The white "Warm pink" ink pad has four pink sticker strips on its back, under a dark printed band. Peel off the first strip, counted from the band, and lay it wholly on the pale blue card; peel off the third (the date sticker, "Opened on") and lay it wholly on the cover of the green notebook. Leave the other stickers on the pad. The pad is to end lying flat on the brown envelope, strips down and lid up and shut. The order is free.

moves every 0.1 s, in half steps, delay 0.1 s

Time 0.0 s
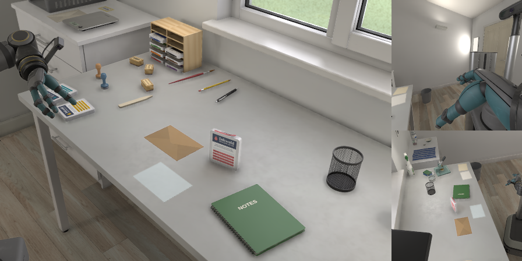C533 R428620457572561468484469406081t513490603i518589604m503590605e347619439

hold
R501498502
R503492501501496502500
R508478502503488505500
R514462501505478509500
R523442501507468512500
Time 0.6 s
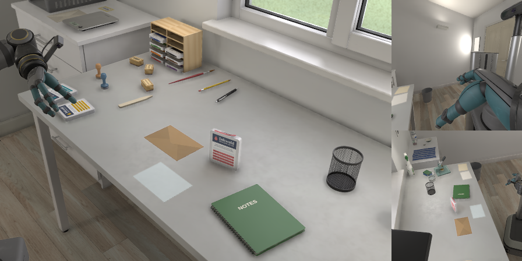C533 R428619458572563470487470406081t513490603i518589604m503590605e347619439

R533426498509458516500
R544412497510448518500
R559402491509440520500
R575396484507432521500e541418409
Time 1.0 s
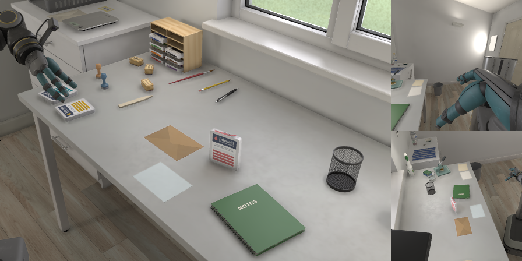C533 R433608458571569488510474404081t513490603i518589604m503590605e348611432

R596398479503426521500e559416399
R620408473500424521500e579420395
R644426471494422519500e598428400
R666452475486422517500e618440408
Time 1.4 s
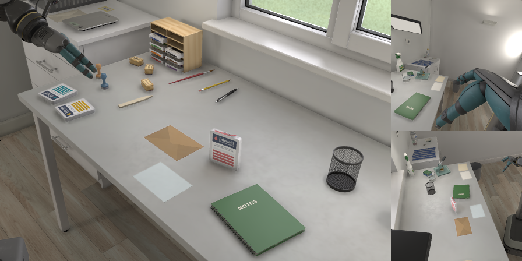C533 R446593456562577515547479414081t513490603i518589604m503590605e355599418

R686484482478422514500e636454419
R701524497472422511500e650470436
R710562517464420509500
R710598542458420502500
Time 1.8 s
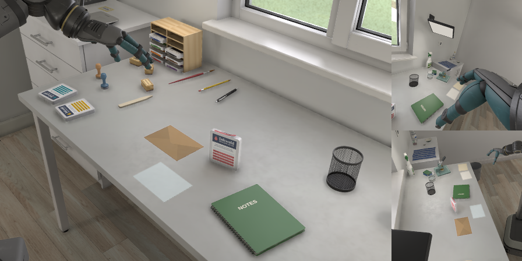C533 R473590454546584529578477442081t513490603i518589604m503590605e375591405

R701626568452418496500e663526502
R683646593448416488500e654542523
R660660617446414480500e642556543
R632670637444414473500e628566558
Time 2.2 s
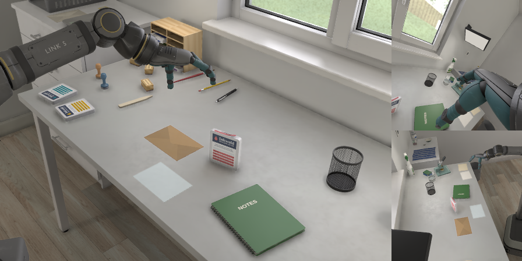C533 R502608463535591524594468486081t513490603i518589604m503590605e400593403

R603674646446416468500e610574567
R575672648449420464500e592578573
R549664644450424463500e573580574
R527652633455430463500e557578571
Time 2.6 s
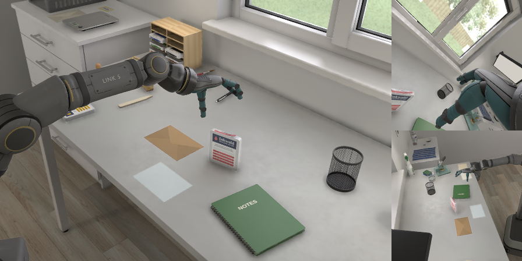C533 R519634483540590514583457536081t513490603i518589604m503590605e418603413

R512636617461438467500e543572566
R500618600468448470500
R492596582473458476500
R490570560480468481500
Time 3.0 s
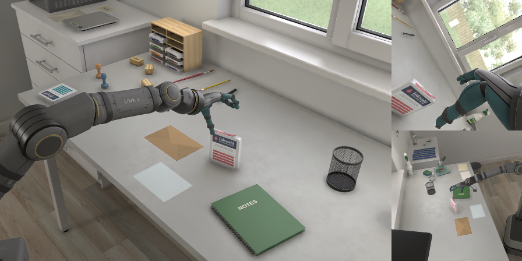C533 R521655501551585510559456568081t513490603i518589604m503590605e426615423

R492544539488480486500
hold
R496508509498496496500
hold
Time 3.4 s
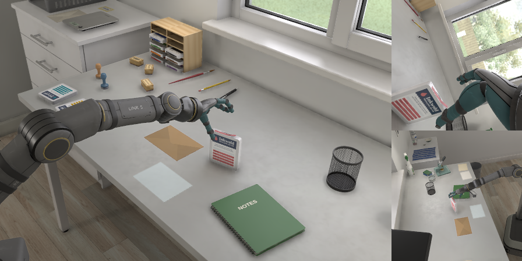C533 R520662507556582510548457577081t513490603i518589604m503590605e427620427

hold
R500500500
hold
R500500500t500504501i500497501m500496500
R499506503496502497500t500509501i500491501m500490500
R501510506493504495500t500511501i500489501m500488500
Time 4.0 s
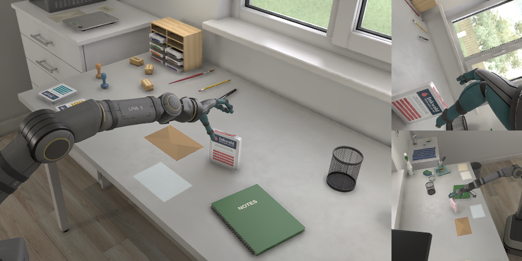C533 R520662507556582510548458577081t513492604i518587605m503588605e427620427

R502514508490504494500t500513500i500488500m500488500
R503514510489506492500t500511500i500489500m500488500
R502514508489506492500t500511500i500489500m500488500
R503514510489506492500t500513500i500489500m500488500
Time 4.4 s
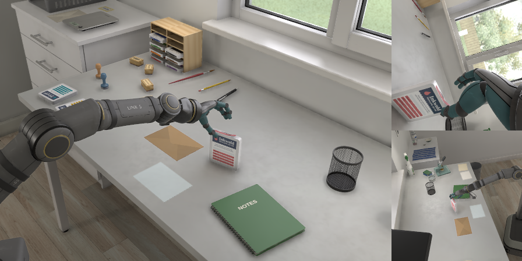C533 R521664508559581505548460578054t513506605i518572606m503572605e426621430

R501516511489506492500t500512500i500489500m500489500
R503516510489506492500t500507499i500496499m500498499
R502516508489506492500t500499500i500498500m500499500
R502516508489504492500t500501500i500498500m500498500
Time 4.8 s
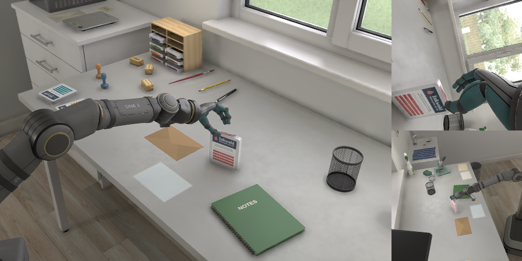C533 R521667509562579499549462579032t513518604i518562605m504562605e425624434

R501516506490504494500t501513497i500490498m500494499
R501516506491504496500t500499500i500499500m500499500
R501516506492504498500t500504500i500497500m500499500
R501516506492504498500t499496501i500504501
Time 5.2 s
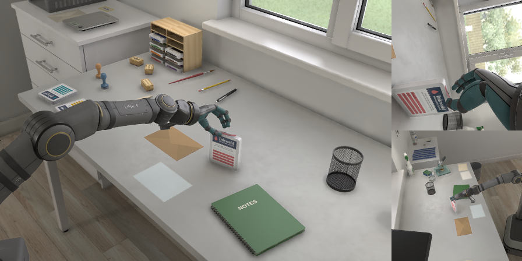C533 R522669510564577494550465579024t513522604i518557605m504559605e424626437

R500518504493502499500
R499518503493502499500i500502500
R501518502494500501500
R500518500494500501500t500499500
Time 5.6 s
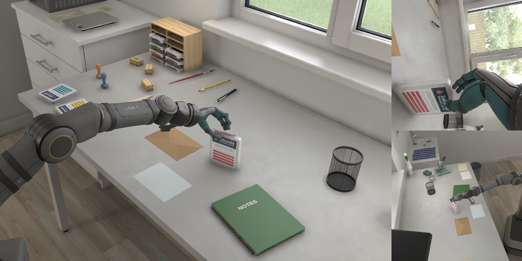C533 R522672510564576490551468580027t513520604i518560605m504559605e425629439

R500518500495500503500
R500516500
R498516501495500503500
R501516502
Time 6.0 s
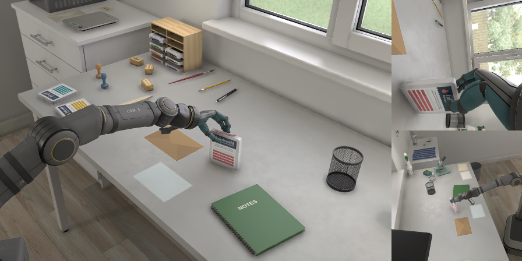C533 R522675510563576488551470581028t512519604i518560605m504559605e425631439

R498512501496500502500
hold
R498500501
hold
hold
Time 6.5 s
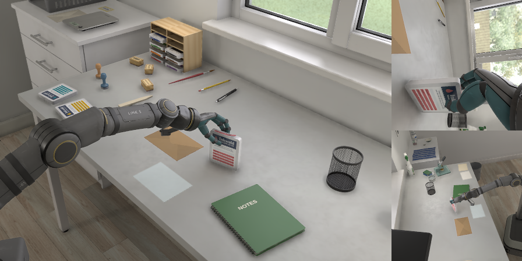C533 R522677510563577486551472581028t512519604i518560605m504559605e426632439

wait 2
Rt500501500i500499500
Rt500505500i500496500m500496500
hold
Ri500495500m500496500
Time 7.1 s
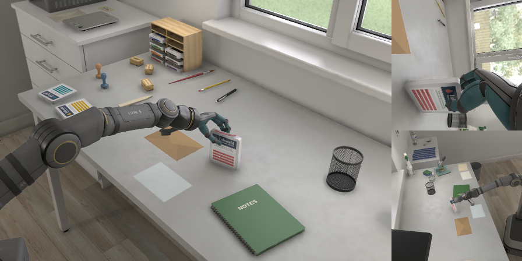C533 R522676510563577486551472581024t513521604i518558605m504558605e426633439

Rt500504500i500495500m500496500
Ri500495500m500496500
Rt500503500i500495500m500495500
Rt500504500i500495500m500495500
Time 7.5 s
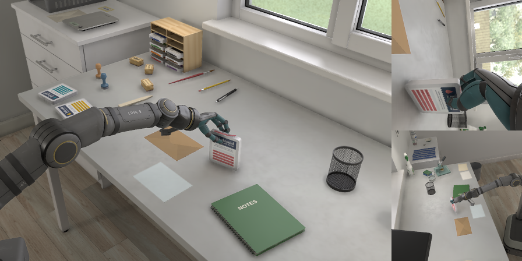C533 R522676510563577486551472581015t513525604i518552605m504553605e426633439

Rt500499500i500495500m500501500
Rt500502500i500499500m500499500
Rt501508497i500496498m500497498
Rt502515495i499493496m500495498
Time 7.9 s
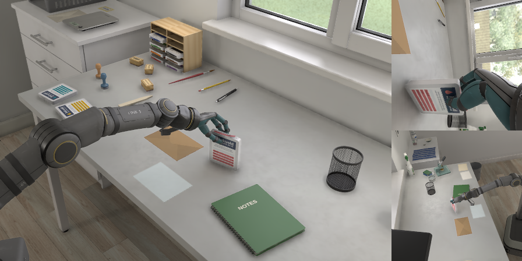C533 R522676510563577486551472581014t512525605i518549606m503552606e426633439

Rt502517494i499490496m500494498
R496488497496496500500
R494474494491488500500
R491472487485478501500t501515495
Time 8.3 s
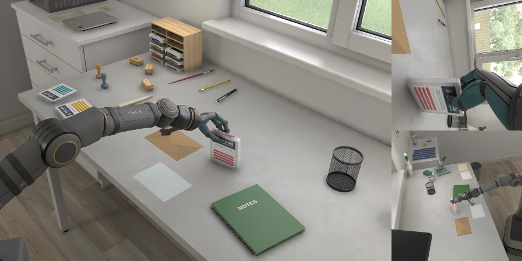C533 R522676510563577486551473582011t513527604i517549605m503551605e426632439

R488480482478470501500
R483494477473462501500
R480502477470460500500
R480504477469458501500
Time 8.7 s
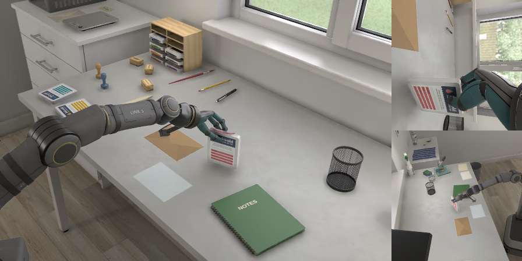C533 R521674507564576487538483591011t513527604i517549605m503551605e428628434

R479506478469456501500
R481506478469456501500
R480504477469456501500
R481506478469456501500
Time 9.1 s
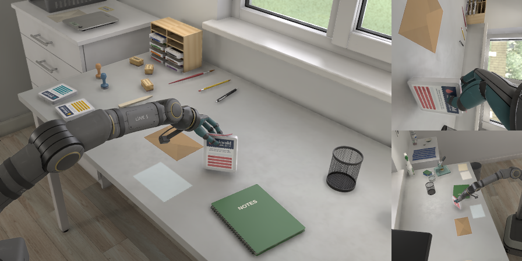C533 R518675504567574490517498599010t513527604i517549605m503551605e432625426

R482506476467456502500
R482506476469456501500
R482506476468456499500
R480504477469456501500
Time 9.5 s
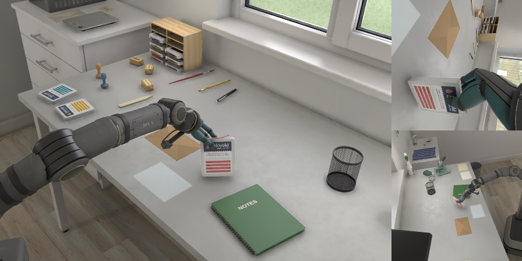C533 R515676500568573493495515599010t513527604i517549605m503551605e435626420

R480506477468458499500
R482508476467458502500
R482508476469458501500
R483508477469460501500
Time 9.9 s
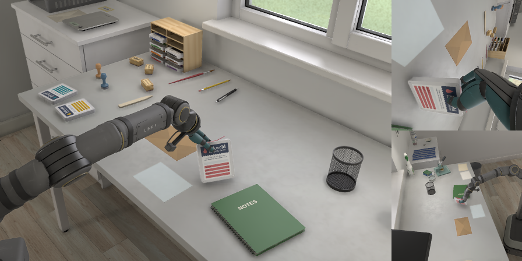C533 R513677497569572496474531591010t513527604i517549605m503551605e437628418

R484506479473464501500
R487504484478472501500
R492502490487482501500t500515495
hold
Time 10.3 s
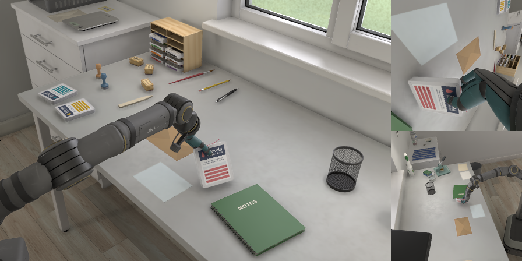C533 R511678494570572499458542580010t513527604i517549605m503551605e438630417

R497500499
hold
hold
hold
R502506495497494499500t499513496i500491497
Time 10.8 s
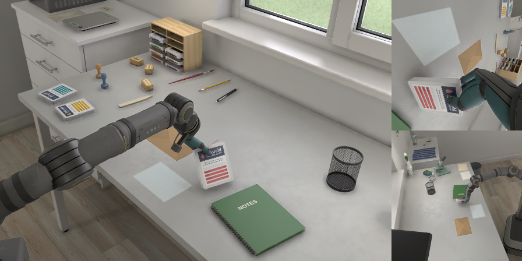C533 R510678493569572499456544578010t513527604i517549605m503551605e438630418

R504512491495488498500t499510497i500493497m500496498
R504516491t499509498i500494498m500497499
R502516495t499508498i500495499
R497514504t499507498i500497499m501498499
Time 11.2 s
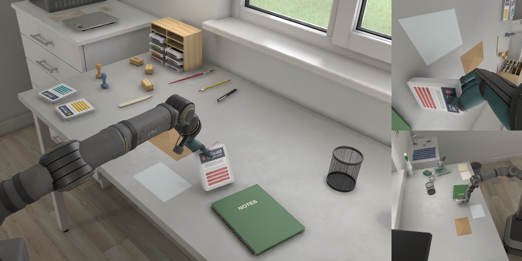C533 R511679492570572501453545576011t512526604i518548605m503550605e439631417

R494514510
R491518516t500506498
R486522521m500498499
R486526524i500497499
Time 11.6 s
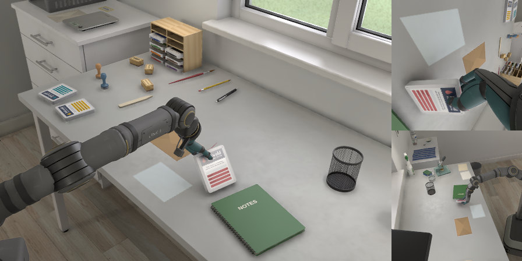C533 R511682493570571501452546575012t511526604i518549605m504551605e439632418

R485530527t501505499
R487532526
R486534524m500496498
R488532520t503505499i499498499
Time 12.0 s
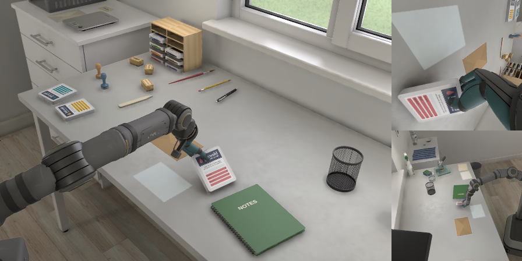C533 R508686497570571501452546575013t510526604i518549605m504553606e439633420

R488532520t505505499
R491530516
R492526514
R494522510t508507500
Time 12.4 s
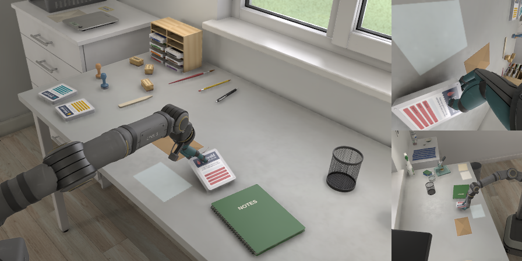C533 R507690499570571501452546575015t508525604i518550605m504554606e438635422

R496518509t506505500i500497500m500496499
R497514506t502502500i500499500m500498499
Rt501500500i500500499m500500499
Rt501499500i500500499m500501499
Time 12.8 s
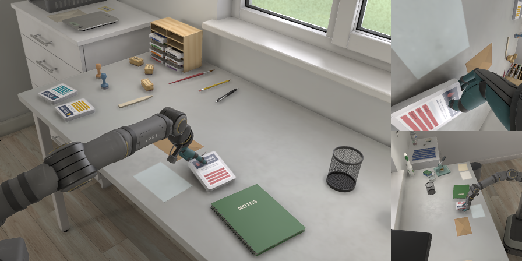C533 R506693501571571501453547575018t506523604i518552606m504555607e438636423

Rt502499500i500501500m500501499
Rt502498500i500502500m500502499
Rt503495500i500507500m500505499
Rt506488501i500514500m500511499
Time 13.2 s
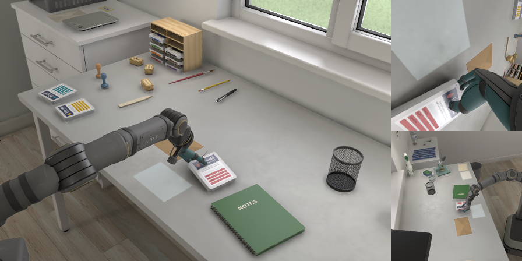C533 R506694501570571501452546575022t505522604i518553605m504558607e439636423

Rt507488500m499510498
Rt504494500i500510500m499505499
Rt502499500i500504500
Ri500501500
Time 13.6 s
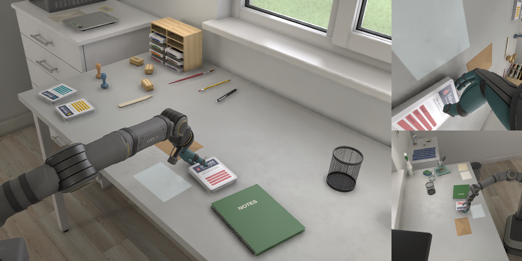C533 R506694501570571501452546575044t512510604i518566605m503568605e439636423

Ri500499500m500499500
hold
hold
hold
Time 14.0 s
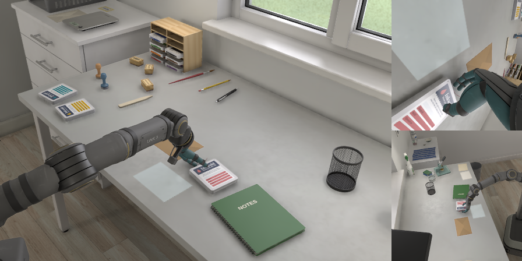C533 R506694501570571501452546575043t512512604i518567605m503567605e439636423

hold
hold
R498498501
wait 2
R497500504505500502500
R495502507510500506500
R492504511519500510500
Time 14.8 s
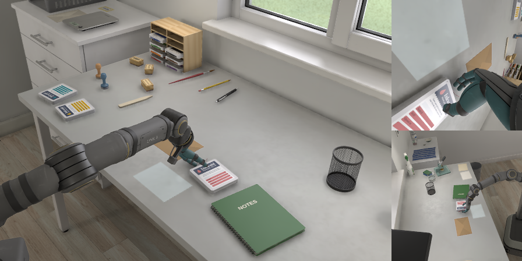C533 R506694501570572502452545575043t512512604i518567605m503567605e439636423

R492504514523500513500
R491502516527500515500
R492494518528500514500
R493478513529502516500
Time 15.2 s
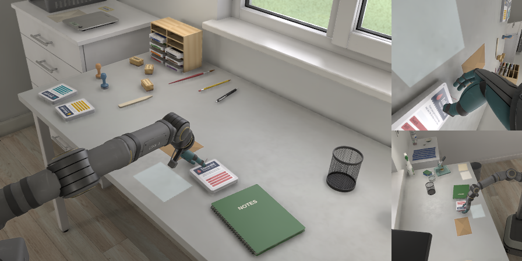C533 R505694503565575510449533580043t512512604i518567605m503567605e440637420

R497458504529508516500e514502463
R502456495526518518500
R505464488522530520500
R507480487520538519500
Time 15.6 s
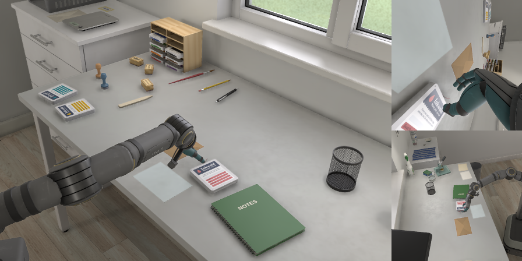C533 R504690504559579518451517586043t512512604i518567605m503567605e442638415

R508488486518544520500
R507494484515546519500
R507498484513546520500
R507498484513546520500
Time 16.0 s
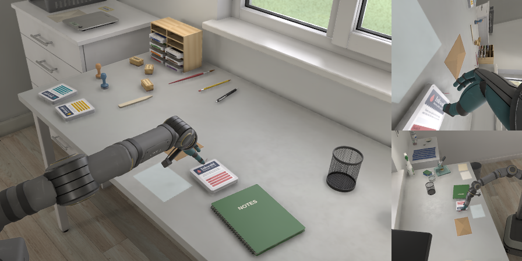C533 R505688502554583513470504595043t512512604i518567605m503567605e442635412

R507498484515546519500
R507498484514546517500
R507500484514546517500
R508500486512546518500
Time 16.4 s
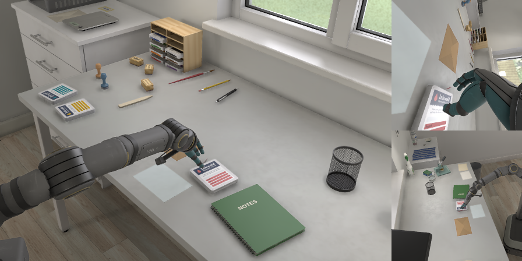C533 R506688499548588507494495600043t512512604i518567605m503567605e440630411

R508500486513548520500
R508498486513548520500
R508498486513548520500
R507498484512546518500
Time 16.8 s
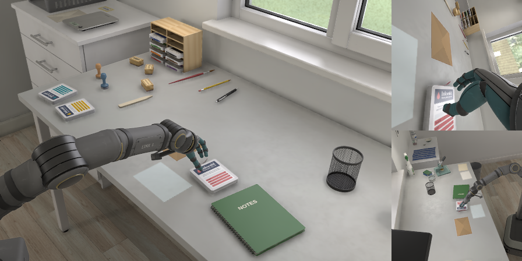C533 R507688497540592502519489598043t512512604i518567605m503567605e437625413

R507498484514546517500
R507498484514546517500
R509498484514548517500
R509498484512548518500
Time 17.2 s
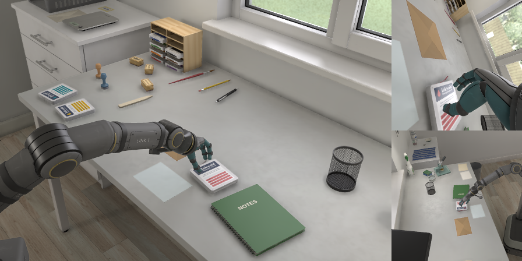C533 R508688494531595501543486589043t512512604i518567605m503567605e434621417

R509498484512548518500
R509498484514546517500
R511498483514546517500
R511498483515546519500
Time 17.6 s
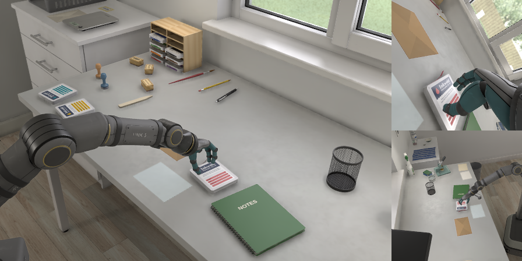C533 R510689492522598501564485575043t512512604i518567605m503567605e430619421

R510498481513546520500
R508500482512544518500
R507500484510538515500
R504500491508526510500
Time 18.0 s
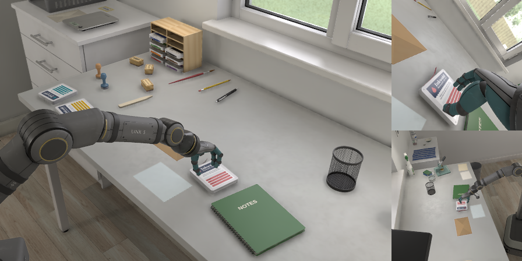C533 R511689489512599504581488557043t512512604i518567605m503567605e428618424

R503498494503516505500
hold
hold
hold
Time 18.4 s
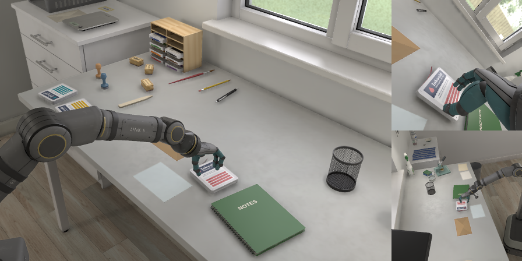C533 R511689488509599505587490549043t512512604i518567605m503567605e427618426

R498500501500500500500
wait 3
Rt500498501i499503501m500496499
Rt500491501i498510501m500485491
Rt500484500i496517500m501474476
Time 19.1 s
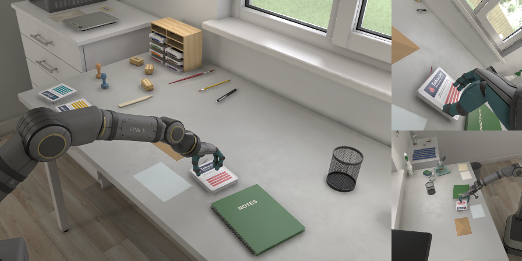C533 R511689488509599505587490549044t512510605i517569606m503565604e427618426

Rt500481498i496518497m502475464
Rm501486469
Rm501495481
hold
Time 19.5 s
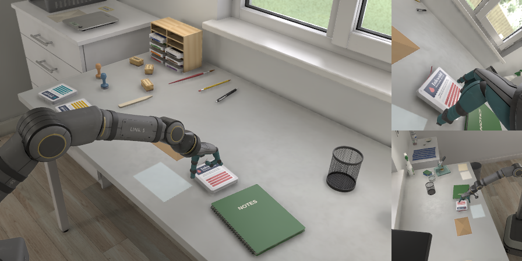C533 R511689488509599505587490549058t512492604i513586605m505538567e427618426

Rm500499497
hold
R501502502t501508500i500495499m500500499
R503504501499498503500t501512497i500489493
R505508502497496504500t500515490i500488490
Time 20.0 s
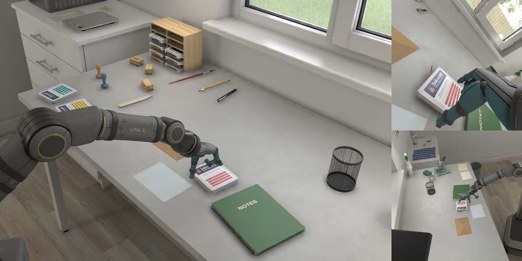C533 R511689488509599505587490549057t513492604i513585605m505537563e427618426

R507512501497494504500t500513487i500490487
R507512501497494504500t500506496i500499500m500500499
R507514501497494504500t499499499i499501499m501500500
R505514502498494505500t500501498i500499498m500499500
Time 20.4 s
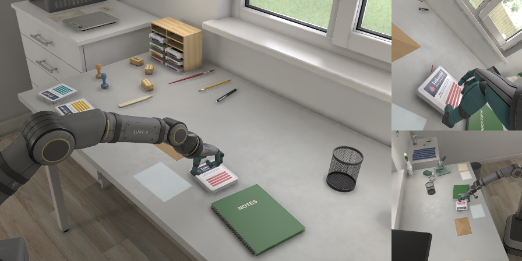C533 R512690488507600504586492551033t513508594i513571595m505537562e429620426

R505514502498494505500t500502499i500496497m500500499
R505514502497494506500t500500498i500500498m499500500
R505514502t500501498i500501500
R507514501496494505500t500502499i500499500m500500499
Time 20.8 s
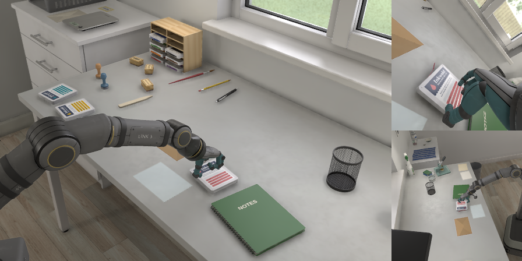C533 R513692488504600503584495554032t513509593i513570594m505536562e431623425

R507514501497494504500t500500499i500499498m500500501
R507512501496494505500t500501500i500499500m501500500
R507512501497494504500t500502500i500498500m500500498
R505510502497496504500t500500499i500500499m500500501
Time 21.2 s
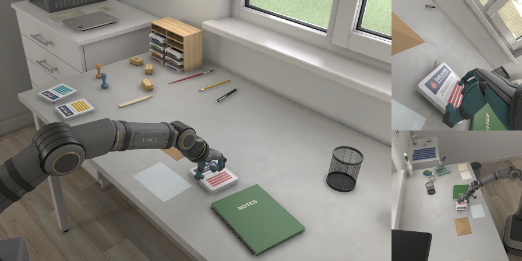C533 R514695488502600501583498556031t513509592i513569593m505536562e433627425

Rt500501500i500499499m500500501
Rt500501500i500498499m500500499
R500502500t500502500m500500497
hold
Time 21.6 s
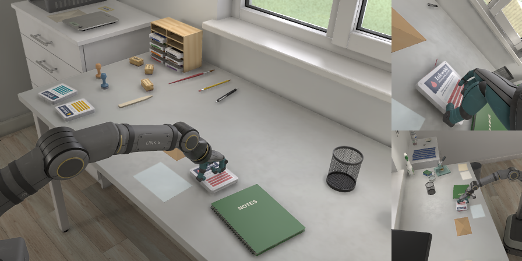C533 R515696488500600500582500558029t513511592i513568592m505536562e434629425

Rt500499499i500502499m500500502
Ri500502499
hold
hold
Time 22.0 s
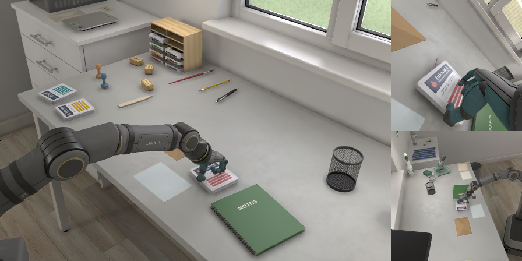C533 R515696488500600500582500558030t513510591i513569591m505536562e434629425

R498504501
R498508501
R498514501
R500518500
R500522500
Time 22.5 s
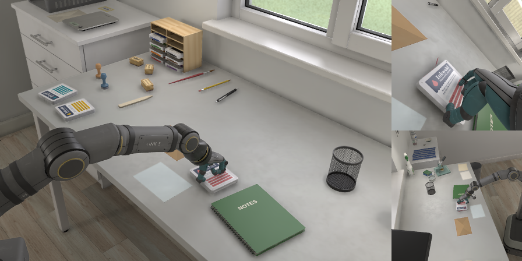C533 R515698488500600500582500558030t513510591i513569591m505537562e435630425

R500524500
R500526500
Rt500505500i500495500
hold
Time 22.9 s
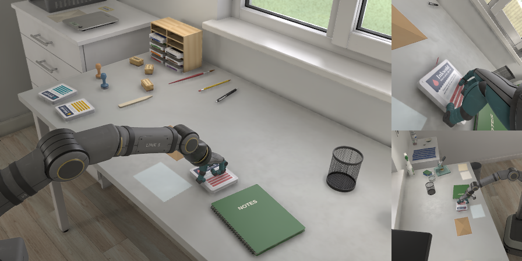C533 R515698488500600500582499558030t513511591i513569591m505537562e435630426

R501526502t500505500
Rt500502500i500499500
Rt500504500i500497500m500500498
Rt501506500i501495500m500500497
hold
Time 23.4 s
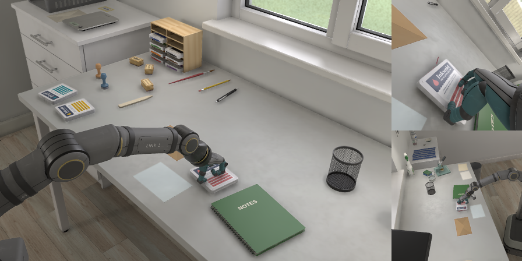C533 R515698488501600500582499557025t512514590i513565590m505537562e435631426

R498524501t501506500i500495500m500500497
Rt501506500i500496500m500500497
Rt501507500
Rt502506500m500500497
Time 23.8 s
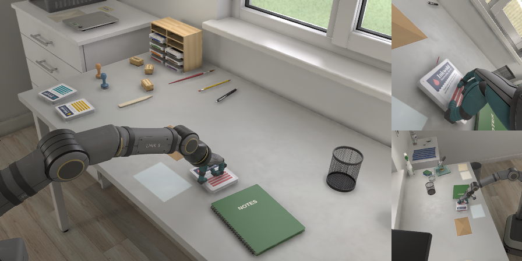C533 R515698488500600500582499557020t512516589i514559590m505537558e435631426

Rt502504501i500499501
Rt502505501i500498501m500500498
R498522501502498499500t502505501m500500498
R498522501503498496500t501506500i500497500
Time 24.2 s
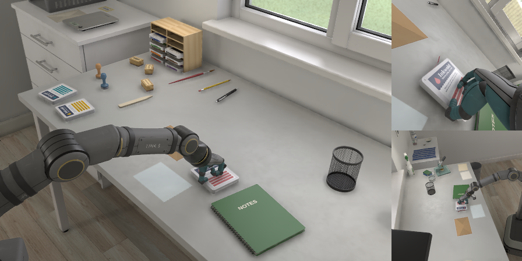C533 R515699488501600500582499558016t513519589i514558589m505537555e435631426

R498522501504500495500i500497500m500501498
R499522503503500494500
R501522502503500494500
R500520500503500494500t502502502i500499501
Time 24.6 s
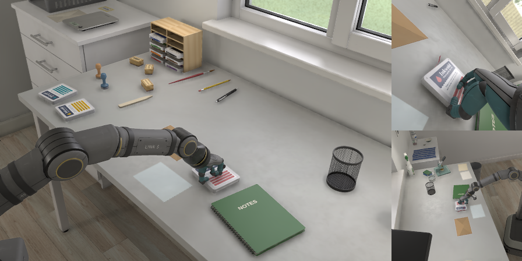C533 R515699488503600503582496558011t513523587i515555589m505537553e434629425

R498520501t502499503i500501502
R498520501500500500500t501496504i499503503m500499503
R501520502493500508500m500499505
R501520502488500516500t501498503i499501502m500499505
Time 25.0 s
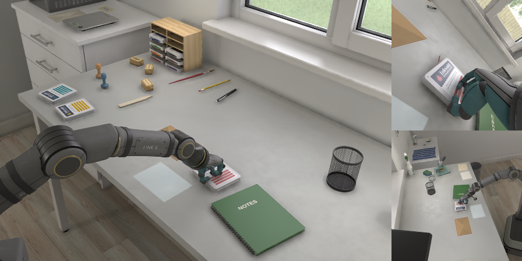C533 R515699488506600504581493558008t513525587i515554589m505537553e434628425

R501522502485500522500t502499503m500500502
R501522502485500522500i500500501m500500499
R498522501486500521500t501498502i499503502
R498518501
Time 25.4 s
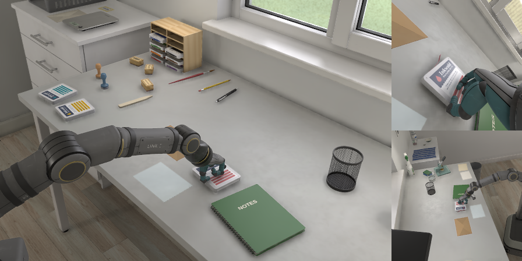C533 R515699488498600499582502558008t513524589i515553588m505537557e436633426

R496514500495500507500m500500501
R496506500t501500501i499503504m500500502
R496496500499500498500i499502504
R499488503501500497500t500502500
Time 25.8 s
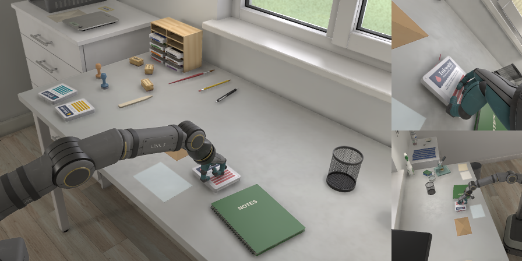C533 R515699488493600496581508558009t514523590i515553588m505536557e436636428

R502478504503500496500t500498500i499504503m500500504
R506468506503500494500i499504503m500500504
R508458507506500490500t500498501i500502501
R508456507510500485500
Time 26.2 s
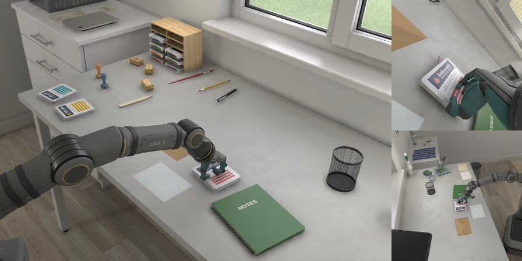C533 R516696489495600497581506558011t514523590i514557592m505536561e436634427

R508454507513500482500e491458480
R505458504514500481500e489452476
R503464505513500482500
R501474502510500485500
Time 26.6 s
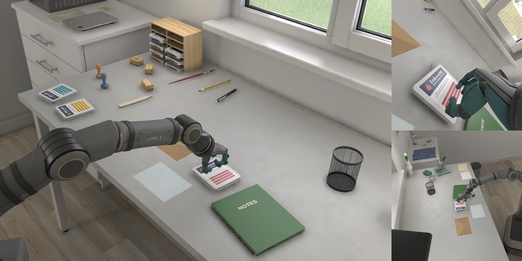C533 R517690490503600502582496558012t514522591i515557592m505536562e434629425

R499484503
hold
hold
hold
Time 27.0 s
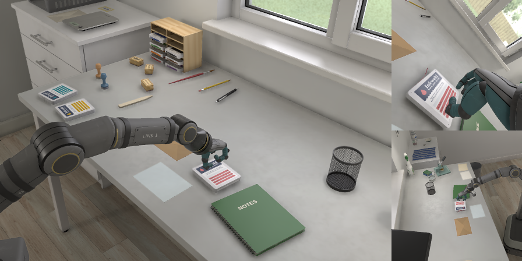C533 R518686490509599507581488557012t514522591i515557592m505536562e433625423

hold
R498512501497498504500t499495500i499505500
R498524501495498507500t499490500i499511499
R498536501492498511500t497489500i498511499
R499540503492498511500
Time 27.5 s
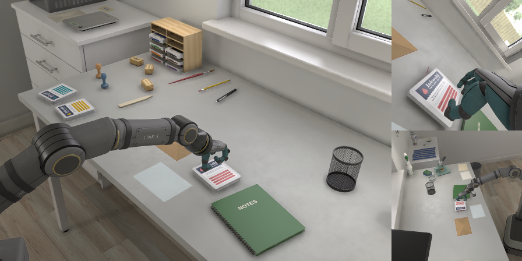C533 R518688490508600506581491558022t513516591i514564592m505536562e433626423

R499542503491498512500t499496500
R498540501492496511500t501498500i500501500
R498530501493498508500
hold
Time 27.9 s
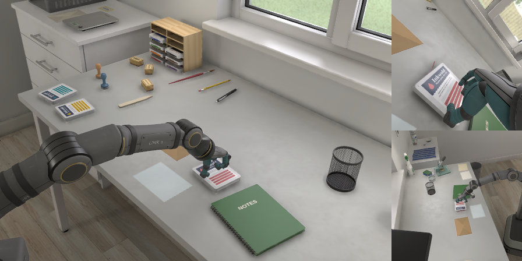C533 R517694490501600501580498559030t512510591i513569591m505536562e436632425

hold
hold
hold
R498506501499500503500
R499512503497500504500
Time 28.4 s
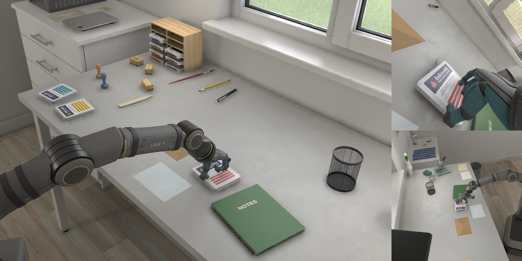C533 R517696490500600500580500560030t513510591i513569591m505536562e436634426

R499518503
R501520502497500504500
R500522500
R500524500
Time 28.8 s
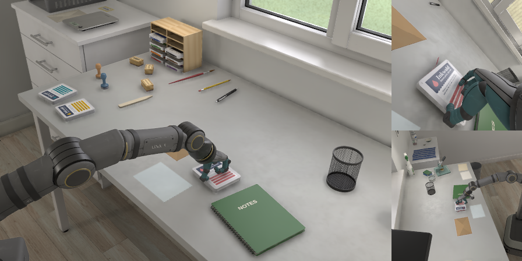C533 R517698490498600499580502560030t513510591i513568591m505536562e437636427

R499526498
Rt501505500
hold
R500526500
Rt500502500i500499501
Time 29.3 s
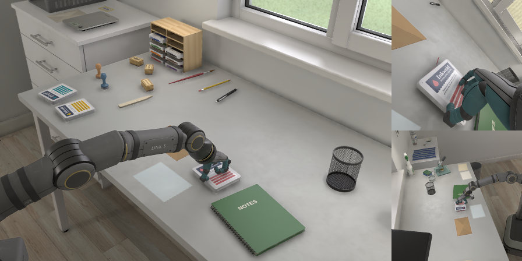C533 R517698490498600499580502560029t513511591i513569590m505536562e437638427

Rt500504500i500496501m500500499
Rm500500497
Rt501504500
R497526499i500496501m500500497
R496526497m500500497
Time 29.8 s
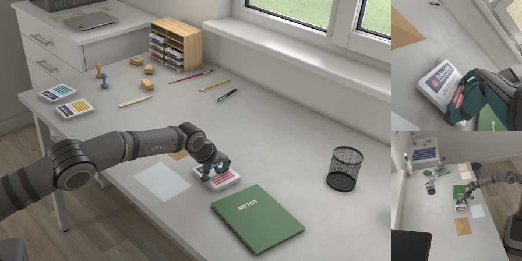C533 R518698490498600499580502560027t512513590i513568590m505537559e437638427

hold
hold
Rt501504500i500497501
Rt501505500i500496501m500501498
hold
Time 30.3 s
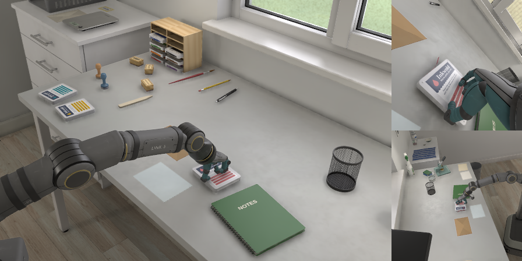C533 R517698490499600499580502560025t512514590i513566589m505537557e437637427

Rt501506500i500495501m500500498
R497524499m500500498
hold
Rt501506500i500497501m500501498
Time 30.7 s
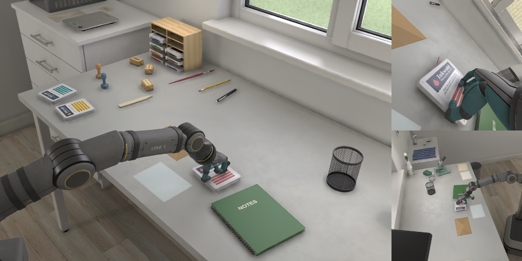C533 R517698490498600499580502560021t512516589i514562589m505537555e437637427

hold
R498522501500500500500
R498522501501500497500t502506500i500497501
R498522501503500496500
R500522500503500496500
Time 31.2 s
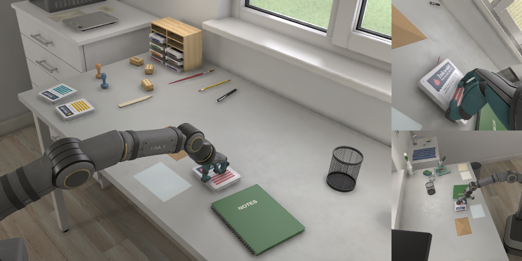C533 R517699490499600500580501560019t512518589i514560589m505538553e437636427

R500522500503500496500
R500522500503500496500t502503502i500500502m500499501
Rm500499502
Rt501502502m500499503
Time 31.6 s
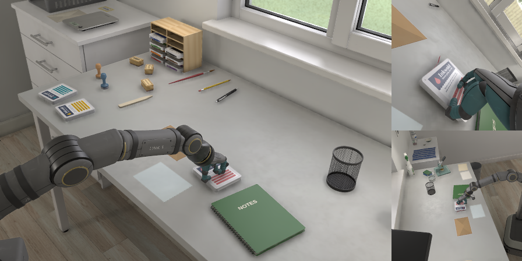C533 R517699490501600501580498559015t513520588i514558589m505538553e436634426

hold
hold
R499526503500498500500
R499528503501498497500
R498532501
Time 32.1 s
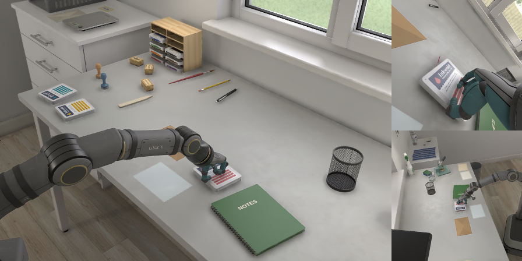C533 R517698490502600502580497559014t513521588i515558590m505537556e436633426

R498534501503500496500
R499534503503500496500
R501534502503500496500
R501534502503500496500
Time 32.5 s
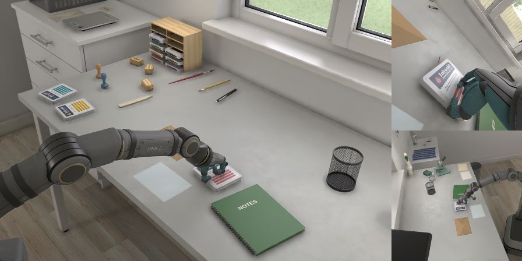C533 R517699490505600503580494560014t513522588i515559590m505537556e436632425

hold
hold
hold
R501534502
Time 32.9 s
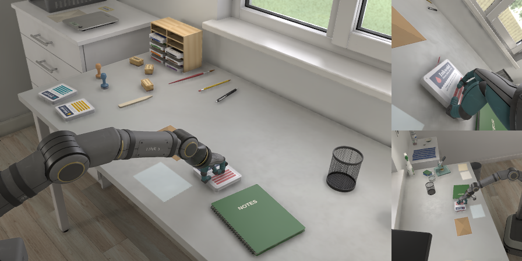C533 R517699490506600505580492559013t513522587i515559590m505537556e436631425

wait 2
R501530502496500505500
R501526502492500511500
R498524501490500515500
R495522498488500516500
R491522496488498516500
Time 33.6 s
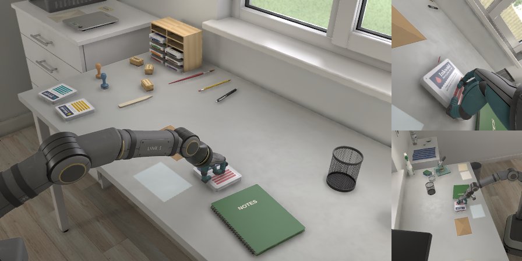C533 R517699490503600502580496559013t513522588i515559589m505537556e436632425

R487522493488498516500
R486522492488500516500
R486522492490500515500t501501501i500498502m500500501
hold
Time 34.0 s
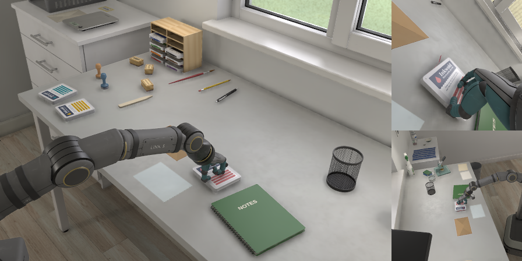C533 R516699489497600498580504560013t513523589i515559588m505537556e437635427

Rt501502500i500498502
Rt501503499i500497502m500500499
hold
Rt501504498i500496501m500500498
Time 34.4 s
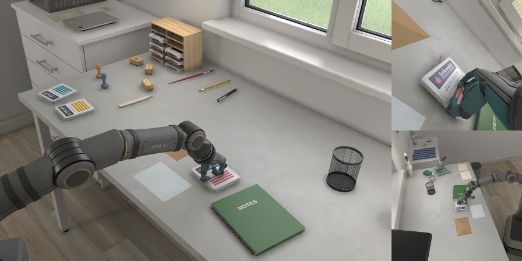C533 R515698489494600496580507560013t513523590i515559588m505537556e437636427

hold
Rm500500498
R495522498496500505500
hold
hold
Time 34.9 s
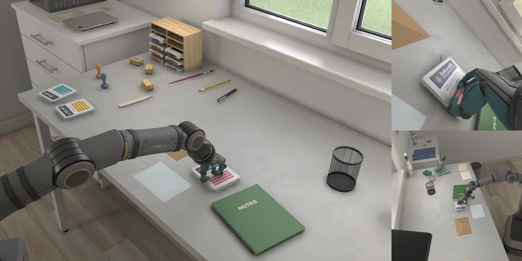C533 R515699488494600496580508560011t513524589i515556587m505537554e437637427

Rt502504499i500497502m500501499
hold
R497516499496500502500
R498510501498500501500
R501500502499500498500
R501492502501500497500
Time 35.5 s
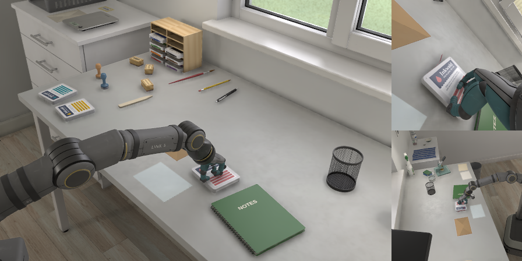C533 R515699488493600495580508560010t513524589i515554587m505538553e437637427

R502482504503500496500t501503500i500499503
R505472504504500495500t500500501i499502503
R507460508507500492500t500497501i499503502m500499503
R509456509508500489500t500496501m500499505
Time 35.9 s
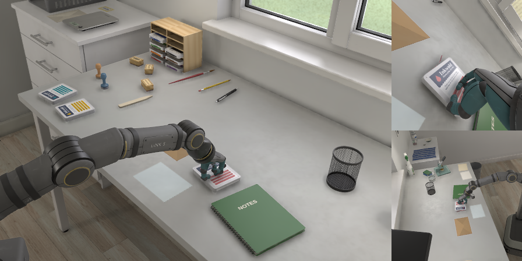C533 R515697489495600496580506560007t514526589i515554590m505538553e436635427

R508456507510500485500m500499506
R507456505513500482500m500500505
R505462504514500481500
R502468504513500482500m500500504
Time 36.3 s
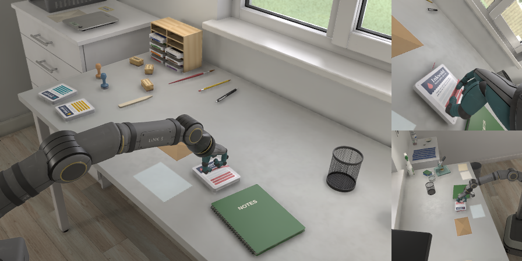C533 R517691490501600501580498560011t514523590i514556591m505537559e435630425

R499478503509500488500t500499500
R498488501505500493500
hold
hold
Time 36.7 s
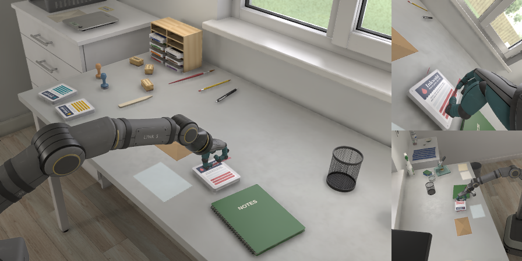C533 R518686490509599507580489559012t514522590i514556591m505536562e433625423

R500500500
hold
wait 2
R477500495503500494500
R450498484509498488500
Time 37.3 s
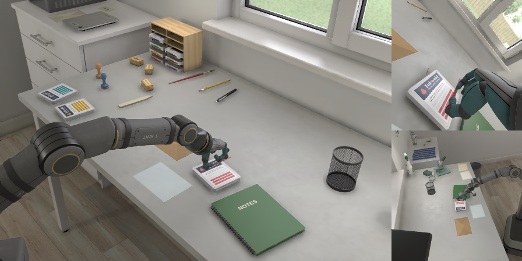C533 R518686490510599507580488559012t514522590i514556591m505537562e433625423

R413500470514498481500
R387502457516496480500
R369508449514496483500
R363516445
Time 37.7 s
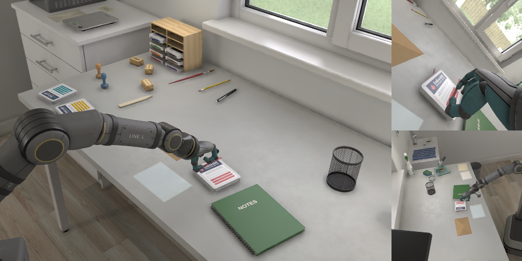C533 R509686487517598513578478559012t514522590i514556591m505537562e426613420

R368528447500496500500
R382538455491496512500
R412550468483498523500
R445558482476498531500
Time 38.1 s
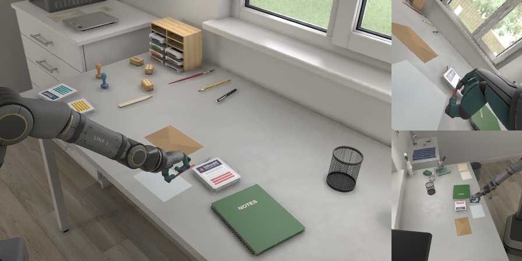C533 R490689480520597516576474560012t514522590i514556591m505537562e413602418

R472558495474500532500t500501500
R491554500474500532500t499501500
R499542503479500528500
R502534504481500524500
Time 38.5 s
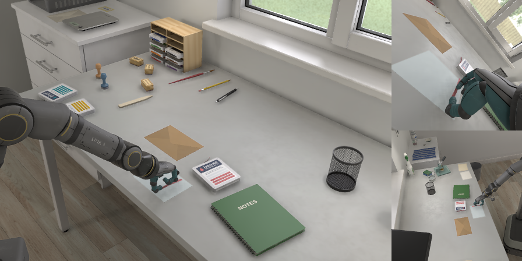C533 R482698477505600504578493562012t514522590i514556591m505537562e414603418

hold
R500512504
Rt501500500
Ri500501501
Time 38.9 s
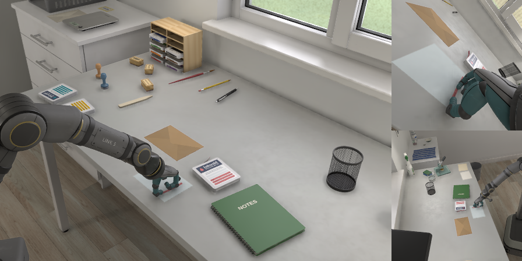C533 R482701477495600497578506562012t513522591i514556591m505537562e419606419

R498504501498500501500
hold
Rt501500500i499502502
hold
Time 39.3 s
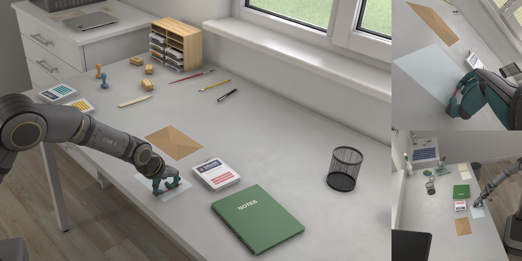C533 R482701477495600496578506562012t514522591i515556590m505537562e419606419

Rt501496500i499505502
Rt500491501i498510502
R500506500t500490501i498511502
Rt500491501i498511502
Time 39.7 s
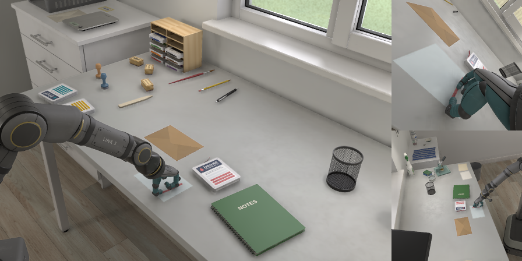C533 R482701477495600496578506562014t514520590i514558591m505537562e419606419

Rt500493500i498510502
hold
Rt499499499i499504502
R499502498t499504499i500497500m500500499
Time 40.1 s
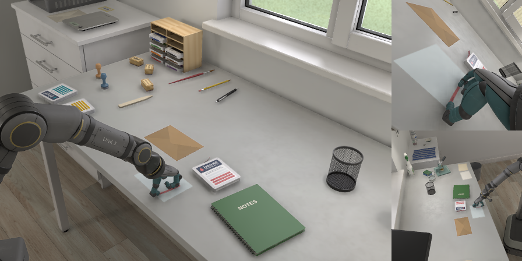C533 R482701477495600496578506562027t514511591i513565591m505537562e419606419

R499496498t500507499i501494500m500500497
R497486499501500497500
R497478499504500495500m500500497
R497478499i500498500m500500497
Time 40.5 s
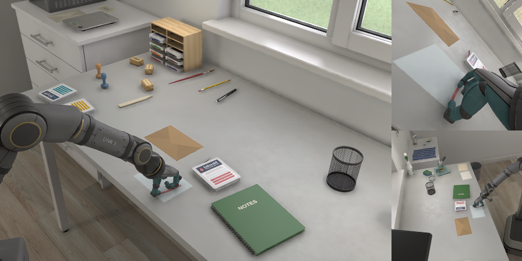C533 R482701477495600496578507562020t514516590i514561591m505537560e419606419

R497484499503500496500t500498501i499503501m500500503
Rt500497501i499504501
Rt500496501
hold
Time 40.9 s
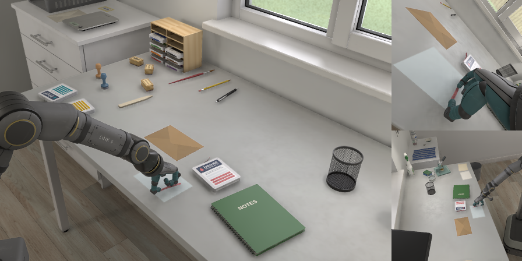C533 R482698477497600498578504563020t514517591i514562591m505536561e417604418

hold
hold
hold
Rt499500499
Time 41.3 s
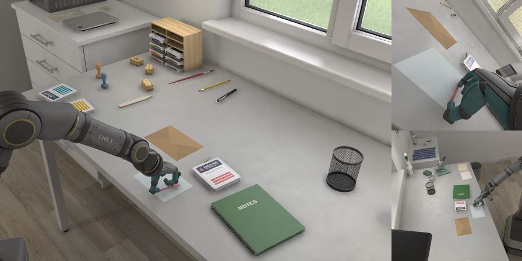C533 R482698477497600498578504563024t514514591i513563592m505537562e417604418

R502502504t499501499
R508508507497500504500
R513516511495500507500t500501500
R513522511491500509500e531526506
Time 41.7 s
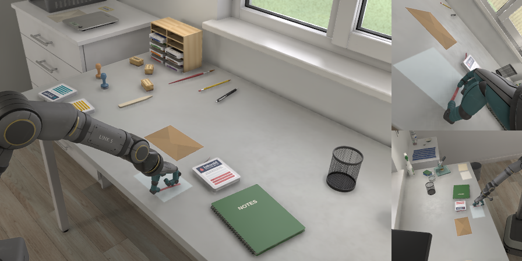C533 R482698477497600498578504563023t513515590i513563592m505537562e417605418

R509522509491500509500e528524505
R506520506e520518503
R502516504497500504500t500495501i500505500e512512505
Rt499493501i499508501
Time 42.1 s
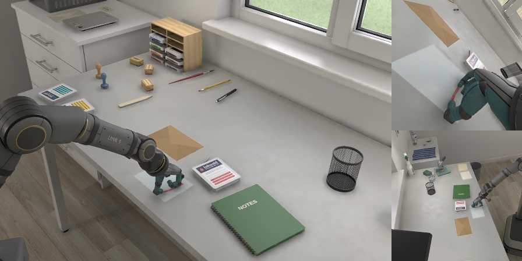C533 R484701478493600494578510562022t513515590i514563591m505537562e421608419

R498512501i499510501
Rt499498500i498510502
Rt500500499i498509502
Ri498509503
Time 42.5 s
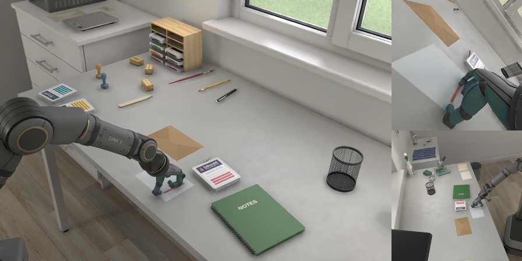C533 R484701479493600494578509562031t512509591i513567589m505537562e421608419

Ri499508504
hold
Ri499507504
Ri499507504
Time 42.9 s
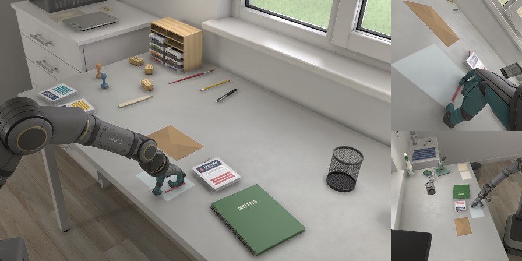C533 R484701479493600495578509562031t513509591i513569589m505537562e421608419

hold
Ri498506504
hold
R497512499i499506504
R499506498498500501500i499506504
R499496498500500500500
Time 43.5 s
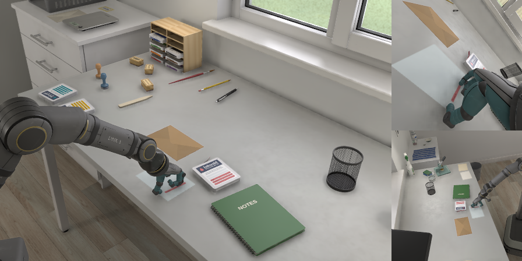C533 R484701479493600495578508562031t513509591i513570591m505537562e421608419

R500486500504500495500
R500482500505500493500
Ri499502501
R498488501i500496498
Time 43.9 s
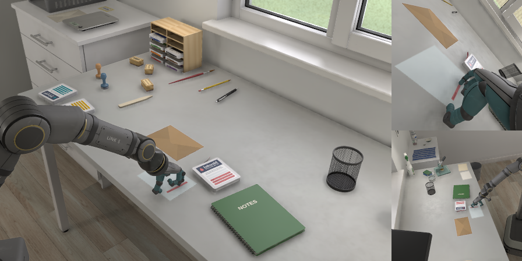C533 R484700479495600497578506563034t513509591i512575594m505537562e420607418

Ri501494497
hold
hold
hold
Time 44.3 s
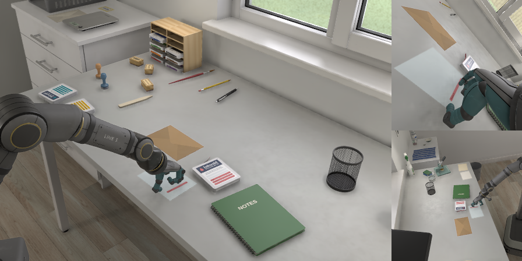C533 R484698479497600498578504563031t513509591i513570592m505537562e419606418

R513480507508500489500
R529462511514500481500
R564454517517504477500
R598460521516506480500
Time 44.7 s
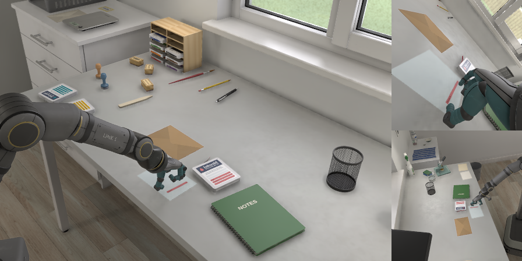C533 R487695480502600501578497563031t513509591i513569592m505537562e418605418

R627472524511508487500
R641486523507510492500
R637496521501510497500
R622510520497508504500
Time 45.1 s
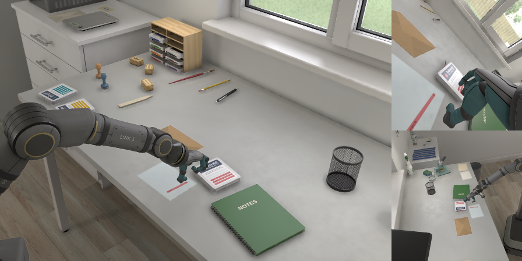C533 R505691483509599507580489559031t513509591i513569592m505537562e425611418

R594524517491506512500
R562534514487504518500
R533530510488502516500
R515520506
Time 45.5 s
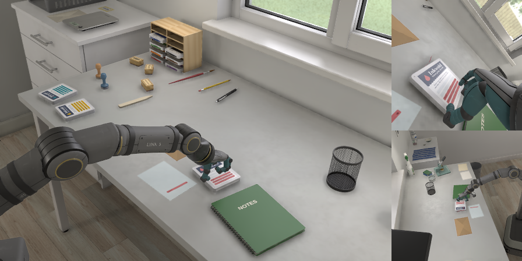C533 R519694486503600502582496557031t513509591i513569592m505537562e435627423

hold
hold
hold
hold
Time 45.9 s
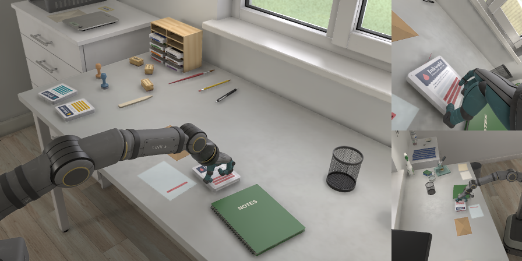C533 R520696486500600500582500557031t513509591i513569592m505537562e437634425

hold
R498504501499500503500
R499510503497500504500
R499516503
R501520502497500504500
R500522500
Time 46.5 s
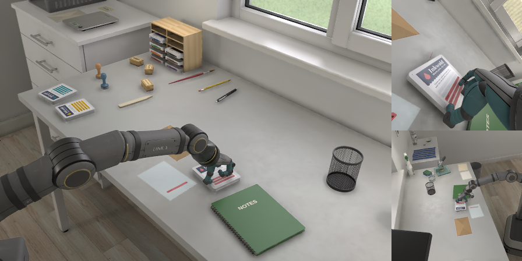C533 R520698486499600499582501557031t513509591i513569591m505537562e437636426

R498526501
hold
R497526499t501505500i501495501
hold
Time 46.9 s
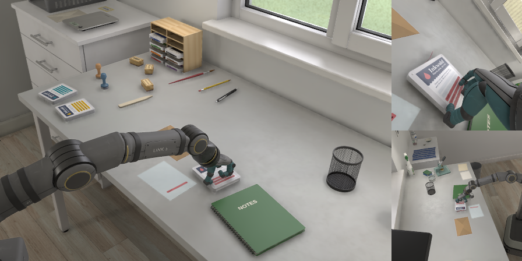C533 R520698486499600499582501557030t513510591i513568590m505537562e437637426

hold
Rt501505500i500498501
Rt500502500
Rt500504500i500496501m500500498
Rm500500497
Ri500496501
R495526498m500500497
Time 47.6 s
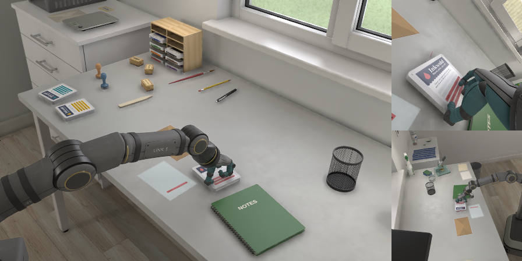C533 R520698487499600499582501557027t513513590i513567590m505537560e437637426

hold
hold
hold
R495526498m500500498
R495526498500500500500
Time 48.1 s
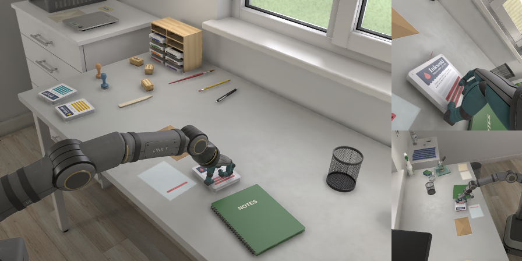C533 R520698486499600499582501557027t512513590i513567590m505537558e437637426

hold
R494526497503500496500
R494528497503498496500t501504500i500496501
R496530497503498494500i500496500m500500499
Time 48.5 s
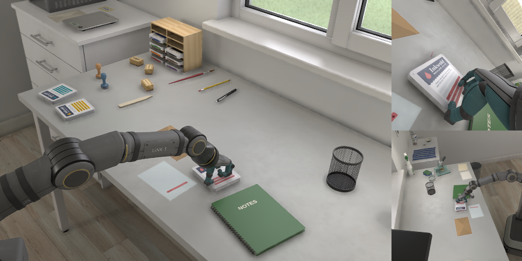C533 R520698486500600500583500556024t512514590i513565590m505537556e437635425

R496532497503500494500t502504500i501495500m500501498
R499534498505500493500t502505500i501495500
R500534500505500493500t502505500m500501498
R500536500t502506501i500496500
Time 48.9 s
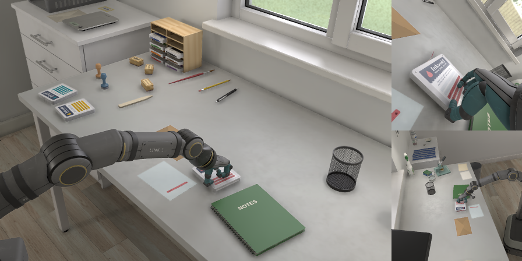C533 R519698486504600502582496557019t512517589i514560590m505538555e436632424

R501532502502500499500t502506501i500496499
R501528502497500506500m500500499
R500524500492500511500t502505502i500497500
R497520499490500515500t502503503
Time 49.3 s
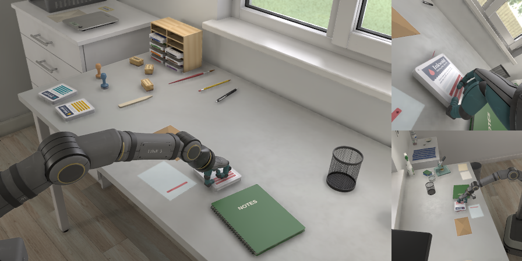C533 R519699486505600504582494557012t513523586i515556589m505538553e436631424

R494520497490500515500t502501503i500500502m500500501
R491520496490500515500t502501502m500499502
R488520495490500515500t502501502i500499502m500499503
R487522493488500516500
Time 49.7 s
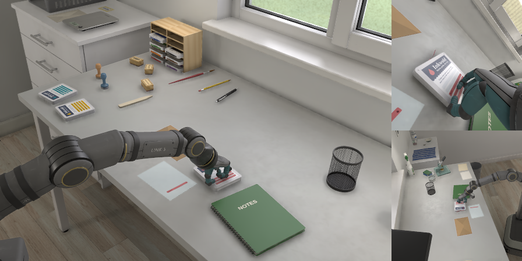C533 R519699486499600500582501557010t513524588i515556589m505538554e437634425

R487522493490500515500t501501501i500498502
Rt501502500
R491522496m500500499
Rt501501500
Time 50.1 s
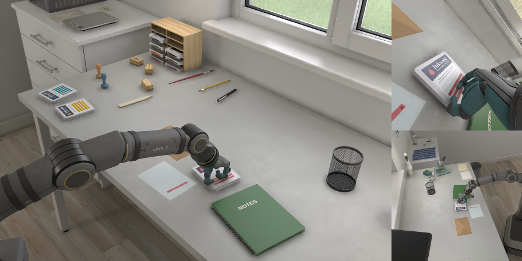C533 R518698485494600496582508556009t514524590i515555588m505537556e437637426

R494520497t501500500i500500503m500500501
R496514500498500501500
R498506501500500500500i499501503m500500502
R498498501501500497500t500499500m500500502
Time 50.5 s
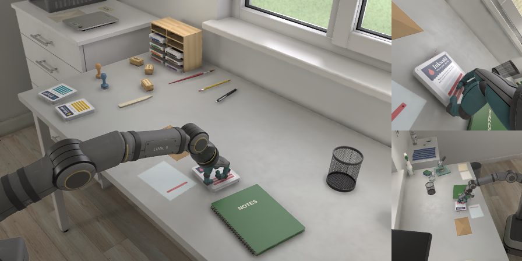C533 R518698485493600496582508556009t514524590i515554588m505537556e437637426

R499488503501498497500m500500502
R502478504503500496500m500500503
R505468504503500494500
R508458507506500490500m500500502
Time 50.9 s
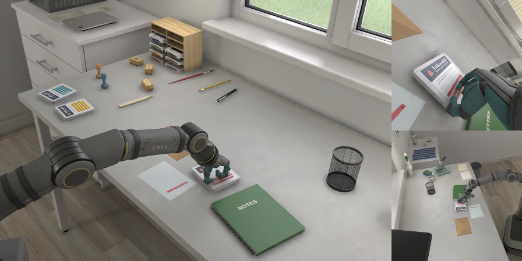C533 R518697485495600497582506557010t514523590i515555591m505537559e437635425

R508456507508500486500
R508454507513500482500m500500501
R506460506513500482500
R504464503513500482500
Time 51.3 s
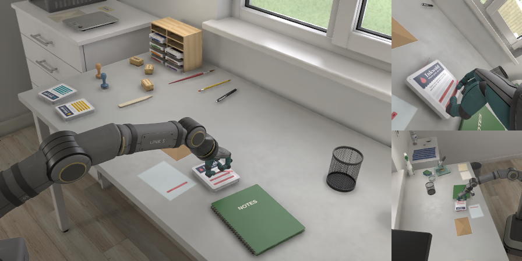C533 R519690486502600501582498557011t514523590i514556591m505537561e436631424

R503474501510500485500
R500484500508500489500
hold
hold
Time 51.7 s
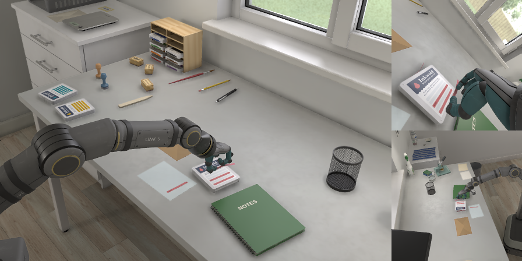C533 R520686486509599507582489556011t514523590i514556591m505537561e434625422

R499498503
hold
hold
hold
R505498477502504495500
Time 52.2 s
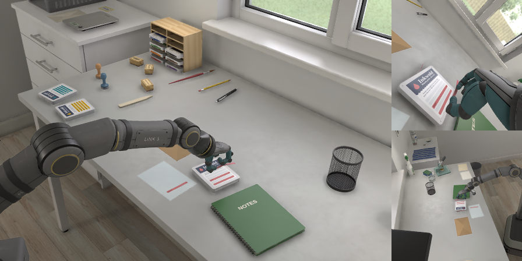C533 R520686487510599507582488556011t514523590i514556591m505537561e434624422

R513496449506506490500
R525496413509512484500
R534498388511516483500
R539502371508518486500
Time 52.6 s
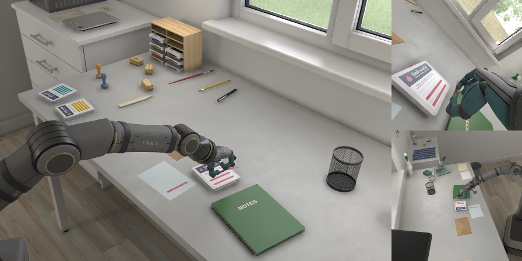C533 R523686479515598510583482553011t514523590i514556591m505537561e433621419

R542508365503520494500
R544518369497518506500
R541530384491516516500
R535544415486512528500e538550470
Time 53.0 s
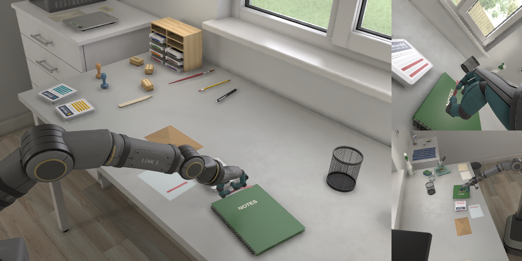C533 R529687460519598510587479544011t514523590i514556591m505537561e433617410

R527556449484508534500
R517556477484504534500
R510548492485502531500
R504538500487502526500
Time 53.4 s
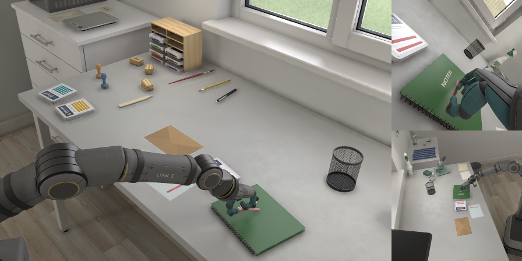C533 R533695451503600502591496542011t514523590i514556591m505537561e439626407

R501528502489500522500
R501520502493500516500
Ri500501501
R498512501497500506500
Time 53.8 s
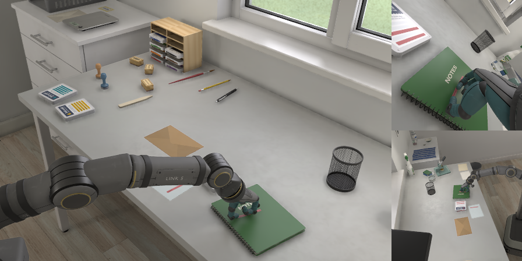C533 R534698451492600497591508541011t514523590i515555590m505537561e442635410

hold
hold
hold
hold
hold
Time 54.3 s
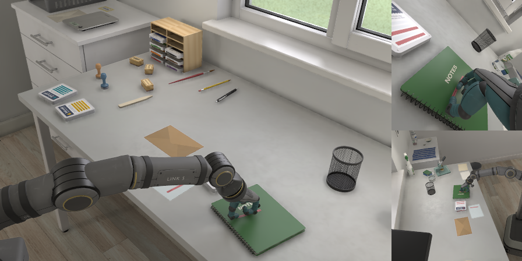C533 R534698451491600496591510541011t514522590i515555590m505537561e443638411

hold
R496514502t500498500i499503502m500500501
Rt500495501i499506502
Rt499493501i498508502m500500502
Rt499493501i498509503m500500501
Rt499494500i498511503
Rt500498499i498512503
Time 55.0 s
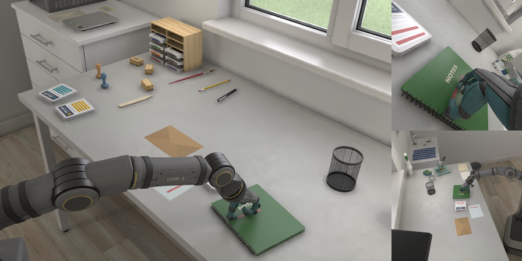C533 R533699451491600496591510541017t514517591i515556589m505537562e443638411

Ri498513504
R498510501i498512504
R498504501500500500500i498512504
R498494501501500497500i498512504
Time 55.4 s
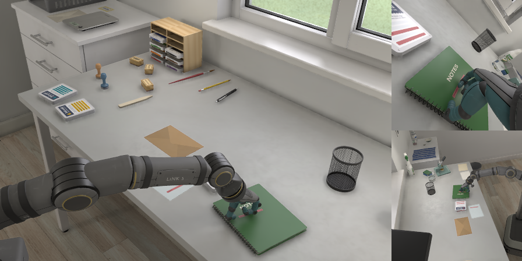C533 R533699451491600496591509541022t514515590i514561589m505537562e443637411

R497484499504500491500i498511504
R496478500506500485500i499509504
R496480500
R496484500i501496500
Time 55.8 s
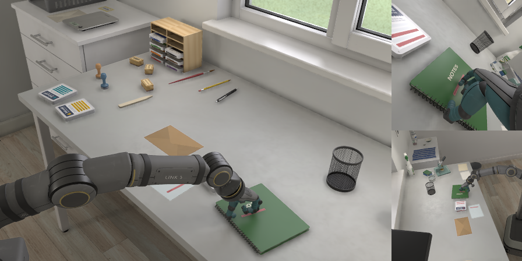C533 R533697451495600498591506541027t514515590i512572593m505537562e442633410

Ri501492498
Ri501492497
hold
Ri500498499
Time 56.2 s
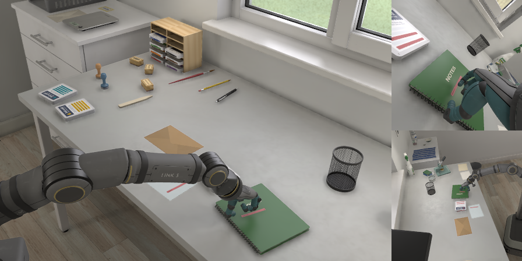C533 R533695451498600499591502541024t514515590i513566592m505537562e441630408

R498496501501500497500i500499500
R497482504505500488500
R492464511508500477500
R481452536510496469500
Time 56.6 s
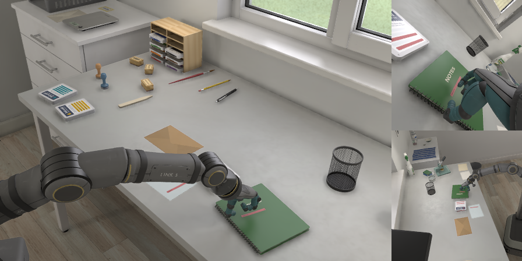C533 R533694451501600500591499541023t514515590i513564591m505537562e440629408

R469450565511492466500
R458458598509490470500
R452468620503488476500
R449478635499486485500
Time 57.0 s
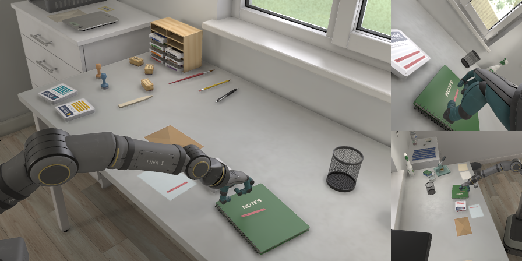C533 R530687460517598506588482544023t514515590i513564591m505537562e435619409

R447486641492486493500
R448494643489486501500
R451498639485488506500
R457502622484490509500
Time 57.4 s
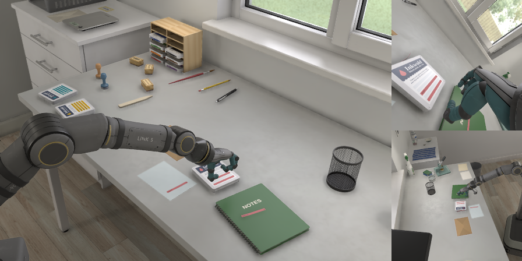C533 R522685480520598504584481551023t514515590i513564591m505537562e430618421

R465502599487492509500
R477502563490494508500
R487502535
hold
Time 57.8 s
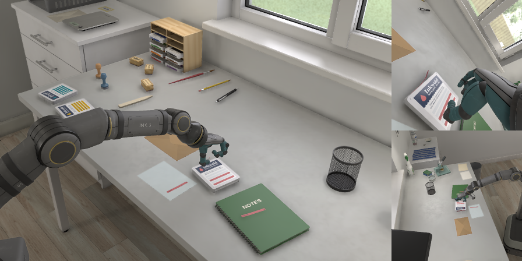C533 R517686495515599498583488555023t514515590i513564591m505537562e429625431

hold
hold
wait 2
Rt500497504i500506503m500501504
Rt500485511i500521506m499510521
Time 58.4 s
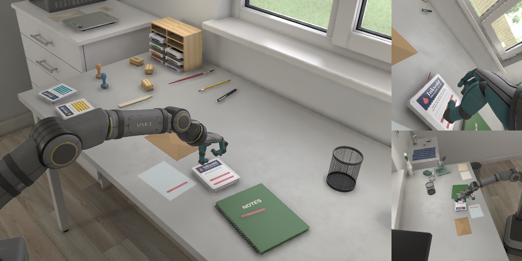C533 R516686496515599498582489556023t514515590i513564591m505537562e429627432

Rt500471510i502536502m498539534
R498498501t499462498i504536496m498566525
Rt498467489m499565508
Ri503513494
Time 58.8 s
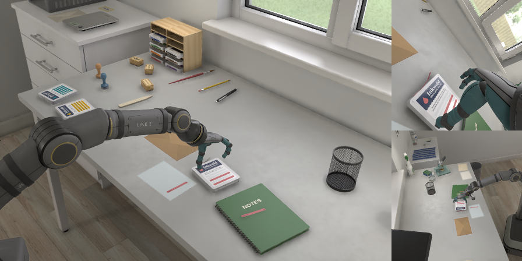C533 R516686496515599498582489556081t513482599i516601594m503583599e429627432

Rt500492492m500517493
hold
R501504502
R503522505489500501500
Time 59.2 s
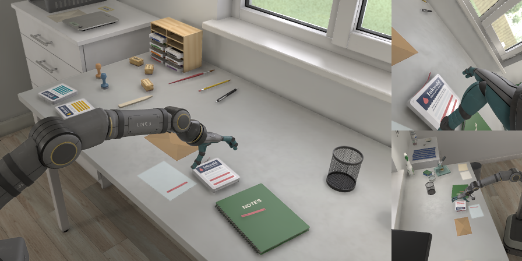C533 R516686496515599498582489556081t513469589i518610590m503611591e429627432

R507542508480502502500t500502503i500498503m500497503
R505556509476502502500t500505505i500495505m500495505
R503560510479502503500i500495504m500495504
R503554505i500495504m500495504
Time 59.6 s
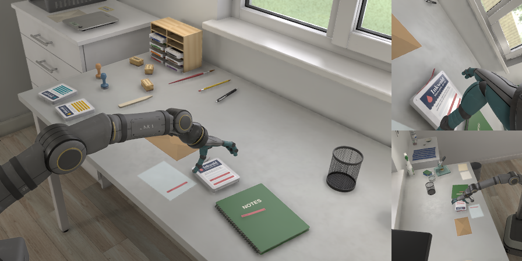C533 R517692496514598489583494556081t513472592i518607593m503608594e430633435

R502548504491502500500i500497502
R501532502t500501501
Rt500499500i500498501
Rt500501501i500497502m500498501
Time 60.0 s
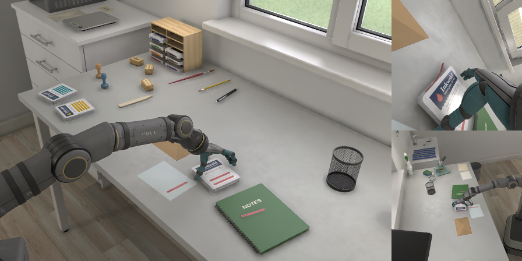C533 R518699497513598484583498555081t513475594i518603595m503604597e431641437

Rt500503502m500497502
Rt500508505i500493505m500492505
Rt500511506i500488507m500487507
Rt500510506i500488507m500488506
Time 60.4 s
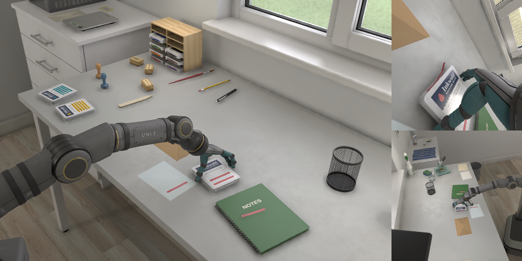C533 R518699497514598484583498555081t513479597i517598599m503599600e431642438

Rt500502502i500499500m500501499
Rt500500499i500499499m500504497
hold
Rt500502500i500495502m500497502
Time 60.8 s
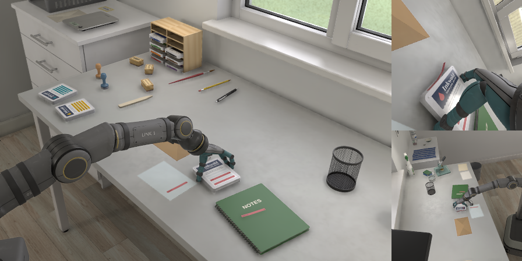C533 R518699497514598484583497555081t513481599i517595601m503596601e431642438

Rt500510504i500490505m500491505
Rt500512504i500489505
Rt500511504m500493502
Rm500496501
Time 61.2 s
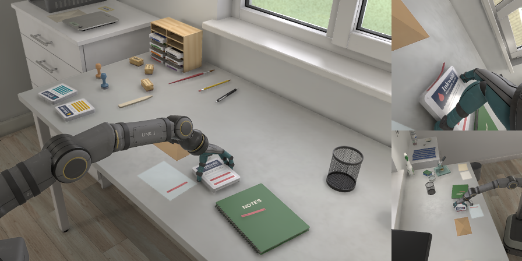C533 R518699497514598484583497555081t513483600i517593602m503591605e431642438

hold
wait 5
R499484498510500506500
R500466496524502510500
R500456496537504514500
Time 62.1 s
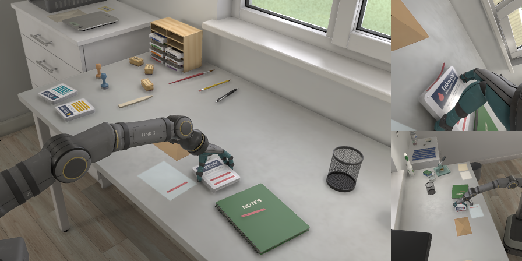C533 R518699497513598485583497555081t513484601i517594602m503591605e431641437

R499454494545508512500
R497462495549512510500
R496468493549514507500
R494472494549516507500
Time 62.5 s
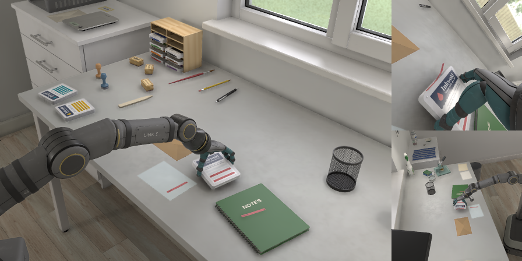C533 R517693496507600504585492552081t513484601i518594602m503591605e433633431

R493476492549516507500
R494478494549516507500
R494480494549518507500
R496482493549520505500
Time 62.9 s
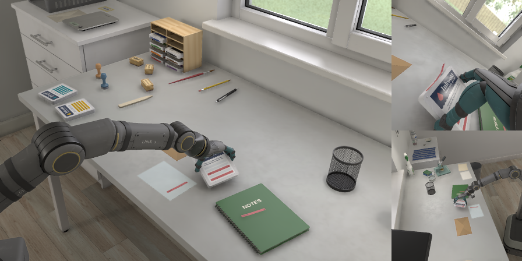C533 R517689496504596529590483541081t513484601i518594602m503591605e433625424

R496484493549522505500
R494488494549522505500
R494490494547524506500
R494490497547524506500
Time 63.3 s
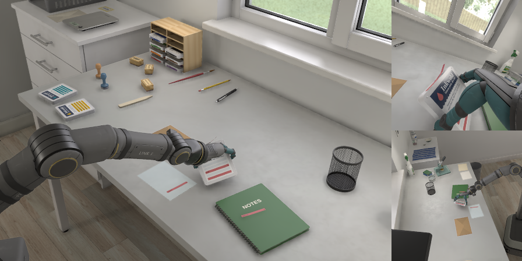C533 R516686496506585552594478526081t513484601i518594602m503591605e434622417

R494490497547524506500e510500467
R494492497547524506500e510504472
R494494497546526505500e510508476
R494494497546526505500
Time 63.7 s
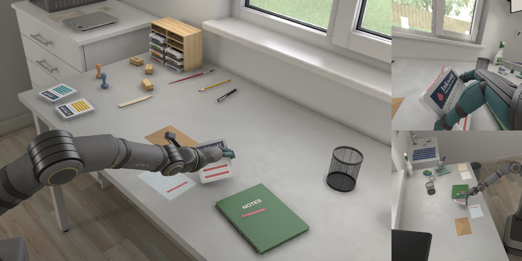C533 R516685496511571570597477509081t513484601i518594602m503591605e436622412

R494496497545526507500
R494496497545526507500
R495498498545528507500
R493498499544528505500
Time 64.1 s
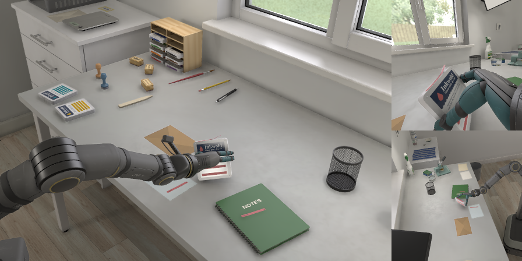C533 R515683496519553582598480490081t513484601i518594602m503591605e438624408

R493498499544528505500t499508502i499488504m501495500
R493498499544528505500
R491498500545528507500
R494498501541526507500
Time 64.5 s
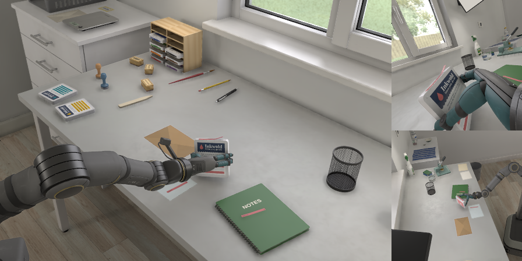C533 R515682496530534589595488472081t513484601i518594602m503591605e439627408

R494500501535524506500
R496500502524516503500
R496500502514510501500
hold
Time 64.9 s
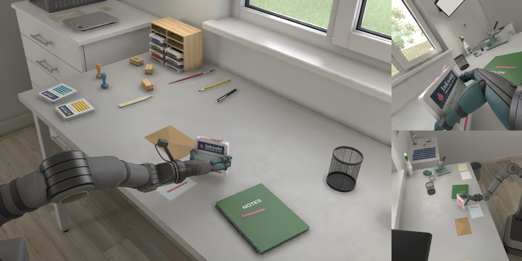C533 R514682496541518590591498459081t513485601i518594602m503592604e441631409

hold
hold
hold
R497508499502500499500
R496516497504500500500
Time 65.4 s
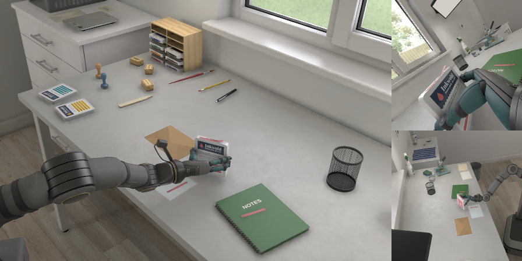C533 R514682496542516589590499457081t513485601i518594602m503592604e441631409

R496520497
R497518499t500505501i500491503m500496501
Rt500502500i500497501m500499500
Rt500499500i500501500m500501500
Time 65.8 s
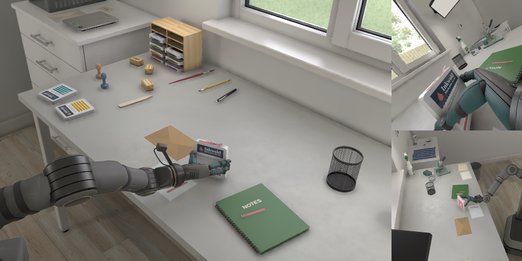C533 R514684495542514590590500457081t513485601i518594602m503592604e442633409

Rt500498499i500501499m500501499
R500500500t500498499i500502499m500502499
Rt499498498i500502498m500502498
Rt499496498i500506496m500506496
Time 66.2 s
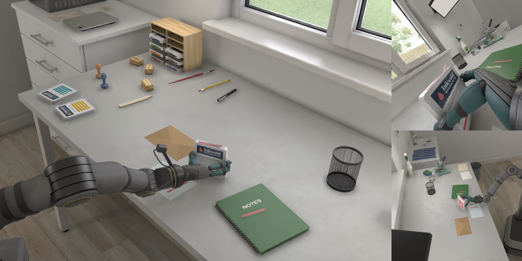C533 R514685495542514590590500457081t513482599i518596601m503594603e442634409

Rt501491494i500510492m500511492
Rt500490492i500510492m500512491
Rt499494494
Rt499497497
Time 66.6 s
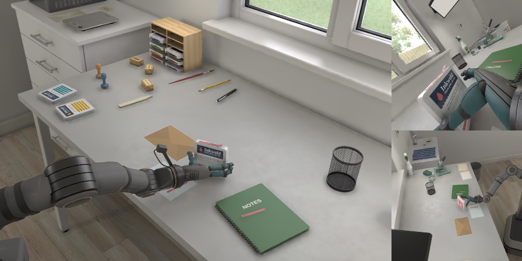C533 R514685495542514590590500457081t513472593i518606593m503605595e442634409

Rm500502499
hold
hold
hold
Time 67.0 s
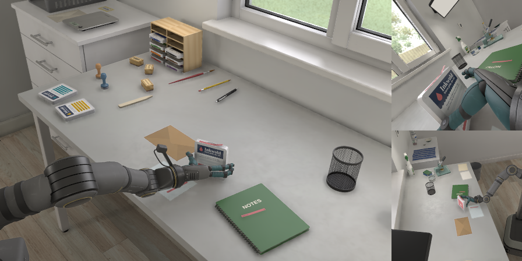C533 R514685495542514590590500457081t512471592i518608592m503608593e442634409

hold
hold
hold
hold
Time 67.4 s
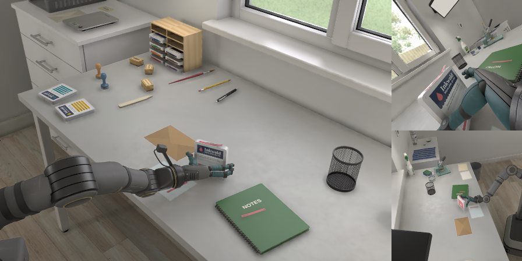C533 R514685495542514590590500457081t512471592i518608592m503608593e442634409

hold
hold
hold
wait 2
R489484481
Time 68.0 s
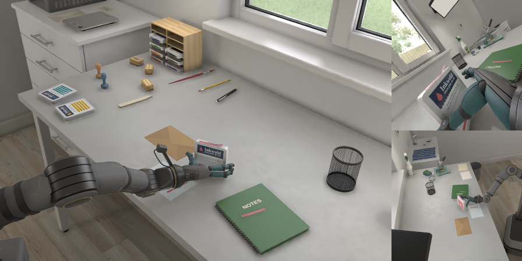C533 R514685495542514590590500457081t512471592i518608592m503608593e442634409

R480468463495500498500t500502502i500498502m500497502
R475452454484498495500t500508505i500492506m500492506
R476446461470494491500t500511508i500488509m500488509
R481448474459492488500t501510506i500488508m500488508
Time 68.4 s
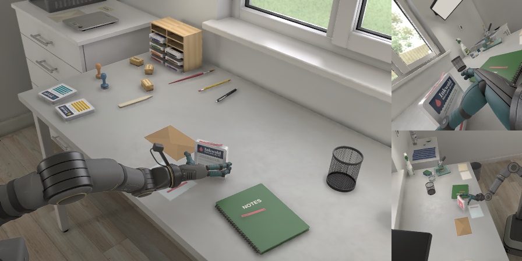C533 R512681490542517589591497458081t512475595i518603595m503603597e441629406

R487452484453490485500i500487508m500487507
R490458494450490484500t500504502i500487506m500487504
R490460499450490484500t500504502i500487504m500488502
R491462500450490484500t500505503i500489502m500489501
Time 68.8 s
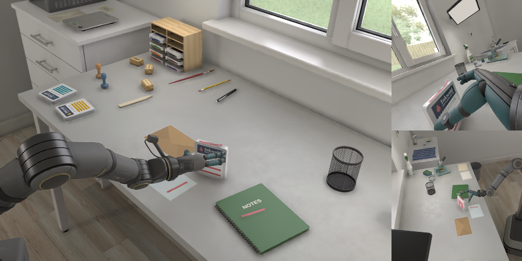C533 R510674488540534585592481465081t513484600i518588605m503587605e435618405

R491464500450490484500t500506503i500490500m500488500
R493464504450488484500t500509503i500490500m500488500
R493466504450486484500t500512502i500490500m500490500
R496470505451484486500t500510501i500496500m500495500
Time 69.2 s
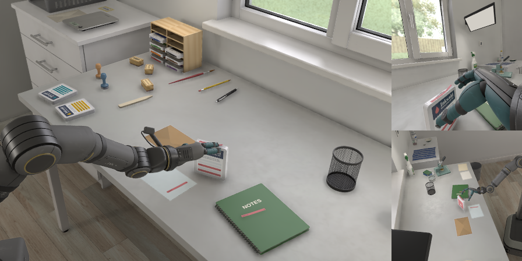C533 R508670487539552576591466477069t513492604i518574606m503573605e428611407

R497472506453482485500t500511500i500497500m500497500
R498476508455480484500t500511500i500498500e478480505
R499478510455478484500t500501500i500499500m500498500e483484502
R500484509456474486500t500504500i500494499m500497499e489490501
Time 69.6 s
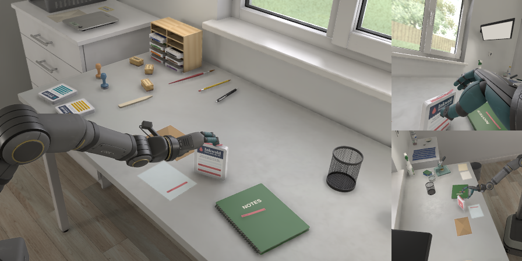C533 R508666488537566566589455495052t513505605i518570606m503569605e423606409

R501486511457472485500t500503500i500499500m500500499
R502490512458470486500m500501500
R503492514461468487500t499500500
R505496513461466487500t500503500i500498500m500499501
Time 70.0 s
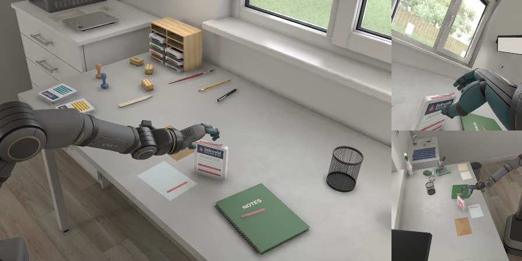C533 R508664489534576555584449518048t513508605i518568606m503568605e422605409

R505496513462464489500t500502500i500501500m500500501
R505500513462464489500t500503500i500499500m500499500
R505498513462464489500t500501500i500501500m500501500
R506500515464464488500i500501500
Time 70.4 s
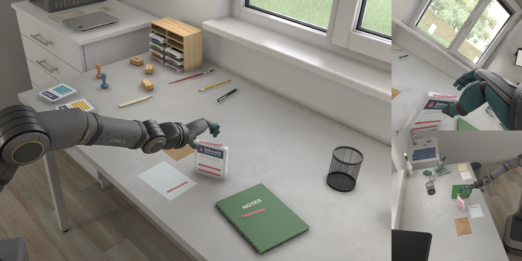C533 R509664491530584545575450543046t513510605i518568606m503568606e423606408

R506500515464464488500
R506500515464464488500
R506498515464464488500
R504498516462464489500
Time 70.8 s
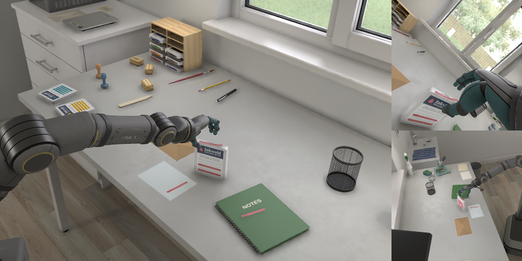C533 R510665492528590533562456565046t513510605i518568606m503569606e427610406

R503500514464464488500
R505500513465466490500
R504500511470470491500
R503500510478480494500
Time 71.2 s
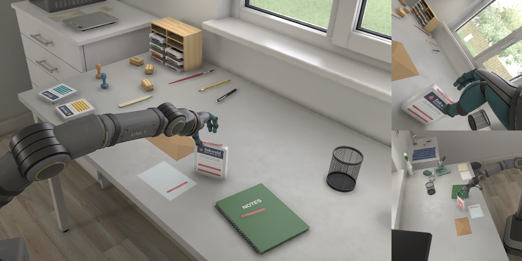C533 R510665494529593521546467582046t513510605i518569606m503569606e432614407

hold
hold
hold
hold
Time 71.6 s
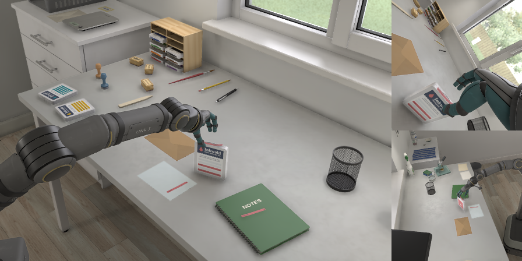C533 R511665495530594516540472587046t513510605i518569606m503569606e433617409

R501506506493498504500t500503500i500497500m500497500
R501516511483498507500t500505500i500495500m500495500
R504526516478498510500m500495500
R504532516476498511500t500505500i500495500m500494500
R504536511478500510500t500504500i500495500m500495500
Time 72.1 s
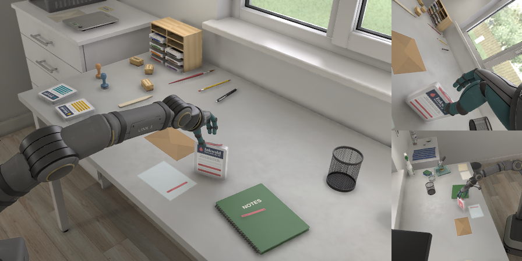C533 R511667496527596511540478589039t513513605i518565606m503565606e434619412

R502538508482500508500t500504500
R499538507485500506500t500504499i500496499m500498499
R500534504489500504500t500502500i500499500m500499500
R499526503
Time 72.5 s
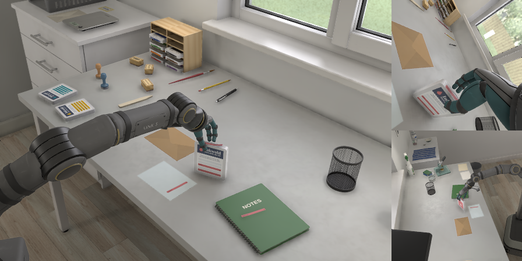C533 R512672497522597501540489591029t513518605i518560605m503560605e435624418

hold
R498506501498500501500
hold
hold
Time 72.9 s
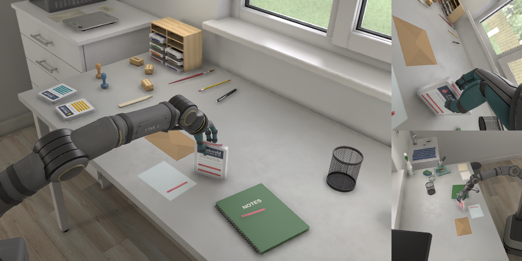C533 R512676497521598498540493591028t513519605i518559606m503560606e435626420

hold
Rt500503500i500496500m500497500
Rt500506500i500494500m500494500
Ri500494500
Rt500505500i500493500m500494500
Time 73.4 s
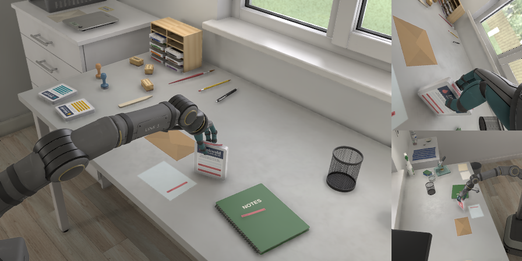C533 R511676497521598498540493591021t513522605i518555606m504556606e435627420

Rt500505500i500494500m500494500
Rt500505500i500493500m500494500
Rt500501500i500496500m500494500
Rt500505499i500496499m500498499
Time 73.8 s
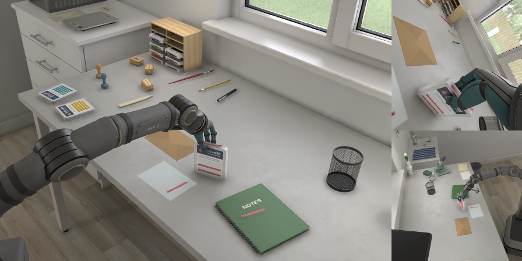C533 R511676497521598498540493591012t513525605i518550606m503550606e435626420

Rt501512496i500493497m500498498
Rt501519493i499490495m500497497
R498496501m500495497
R493482508504502498500t501518494i499488495m500493497
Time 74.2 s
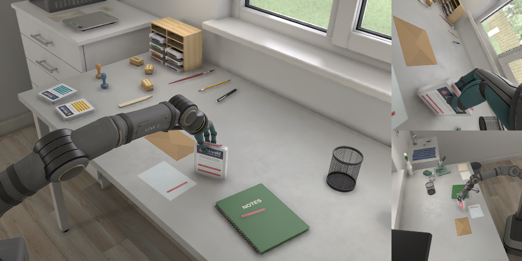C533 R512676497521598498540493591010t513527604i518549606m503550605e435627420

R486466521506506494500t502517494
R470464546512512489500
R453472569521518484500
R440486586526524481500
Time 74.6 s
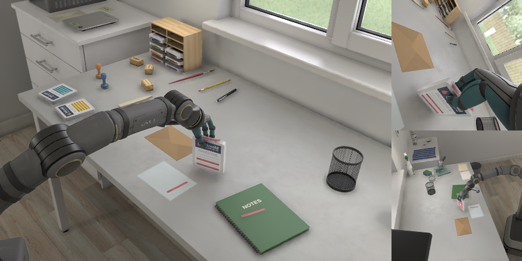C533 R509672500524597501543489589010t513527604i518549605m503550605e434624421

R435494593530526479500
R434502596531526478500
R435506593531524478500
R436510592531524478500
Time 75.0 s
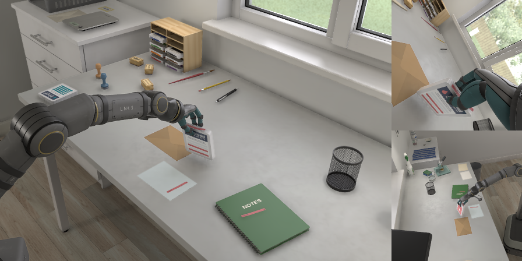C533 R500672514535593510552471580010t513527604i518549605m503550605e424616428

R437508589530524479500
R438508591529526477500
R437502596529526475500
R439498593529524475500
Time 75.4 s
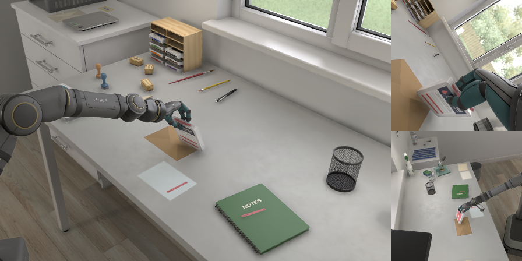C533 R492675527545588518559456568010t513527604i518549605m503549605e406619446

R443496584526518477500
R456496561520512482500
R473500538
hold
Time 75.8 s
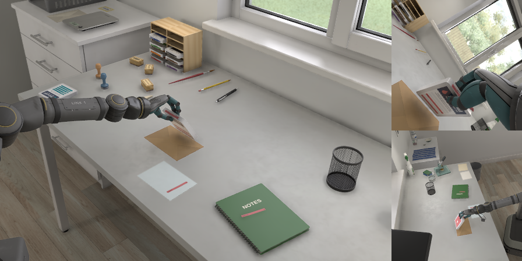C533 R484675539556579524559442555010t513527604i518549605m503549605e388635459

hold
R498500501
hold
hold
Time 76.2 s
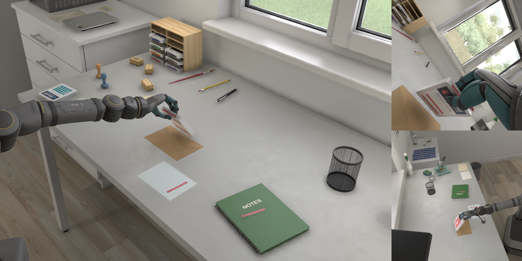C533 R483675540557578525559440554010t513527604i518549605m503549605e386639460

hold
hold
hold
R502500499
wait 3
R502508499497500499500
R503516501496500500500t501514495i499489496m501495498
R503522501t501512496i499491497
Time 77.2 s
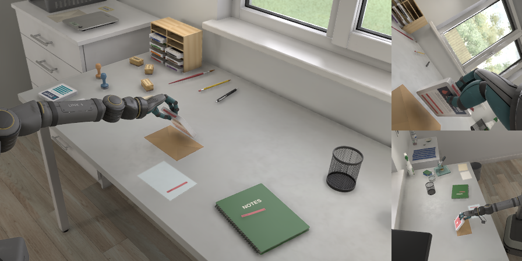C533 R483676540557578525559440554010t513527604i518549605m503549605e386639460

R500520500496498500500t501511497i499492498m501496499
R495516496t501510498i499493498
R490514490t500509498m500497499
R482518485500500500500i500494498
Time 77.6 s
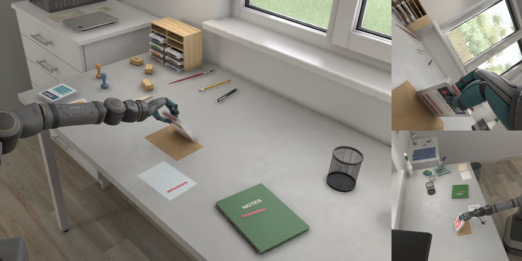C533 R483679540557579523558441556011t513526605i517549606m504549606e386640461

R477522479t500509498
R471530477t501508498
R472534474m500498499
R473536476t500509497i499495498
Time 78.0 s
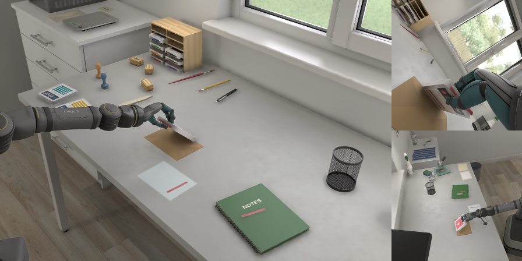C533 R480682537557579524558441556011t514525605i518548606m504548605e381642461

R475538475
R477538479m500499500
R480538481
R482536485i500495499m500499500
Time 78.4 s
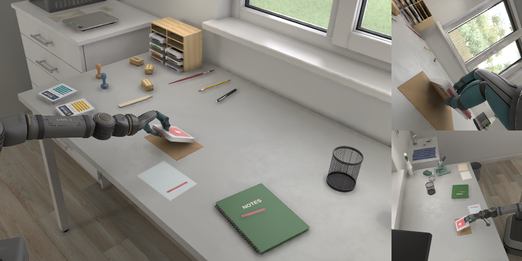C533 R476687534557578524558440555014t514523605i517550606m503550605e375645462

R487534489
R491530491
R494526494t498509498i500494498m500497499
R497520495t499504499i500498499m500498499
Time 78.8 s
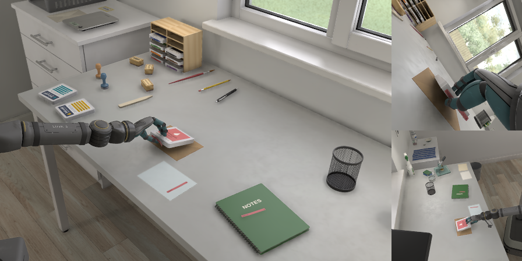C533 R474691532558578524558440555019t514521606i517552606m503552606e371650462

R499514498t500501500i500499500m500500499
Rt500501500i500501500m500501500
Rt500501499i500501500m500502500
Rt500500499i500502499m500503500
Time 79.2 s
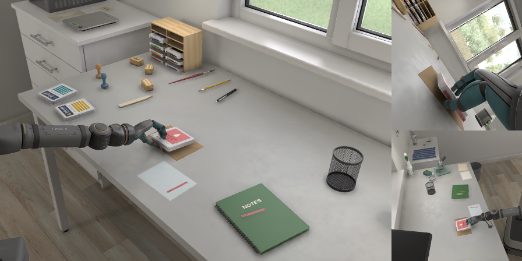C533 R474694531557578524558441556022t514518606i517554606m503552606e370651462

Rt500497499i500506499m500506500
Rt499497499i500508499m500506500
Rt499498499i500506500
Rt499501500i501501500
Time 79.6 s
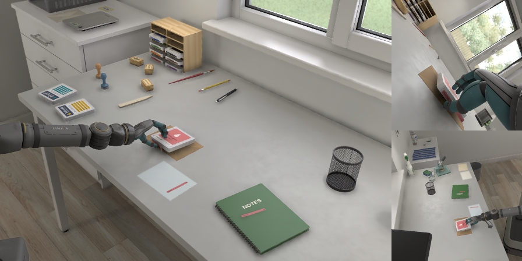C533 R474694531557579523559441556031t514516605i517560605m503558606e371651462

Rt499503500
hold
Rt500503500
hold
Rt500501500
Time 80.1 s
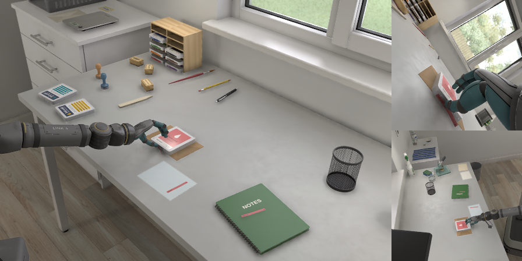C533 R474694531557579523559441556028t513519605i518560605m503560606e371650462

hold
R500500500
hold
R496500497498500501500
R493500495497500504500
R490498490494500506500
R486492487493500508500
R484476484
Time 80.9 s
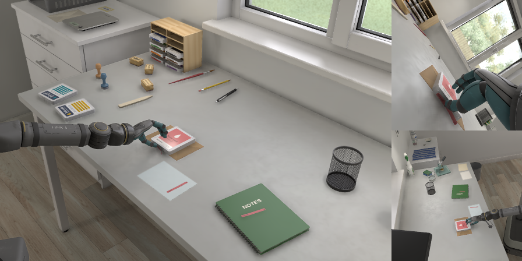C533 R473694531556580523559442556028t513519605i518560605m503560606e370649461

R481456483497500506500t500498500i500502500m500502500
R480430481500496512500t500492500i500508500m500508500
R479410478503494521500t500490500i500510500m500510500
R479400475505490529500
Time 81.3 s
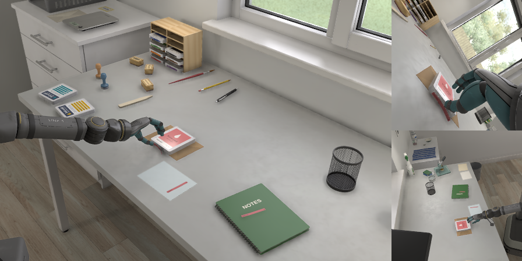C533 R471689528553582521561446558033t513517605i518562606m503562606e370639460

R478398473506488536500
R481408478505488534500
R482420485504488528500
R488442491503492519500
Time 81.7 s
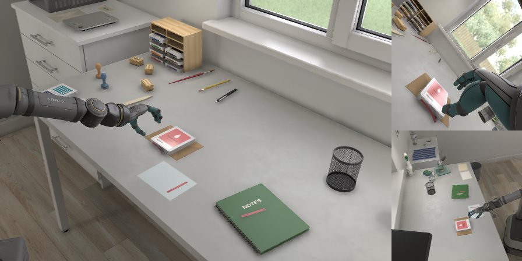C533 R467675524538589525566455560048t513509605i518570605m503570606e378615449

R493464495
hold
hold
R500498500
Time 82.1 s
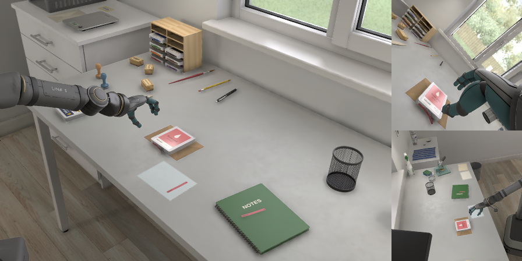C533 R465668523530591527568459562048t513509605i518570605m503570606e385606440

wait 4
R499500503
hold
hold
hold
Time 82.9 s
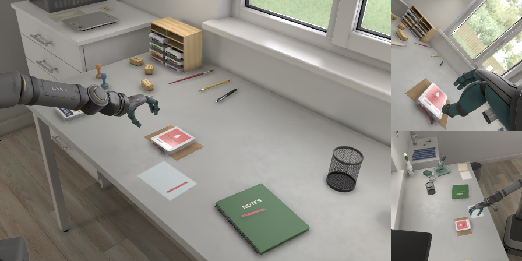C533 R465668523530591527568460561048t513509605i518570605m503570606e386606440

hold
hold
hold
hold
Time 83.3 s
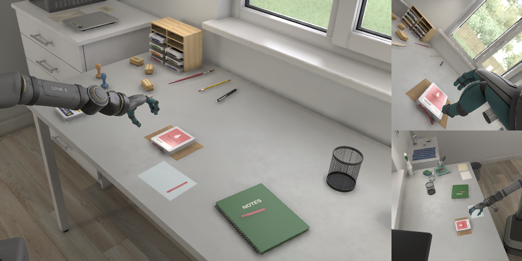C533 R465668524530591527568460561048t513509605i518570605m503570606e386606440

hold
hold
hold
hold
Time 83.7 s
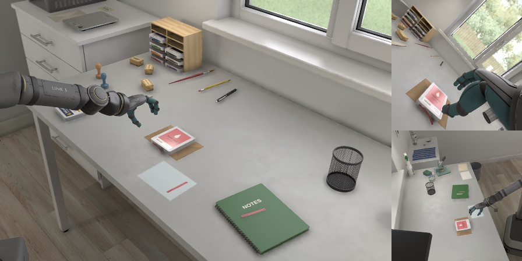C533 R465668524530591527568460561048t513509605i518570605m503570606e386606440

done
